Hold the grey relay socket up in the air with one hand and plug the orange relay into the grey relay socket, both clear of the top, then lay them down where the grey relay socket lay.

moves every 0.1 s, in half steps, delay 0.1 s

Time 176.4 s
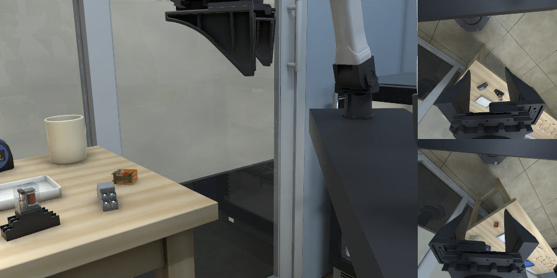C513 R527510442501600498484498401075 L513510387500600500483500401075

hold
R490504501500500502500 L494504501502502502500
R476510499502500504497 L483510504504506502497
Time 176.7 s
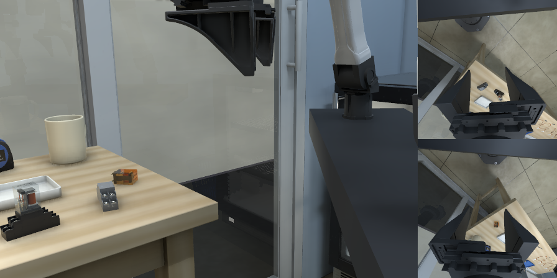C513 R526510442501600498484498401075 L512510387499600500483500401075

R456518497501500506500 L469518507507514509500
R436526495503500510497 L455524511513520513497
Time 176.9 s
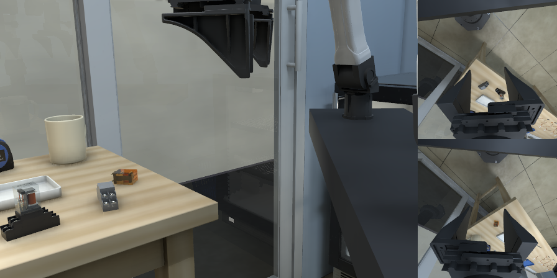C513 R524511442499600499484498401072 L510511387498600502480501402072

R424530496503500512500 L442528514516526518500
R418534495502500514500 L434532517518528522500
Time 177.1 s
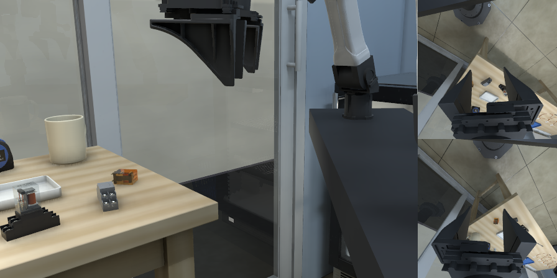C513 R518514441496600499484499401069 L506513389492599507473505404069

R416536497502500514500 L432534519518530522500
R416540497504500515496 L430538518518530522495
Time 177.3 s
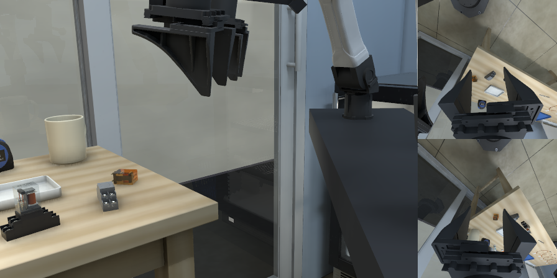C513 R510517441491600500484499401069 L499516390485598514463508407069

R418544495504498515500 L430542516518530522500
R420546495503498512500 L432544517518530522500
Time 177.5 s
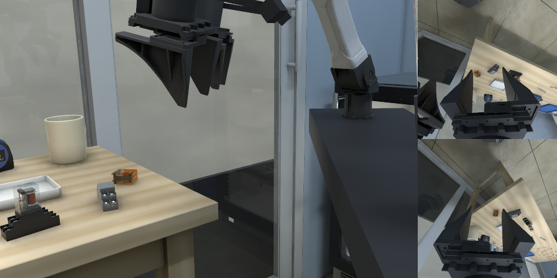C513 R502521440487599501484499401065 L492519392479595522453510412064

R422546495503500512500 L434544519518530520500
R422548495502500514495 L433546521518530522495
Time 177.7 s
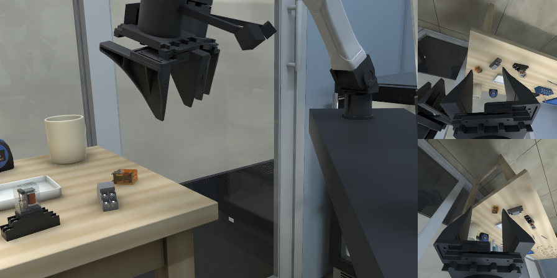C513 R495525440483599502484499401065 L485524394475592530443511419064

R422550495502500514500 L438548517518530522500
R424552496505500513500 L442550516518530522500
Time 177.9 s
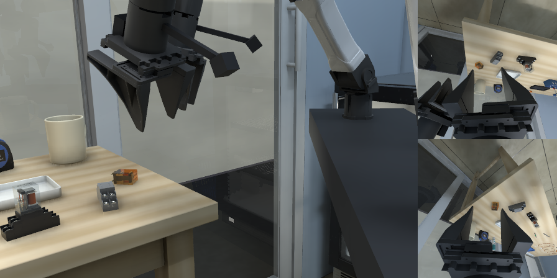C513 R487530439478598503484499401060 L478528396471588539434511426059

R426552496504500515500 L446550516516530520500
R428554498502498514500 L450552517516530520500
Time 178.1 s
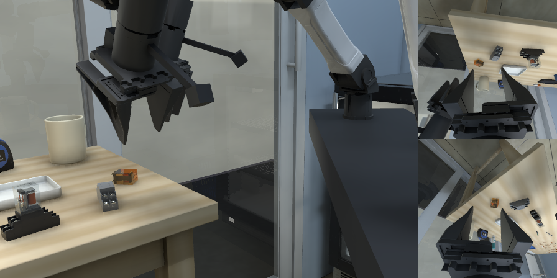C513 R480535439474597504484500401060 L472532398469582547426510434059

R430558500502498514500 L456552517518530522500
R430560500504500515497 L462554514518530522500
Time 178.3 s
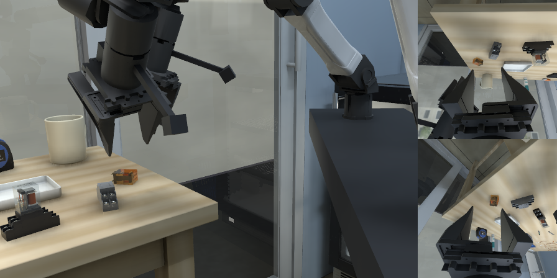C513 R473540438470595504485500401060 L467537400468577555419507442059

R438564499504500515497 L471554511518530520500
R448570500504500515500 L477554508518528520500
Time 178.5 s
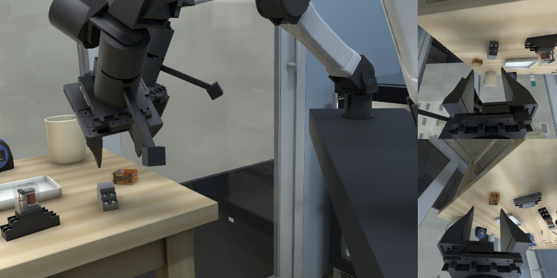C513 R467545438465594506485501401057 L463542401468571563413504451059

R464564500505498513500 L485546504514522516500
R478548498505498509500 L492532501509516511500
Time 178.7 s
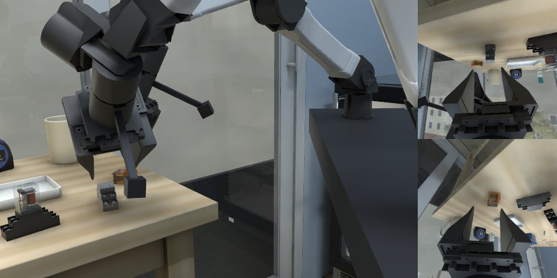C513 R462552438460592507485501401057 L461547402469565570409500459059

R488532501504500504500 L496520502505510507500
R496520502502500502500
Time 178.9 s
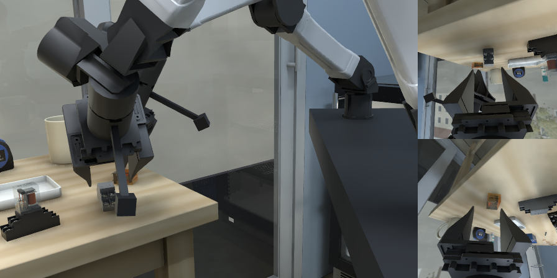C513 R460555437458590507486501401057 L460549402471562573407498464059

L502508498500502500500
hold
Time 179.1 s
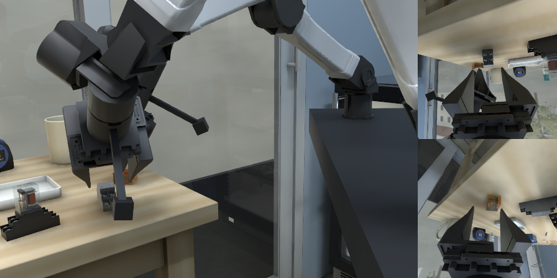C513 R460556437457590507486501401057 L460549402471561573406498465059

R502506500502500500494 L504506498500502500492
R499506492500500500500 L502514498
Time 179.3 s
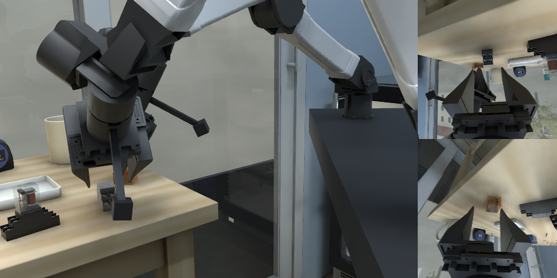C513 R460556437457590507486501401053 L460549402471561574406497465057

R498508480496500502491 L496526496500500500491
R498512478 L496534496
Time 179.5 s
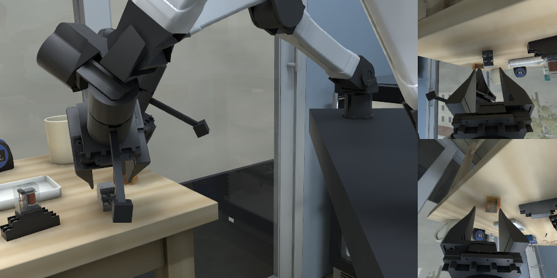C513 R460557436457590507486501401042 L460551402471561574406497465042

R502518486498500500500 L498536498500500502495
R503522494 L500532498
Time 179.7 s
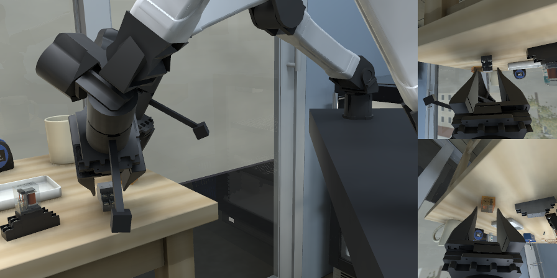C513 R460557434456590506486499401042 L459554402470561573406497465037

R502518496 L498526498
R500514496 L500520500
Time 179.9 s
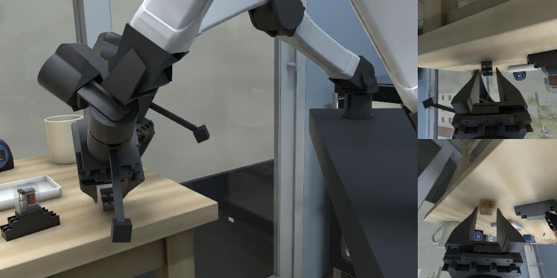C513 R460559434456590506486499401042 L459556402470561574406496465037

R502512496500500498497 L500516498
R502510496498500498497
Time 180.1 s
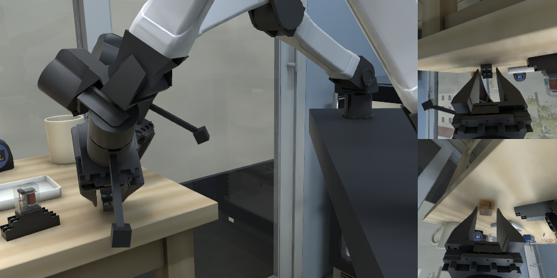C513 R460559434456590506486499401042 L459558402470561574406496465037

L500508496500500500497
L500506498500500500497
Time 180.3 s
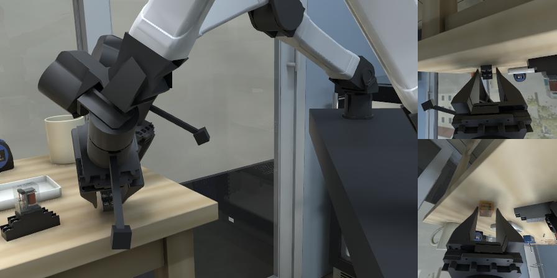C513 R460559434457590505485499401039 L459558402470561574406496465037

R502508496500498500495 L502506498500500498495
R500506498
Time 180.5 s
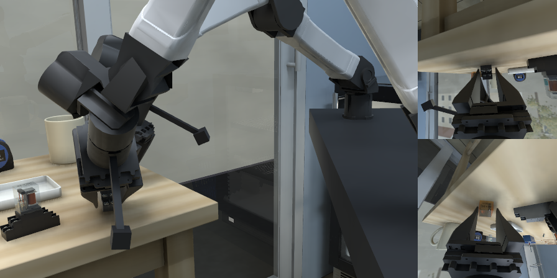C513 R460559434457590505486499401034 L459558402470560574406496465029

R502506500500500498500
R502504496500500498466 L504506500498500498471
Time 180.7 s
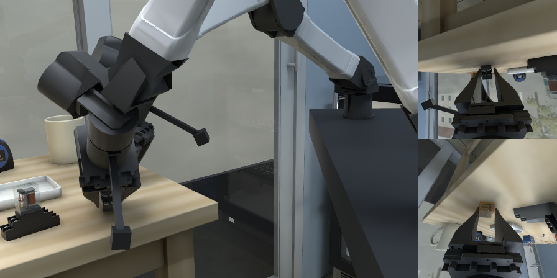C513 R460560434456590505486499401034 L459558402470560574406496465029

hold
hold
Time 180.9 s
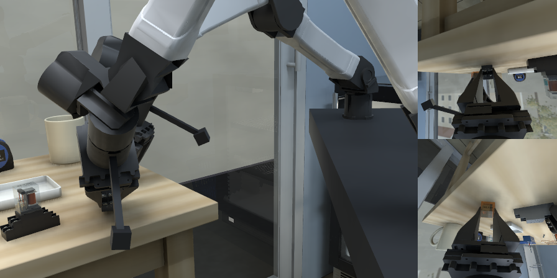C513 R460560434457590506486499401027 L459558402470561574406496465022

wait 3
R498490502496498502500 L504498500496502504500
R495476508494498501500 L508486503491506509500
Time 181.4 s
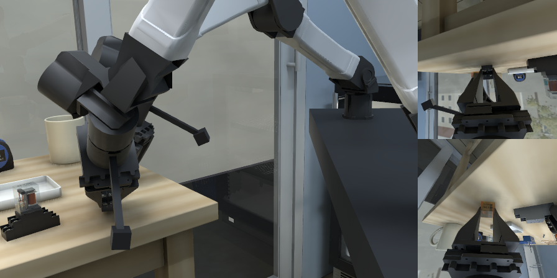C513 R460560434457590505486499401027 L459558402470561574406495465022

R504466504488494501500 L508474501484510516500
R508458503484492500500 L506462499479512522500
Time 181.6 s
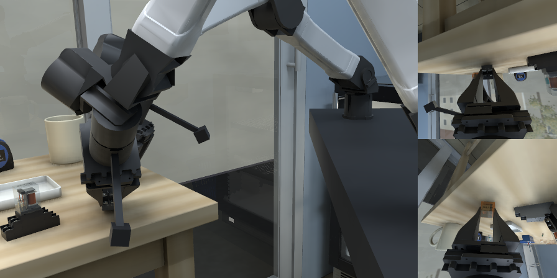C513 R460559435457590503487497401027 L460557402469562572406491468022

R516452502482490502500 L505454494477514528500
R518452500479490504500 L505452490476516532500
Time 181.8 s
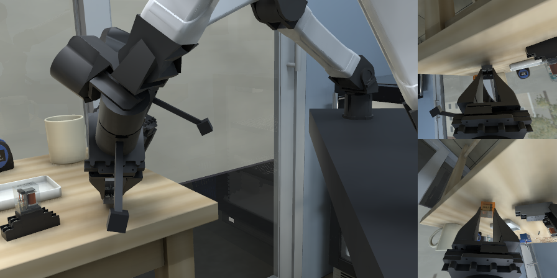C513 R462556435458591497490492401027 L461554402468566568405482473022

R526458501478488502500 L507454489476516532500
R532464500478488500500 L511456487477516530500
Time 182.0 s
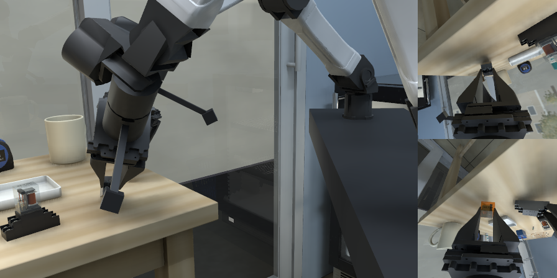C513 R464552435458590489494485401027 L461549401464567565407469480023

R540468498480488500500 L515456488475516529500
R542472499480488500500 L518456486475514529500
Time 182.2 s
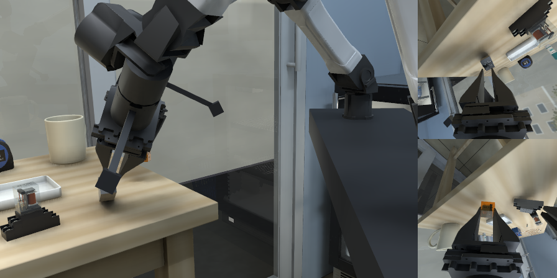C513 R468549435460589481497478403027 L462545400461569561410459488006

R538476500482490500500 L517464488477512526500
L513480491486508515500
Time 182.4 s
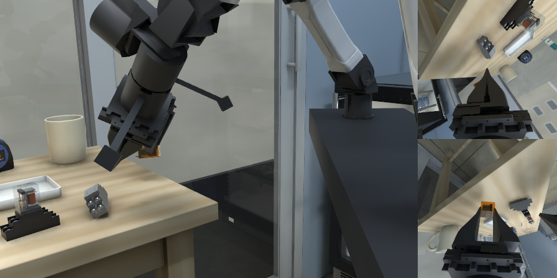C513 R473548435462588474501472404027 L464541398457570557414449496000

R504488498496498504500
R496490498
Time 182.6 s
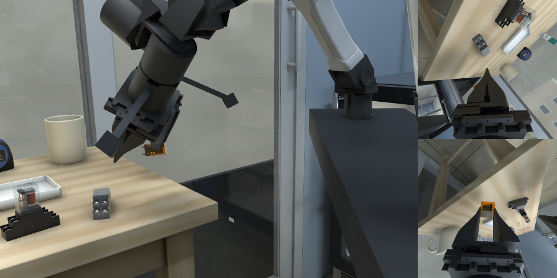C513 R475547435462588471502469405027 L464539398455570556416446500000

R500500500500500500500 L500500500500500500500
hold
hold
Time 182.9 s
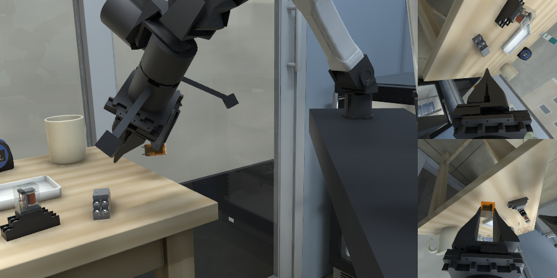C513 R475547435462588471502470405027 L464539398455570556416446500000

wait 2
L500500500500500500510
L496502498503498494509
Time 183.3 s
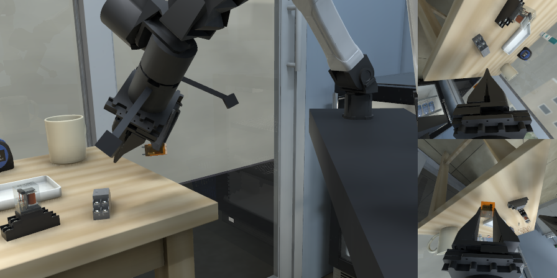C513 R475547435462588471502470405027 L464539398455570556416446500000

L494504495507498489519
L487506492514498481500
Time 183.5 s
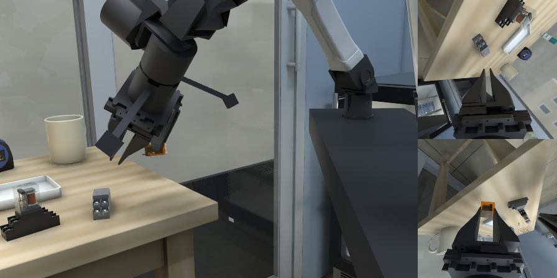C513 R475547435462588471502470405027 L464539398456570556415447499008

L481508490519496474537
L477510491521496470500
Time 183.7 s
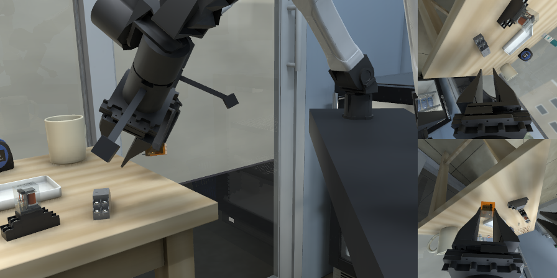C513 R475547435462588471502470405027 L463540397459570559412452497029

L479512492524496468509
L485520492524496466500
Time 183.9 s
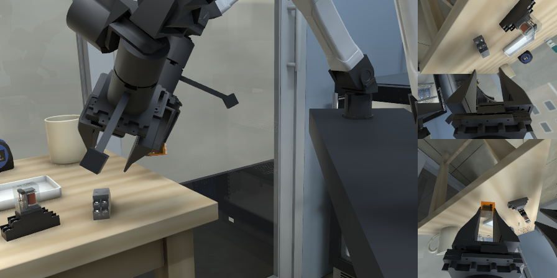C513 R475547435462588471502470405027 L461540396465569563408461492049

L489526495524494466500
L492534497522494468500
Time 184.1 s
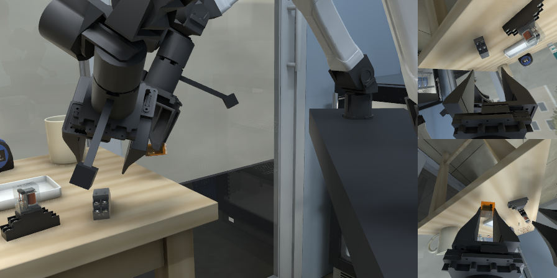C513 R475547435462588471502470405027 L459542395472567569405472488058

L496536498521496470500
L498530498517496476500
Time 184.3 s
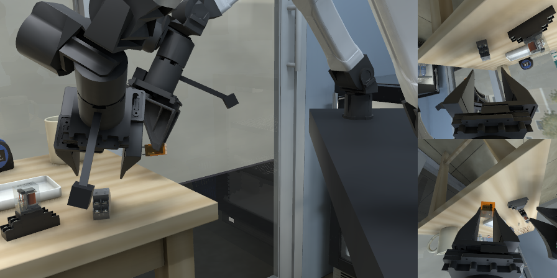C513 R475547435462588471502470405027 L458545395478564573403484485058

L498522498512498483500
hold
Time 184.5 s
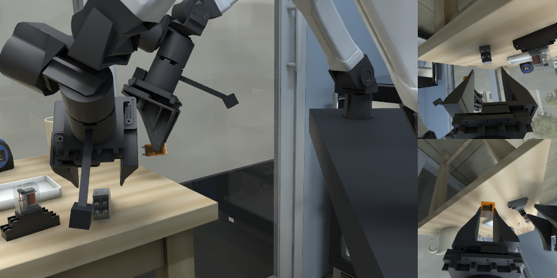C513 R475547435462588471502470405027 L458548395482561577402493483058

hold
hold
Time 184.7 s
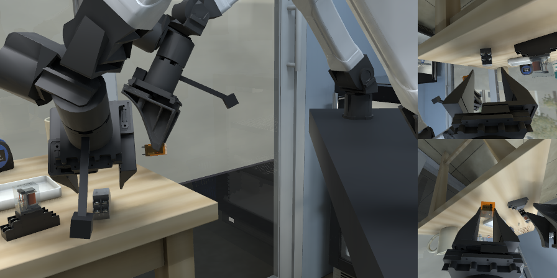C513 R475547435462588471502470405027 L458550395484560578402496483058

L500518498500498498493
L500532496500498498484
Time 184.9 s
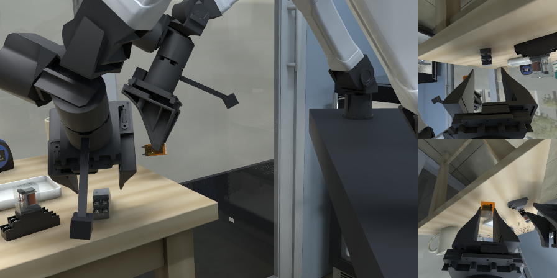C513 R475547435462588471502470405027 L458550395484560578402496483058

L502540496
L502538498500498498495
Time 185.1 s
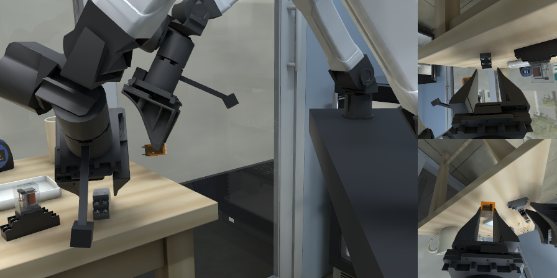C513 R475547435462588471502470405027 L458553395483560578402496482042

L502530498
L500524496
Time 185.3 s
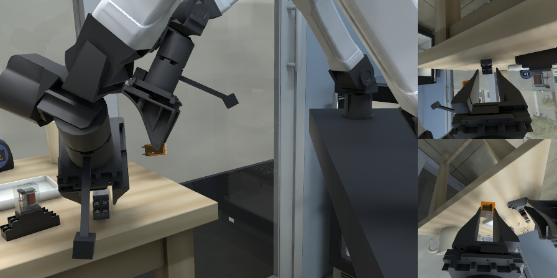C513 R475547435462588471502470405027 L458556395483560578402497482037

L502518498
hold
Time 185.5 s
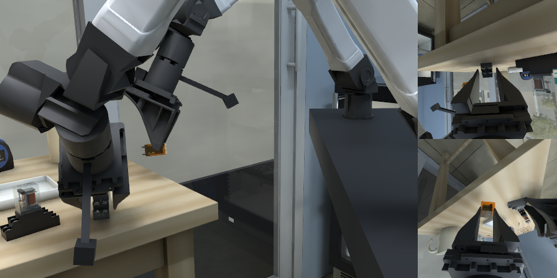C513 R475547435462588471502470405027 L458558395483560578402496482037

L502510496
L502508496500500498492
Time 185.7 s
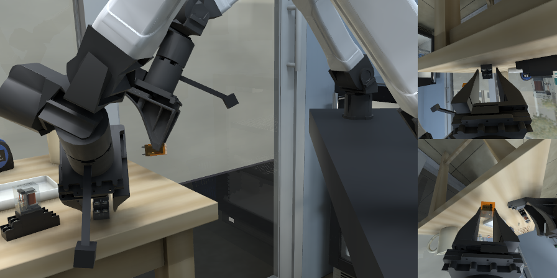C513 R475547435462588471502470405027 L458558395483560578402496482037

hold
hold
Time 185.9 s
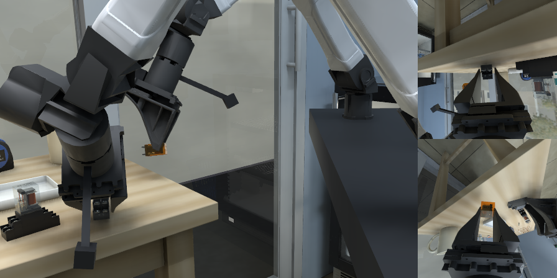C513 R475547435462588471502470405027 L458558395483560578402496482029

hold
L502506498498500498471
hold
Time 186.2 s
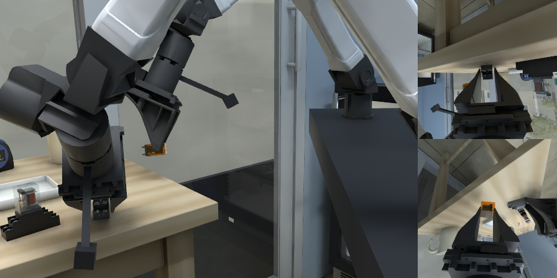C513 R475547435462588471502470405027 L458558395483560578402496482029

hold
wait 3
R498492500498498502500 L504496500496502504500
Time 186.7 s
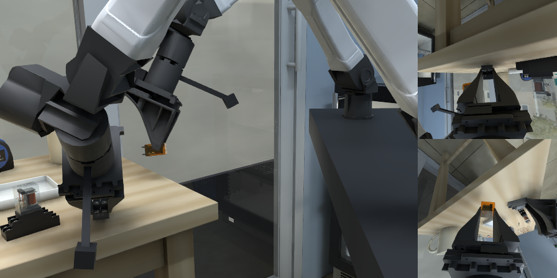C513 R475547435462588471502470405027 L458558395484560578402497482022

R500488502494498501500 L506486503493506511500
R506486501490496501500 L506472499486508519500
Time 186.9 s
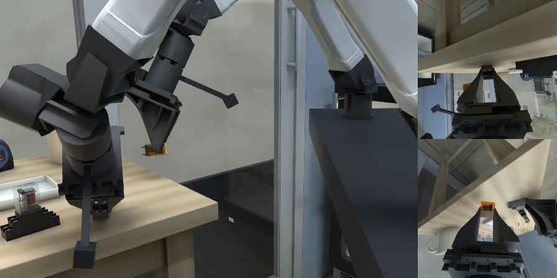C513 R475547436462588471502469405027 L458558395483561578402495483022

R512484503488494503500 L506462499481510524500
R518482504488492503500 L504452498481512530500
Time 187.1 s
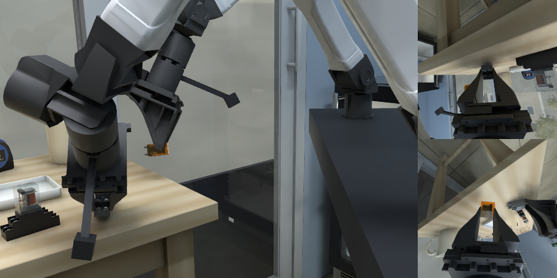C513 R476547436464587467503466406027 L459556395482564575402488486022

R522482502486492502500 L506450497480512534500
R524482501486494502500 L509450495478512534500
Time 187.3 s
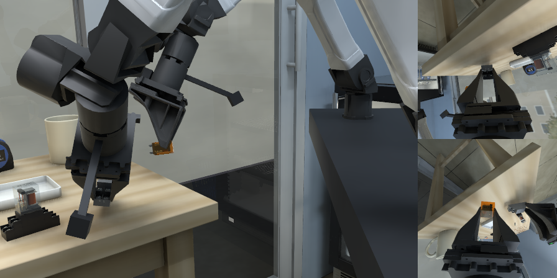C513 R478546436465586463506463407027 L459551394478567571403477491022

R528484499486494502500 L509450495478512534500
R530486499486492502500 L511450495480512534500
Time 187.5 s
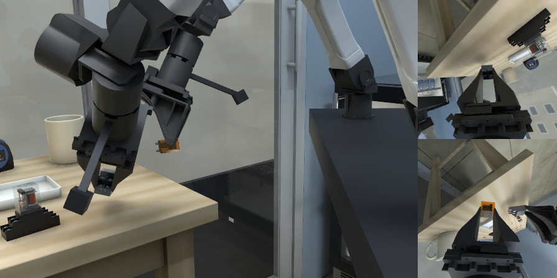C513 R481545437466584459507459409027 L461547394473570567406466497022

R530488497486492500500 L517452494480512534500
R528488497486492500500 L521452496478512534500
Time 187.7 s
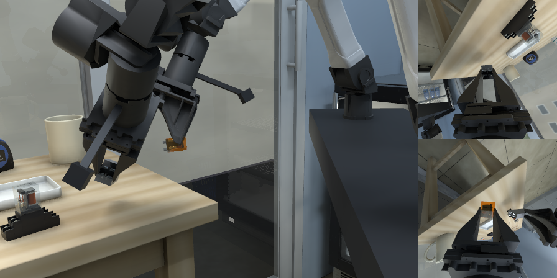C513 R485545437467582454510455411027 L462543393468571563410456504022

R529486493486492502500 L520454500478512534500
R530484487484492502500 L518456502478512534500
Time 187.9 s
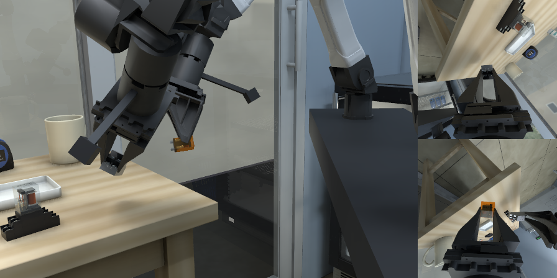C513 R488545436469581450511451414027 L464539392463572558416448511022

R530482479484492500500 L520458502478512534500
R525480477486492500500 L524460503480512536500
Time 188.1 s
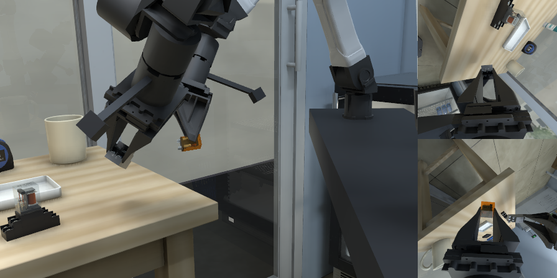C513 R491544435471578445514447417027 L467535392458572554422440519022

R523480474486492500500 L526462505480512536500
R515478470486492500500 L525466509478512534500
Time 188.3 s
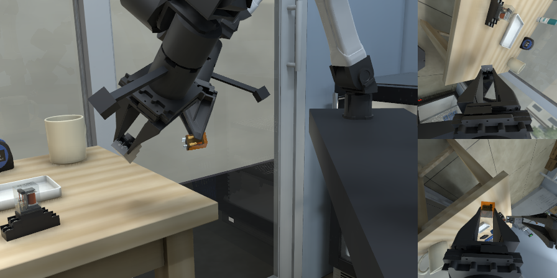C513 R494543433473576441515443419027 L469532393452571551430434526022

R510476467486492500500 L523470515478512534500
R504476466486492500500 L526476519480512534500
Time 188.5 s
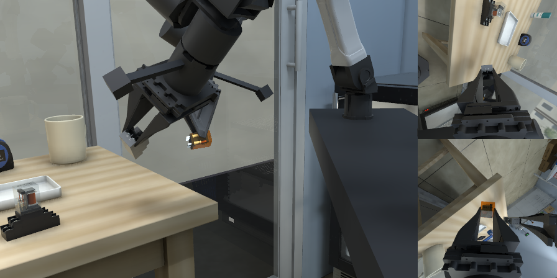C513 R496542430475574438517440422027 L472529393446570547438429535022

R498478464486492500500 L530482523480512534500
R492480461486492500500 L527490529478512534500
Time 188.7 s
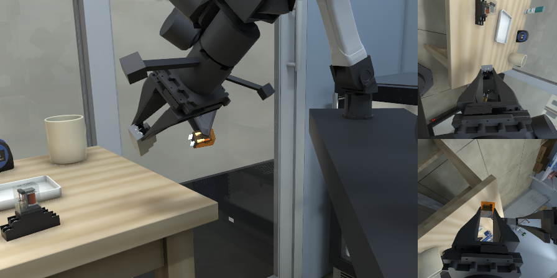C513 R497540427477572434518437425027 L475528395441567545448426542022

R492482461486494498500 L525496533478512532500
R490484465488494499500 L523500533480510532500
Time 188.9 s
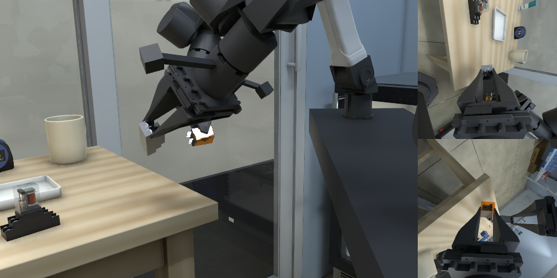C513 R496538424479569431520433428027 L478528398436564542458425551022

R489484469490494499500 L523504531483510530500
R489486475492494499500 L517506526485508523500
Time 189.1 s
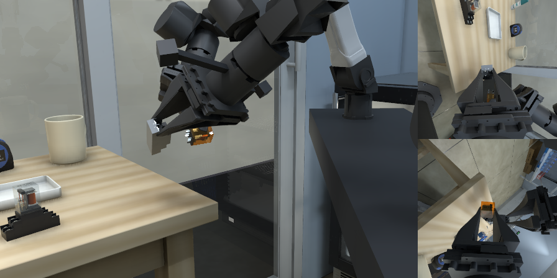C513 R495537421481567428521431431027 L480528401431560540467424557022

R492488481494496499500 L510504517490506515500
R495492487 L505498511495502510500
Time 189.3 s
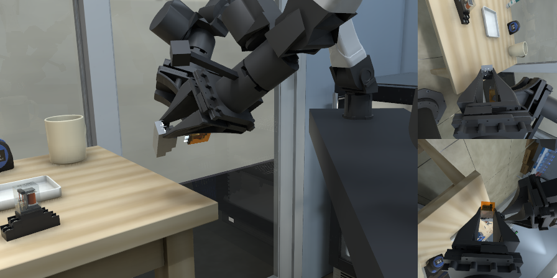C513 R494536419482565426521430432027 L482529404429558539473426561022

hold
hold
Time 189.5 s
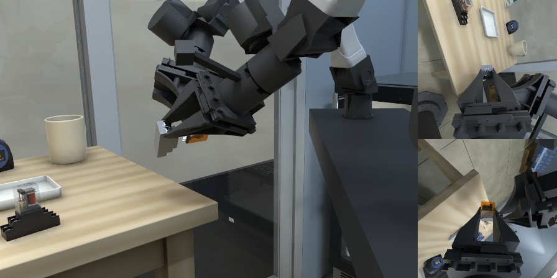C513 R494535418482565426522429433027 L483529404428557539475426563022

L498498502
R501498494
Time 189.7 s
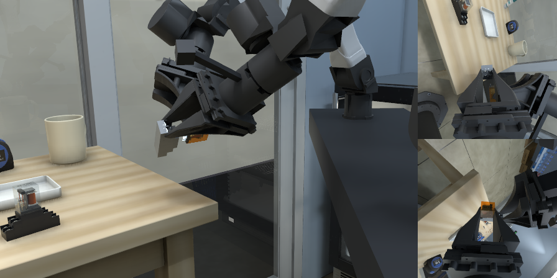C513 R494535418482565426522429433027 L483529404427557539475426563022

R497500490498500498500
R494502483
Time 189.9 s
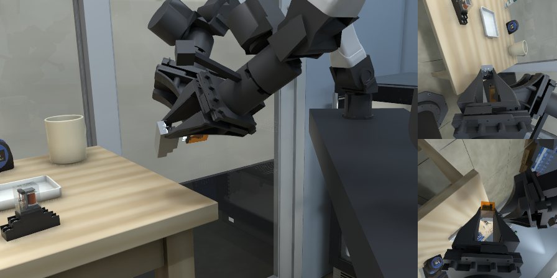C513 R494535418482565426522429433027 L483530404428557539475426563022

R494502477500502498500
R495500473500502498500
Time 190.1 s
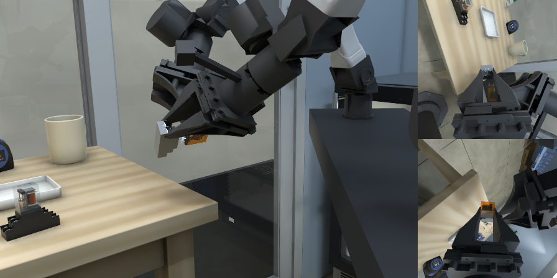C513 R493536417483565426521429433027 L483530404428557539475426563022

R492498477
R490496485498500498500
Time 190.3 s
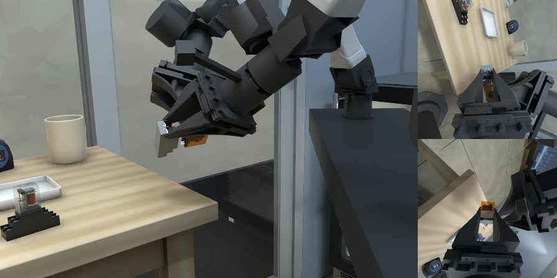C513 R493536414483565426520429433027 L483530404428557539475426563022

R493494491
R497492492
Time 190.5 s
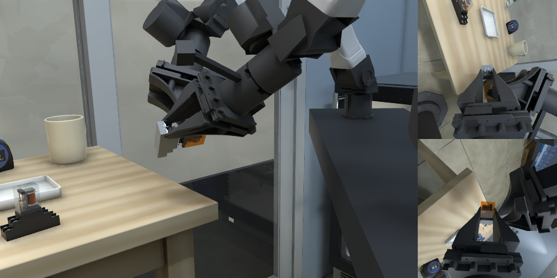C513 R492536413483565426519429433027 L483530404428557539475426563022

R496490496
R496492496
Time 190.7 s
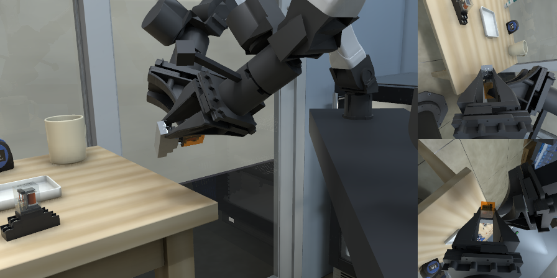C513 R492535413483565426519428433027 L483530404428557539475426563022

R494494495
hold
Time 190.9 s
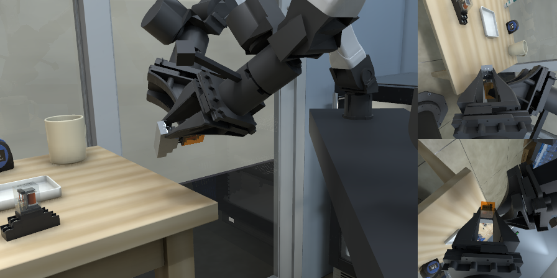C513 R492535413483565426519429432027 L483530404428557539475426563022

hold
R470484495496504514500 L510504515500508498500
R444472494495508526500 L525514529503518492500
R426448482488508539500 L545530545502528484500
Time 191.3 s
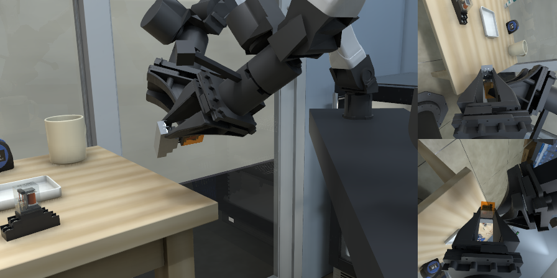C513 R491534413482565427519429432027 L483530405428557539476426563022

R405420471482510552500 L566546562503540474500
R387400465477510564500 L579556569503546470500
R373386464474512572500 L586560574504550466500
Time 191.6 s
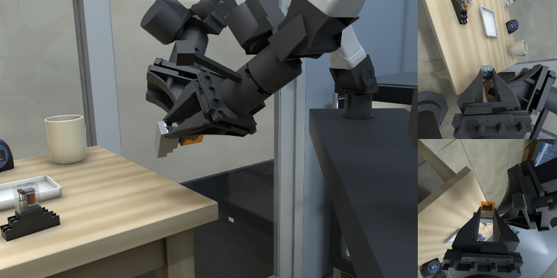C513 R491534413481565427519429432027 L484530405429557540476426563022

R369384463472512573500 L588562574
R375388464474512572500 L583560572502548468500
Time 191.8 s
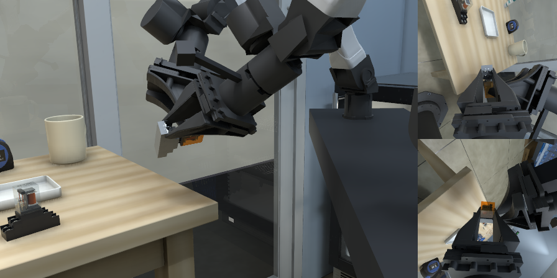C513 R490534413481565427519429432027 L484530406429557541476426562022

R397408470478508558500 L562546557501538476500
R424432478483506542500 L540530541500526484500
R452454481489502527500 L521516525499514492500
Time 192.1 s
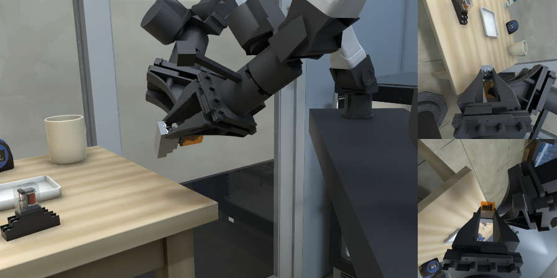C513 R491535413482565426519429432027 L483530405428557540476426562022

R477476487494500513500 L507504511498506498500
R491486493497500506500 L501500506500502500500
R498494496498500502500 L500498504500502502500
R500496496498500500500 L500496504500502502500
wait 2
R498496496498500502510
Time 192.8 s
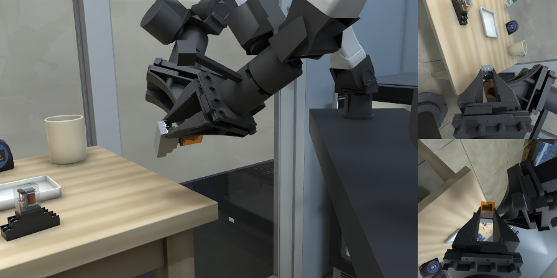C513 R492535413483565426519429432027 L483529404427557538475426563022

R500496496498500500506
hold
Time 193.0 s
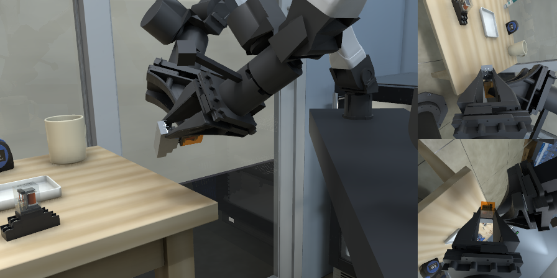C513 R492535413483565426519429432036 L483530404427557538476426563022

hold
R500496498
R498496502
R495488506498498502500
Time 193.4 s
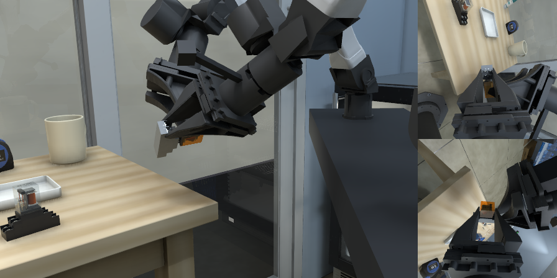C513 R491535413482565426519429433033 L483530404427557538476426563022

R490476517
R483474522498496498500
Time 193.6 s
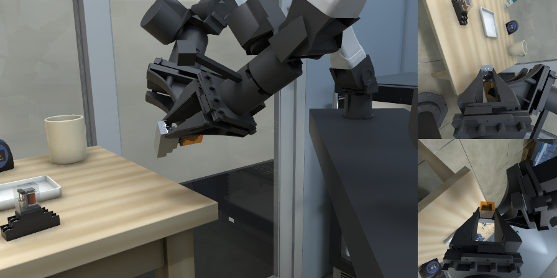C513 R491534413483565426519428433033 L483530404427557538476426563022

R480480518499490488500
R479486508500484482503
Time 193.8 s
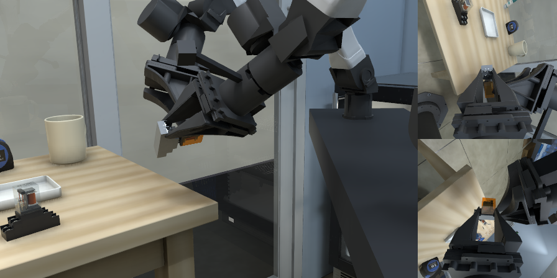C513 R490532416484565426519428433033 L483530404427557538476426563022

R482492502503480476500
R488492501503480476500
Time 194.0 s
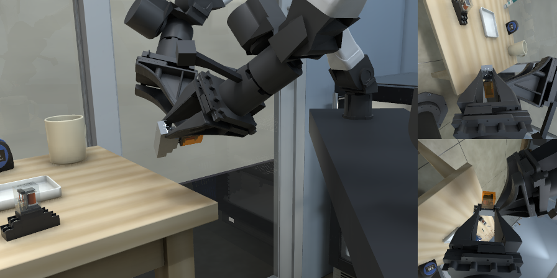C513 R487530416491566425519427434036 L483530404427557539476426563022

R492488499500484480500
R498488500500504468500
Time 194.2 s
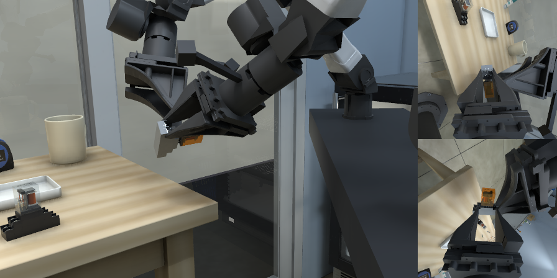C513 R486529416502567426518427435036 L483530404427557538476426563022

R498494500504536446500
R500500502508562426509
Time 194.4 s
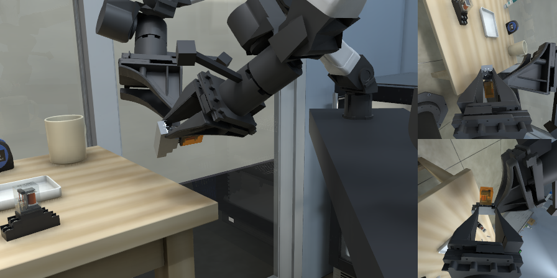C513 R486528416508566426512425435036 L483530404427557538476426563022

R500504502511572419500
R500502500511572419526
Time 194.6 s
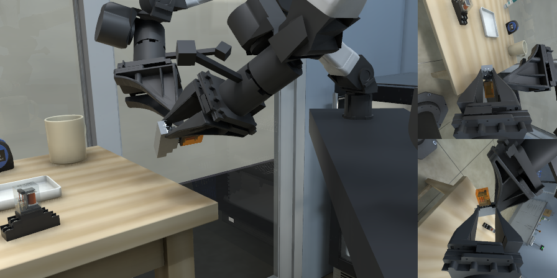C513 R486527416510566426480428433036 L483530404427557538476426563022

R498494498509572420500
R498488500509572420513
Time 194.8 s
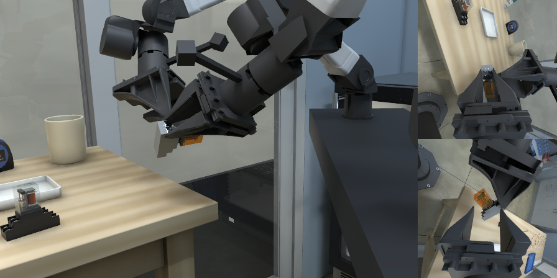C513 R486529416510567426444443440062 L483530404427557538476426563022

R496486500509574420500
R498490500507558436500
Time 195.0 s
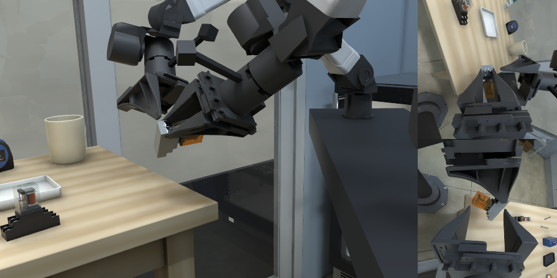C513 R486529416511566426418464456075 L483530404427557539476426563022

R500494502504532466500
hold
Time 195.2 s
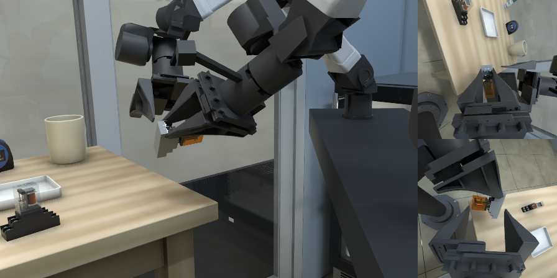C513 R486528416510566426404487475075 L483530404427557538476426563022

hold
R505500492502500502500
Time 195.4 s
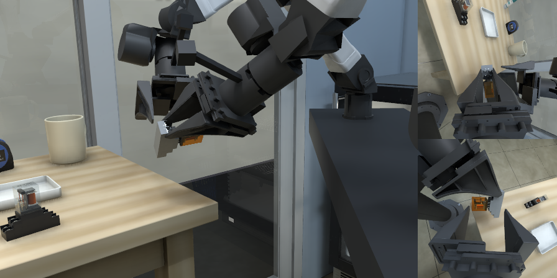C513 R485528416510566426403491479075 L483530404427557538476426563022

R509506487504502504500
R507514489504502502500
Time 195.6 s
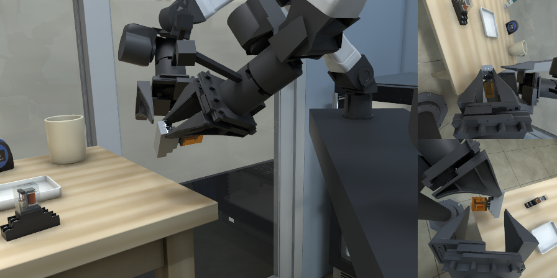C513 R486529415510567426403491479075 L483530404427557538476426563022

R505516489502500500500
R500510486500498498500
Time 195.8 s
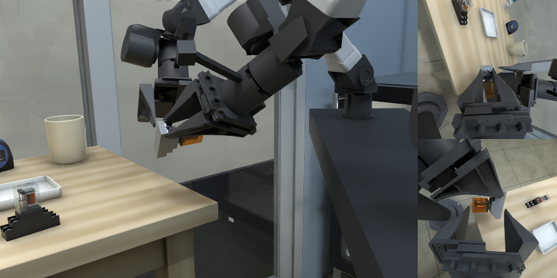C513 R487530414509568427402491480075 L483530404427557538476426563022

R496510485500494496500
R496514485501490490500
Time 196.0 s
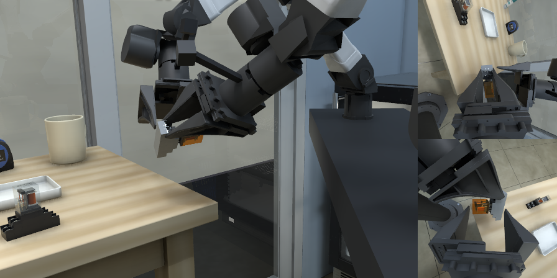C513 R487531413510568427403491479075 L483530404427557539476426563022

R501516488502484482500
R507516489504482480500
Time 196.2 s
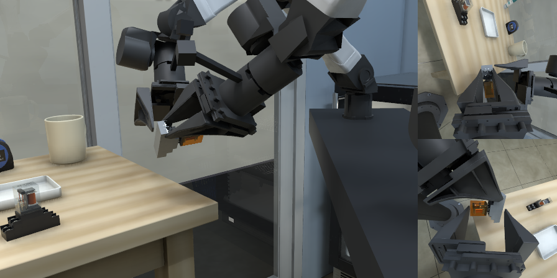C513 R486532412513568428403494476075 L483530404427557538476426563022

R511514489504484482500
R511510491501490488500
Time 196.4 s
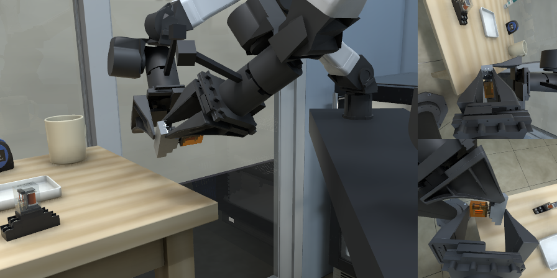C513 R487533411523567430405501470075 L483530404427557538476426563022

R507508493501494492460
R507512491501496494460
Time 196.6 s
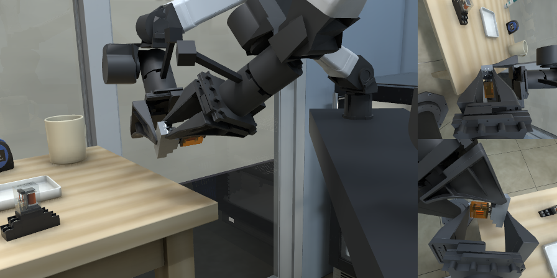C513 R487534410527567431406505467075 L483530404427557538475426563022

R509512489499498494460
R511510491499498494460
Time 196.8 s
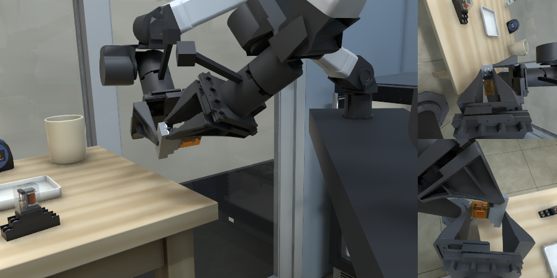C513 R487534410528567432406505466066 L483530404428558538475427563022

R513510493501498494460
R511510493501498494460
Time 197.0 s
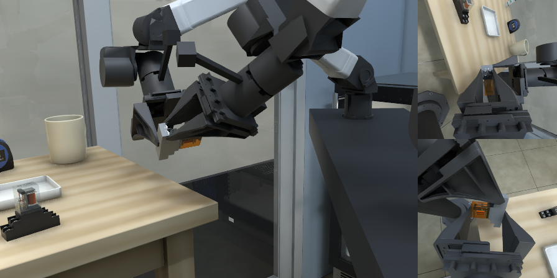C513 R487534410528567431406505466065 L483530404428558538475427564022

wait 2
R511510493501498494510
hold
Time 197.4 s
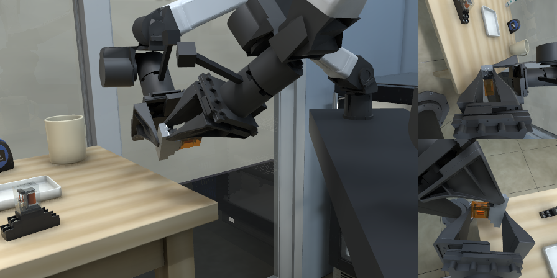C513 R487534410528567431406505466065 L483530404428558538475427564022

hold
R509506493
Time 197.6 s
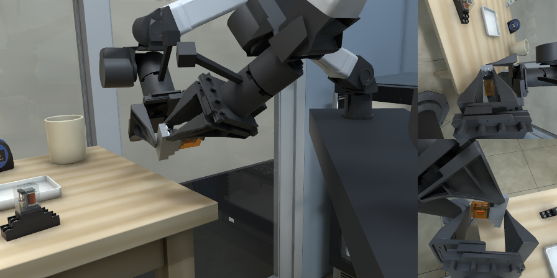C513 R487535410529567432406506466075 L483530404428558538475427564022

hold
hold
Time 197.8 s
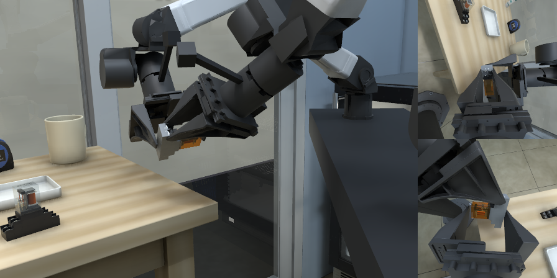C513 R487535410529567432406506466075 L483530404428558538475427564022

hold
R499498506500500498500
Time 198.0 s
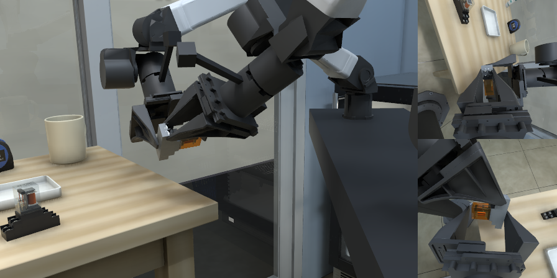C513 R487535410529567432406506466075 L483530404428558538475427564022

R494486519498502498500
R493466531498502500500
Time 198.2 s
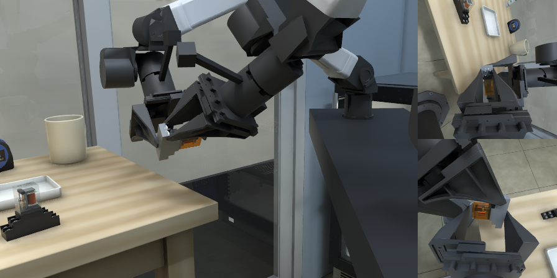C513 R487534411529567432406506466075 L483530404428558538475427564022

R489446547498502504500 L495488506504500504500
R490428557497504506500 L494488503508498501500
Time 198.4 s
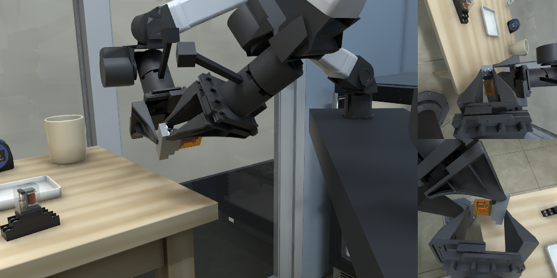C513 R486532414529567431406507466075 L483530404428558539475427563022

R495424564 L492492499511494495500
R496434552495504506500 L490496495515490488500
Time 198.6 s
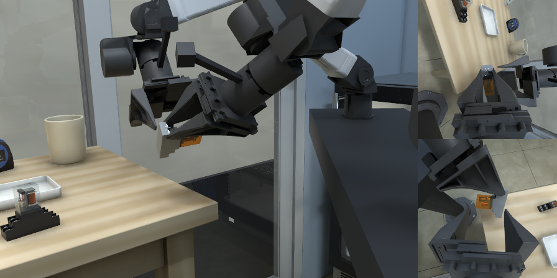C513 R485527419528567431406506468075 L483530404429558539474426562022

R498456534 L487496494522488482500
R500476516498502502500 L481500494526486479500
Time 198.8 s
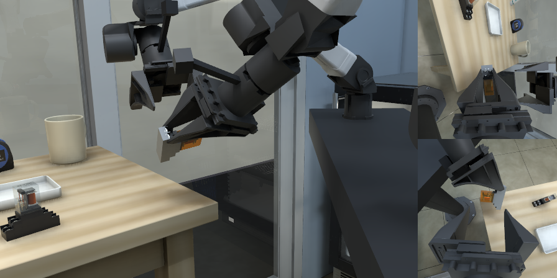C513 R485521424525566430405503469075 L483532403431561539467425558022

R501488506 L478504496527484477500
L472506499527484475500
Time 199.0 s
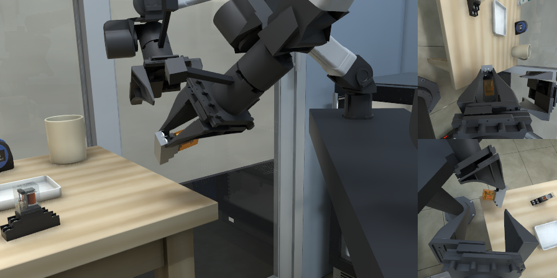C513 R485520426525566430405503469075 L482533402435564541458424550022

L470506501527484475500
L468506500527484475500
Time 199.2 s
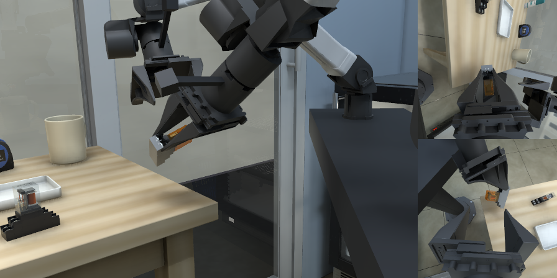C513 R485520426525566430405504469075 L479535402439566543448425541022

L468506500527484475500
L466508502527484477500
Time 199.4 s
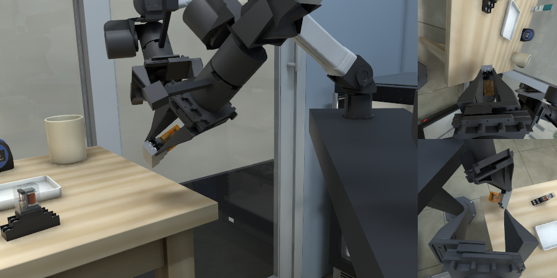C513 R485520426525566430405504469075 L477536401443568545439428532022

L465508504527486477500
L465510504527486475500
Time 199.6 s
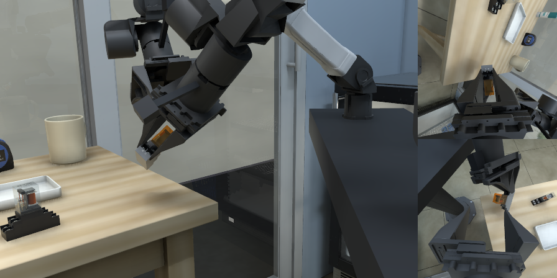C513 R485520426525566430405504469075 L474538401446569548431431522022

L466510502527484475500
L465510504527484475500
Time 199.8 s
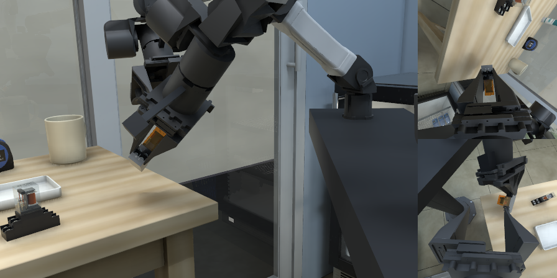C513 R485520426525566430405504469075 L471540401451570551423437513022

L467512504527484475500
L465514504527486475500
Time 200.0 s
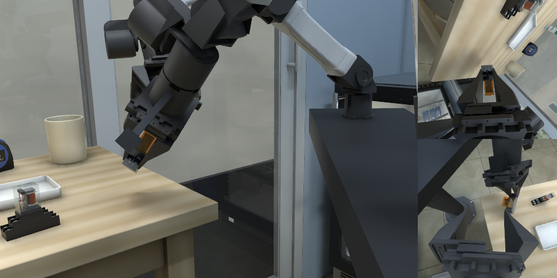C513 R485520426525566430405504469075 L469542401455570555417444503022

L467516504527486475500
L467514506527486477500
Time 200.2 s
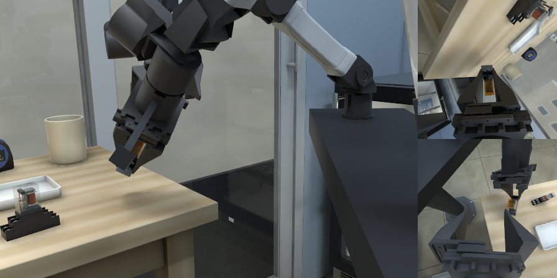C513 R485520426525566430405504469075 L466544401458570558412452495022

L469514507527484477500
L471516505527484477500
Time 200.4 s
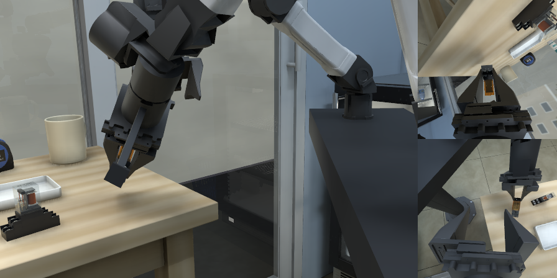C513 R485520426525566430405504469075 L464546401461568562409461486022

L473518505527486477500
L477520506527486477500
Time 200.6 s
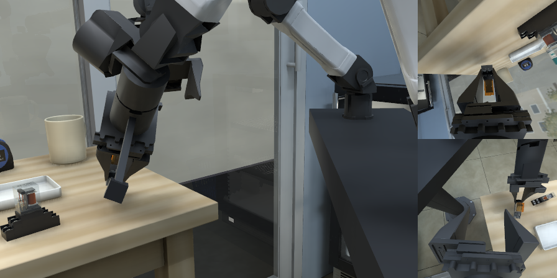C513 R485520426525566430405504469075 L462549402464566566407471478022

L481522504527486477500
L485522504525488479500
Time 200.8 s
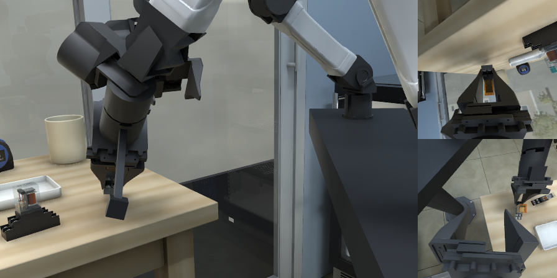C513 R485520426525566430405504469075 L460552402467564569406482471022

L487522505520490484500
L491520505513494491500
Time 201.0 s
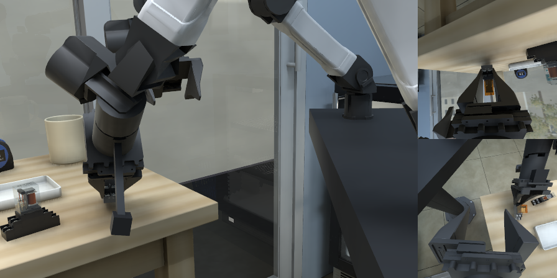C513 R485520426525566430405504469075 L460555402469562572406492466022

L496520504509498495500
L498514504
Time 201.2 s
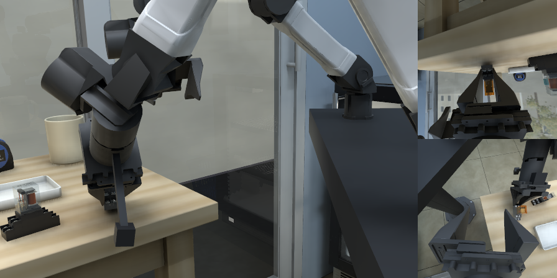C513 R485520426525566430405504469075 L460558402469560574407496464022

L498512502
hold
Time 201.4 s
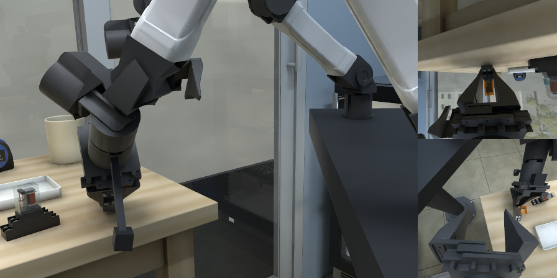C513 R485520426525566430405504469075 L459558402469559575407496465022

hold
hold
L500500500500500500500
hold
hold
hold
L500500500500500500500
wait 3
L500500500500500500514
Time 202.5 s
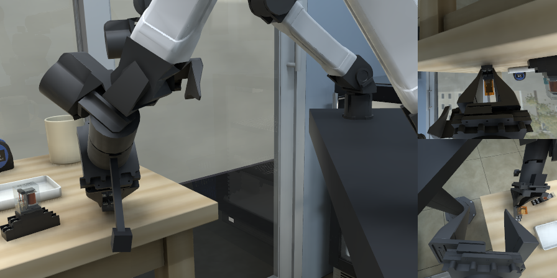C513 R485520426525566430405504469075 L459558403469559575406496465022

hold
hold
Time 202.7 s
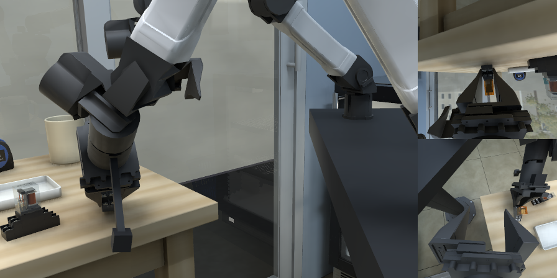C513 R485520426525566430405504469075 L459558403469559575406496465034

hold
L500500498500500500514
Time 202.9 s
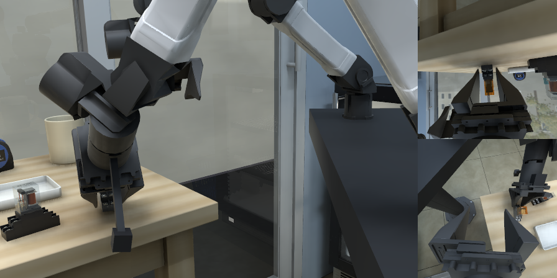C513 R485520426525566430405504469075 L459558403469559575406496465036

L503500492500498498500
L508496487
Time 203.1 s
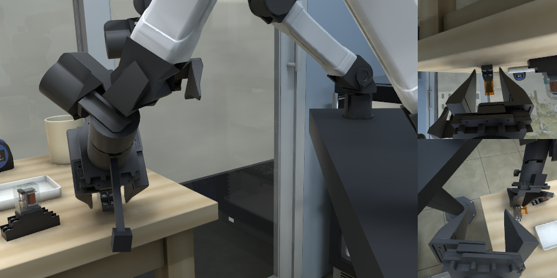C513 R485520426525566430405504469075 L459558402469559575407496465050

L513476475
L514452467500500498500
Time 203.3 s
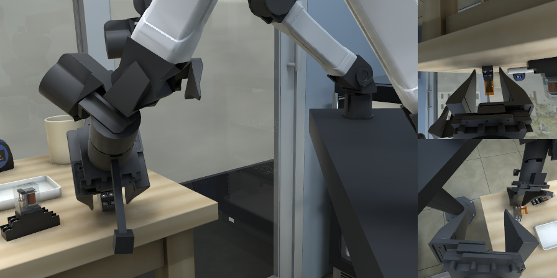C513 R485520426525566430405504469075 L460558401469559575407497464050

L514428463
L518420464500500500500
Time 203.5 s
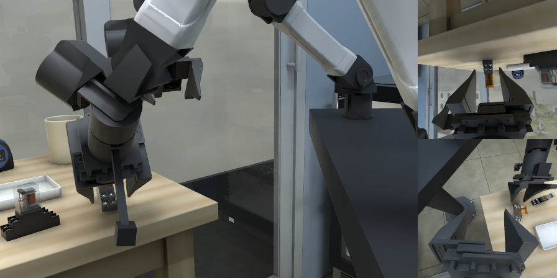C513 R485520426525566430405504469075 L461552397469559575407497464050

L515430471
L508446479
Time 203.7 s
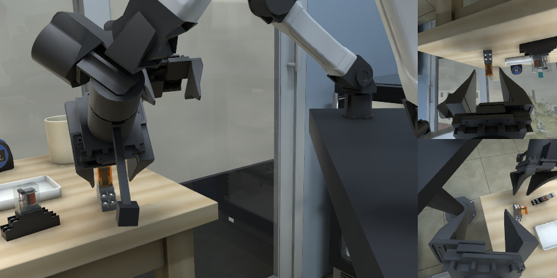C513 R485520426525566430405504469075 L463545394469559574407497464050

L503468488
hold
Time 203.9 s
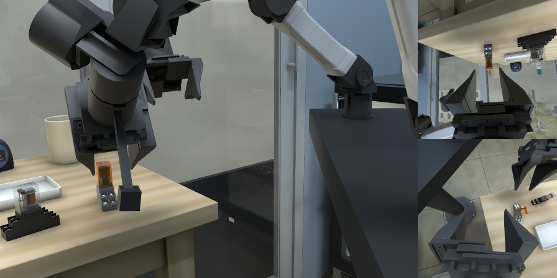C513 R485520426525566430405504469075 L464541392470560574407498464050

L498490500
hold
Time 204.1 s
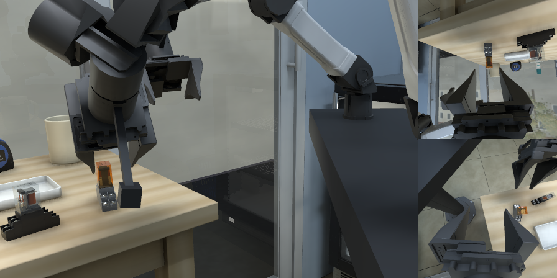C513 R485520426525566430405504469075 L464540392470560574407498464050

hold
hold
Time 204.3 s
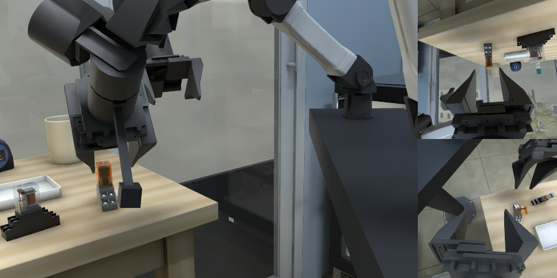C513 R485520426525566430405504469075 L464540392470560574407498464050

hold
hold
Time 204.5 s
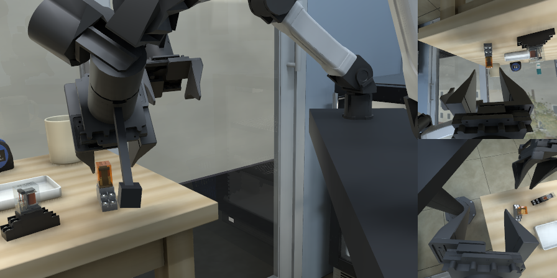C513 R485520426525566430405504469075 L464540392470560574407498464050

hold
hold
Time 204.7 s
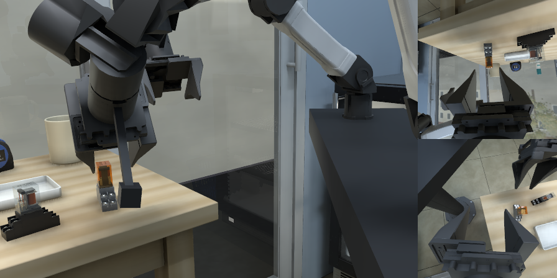C513 R485520426525566430405504469075 L464540392470560574407498464050

done
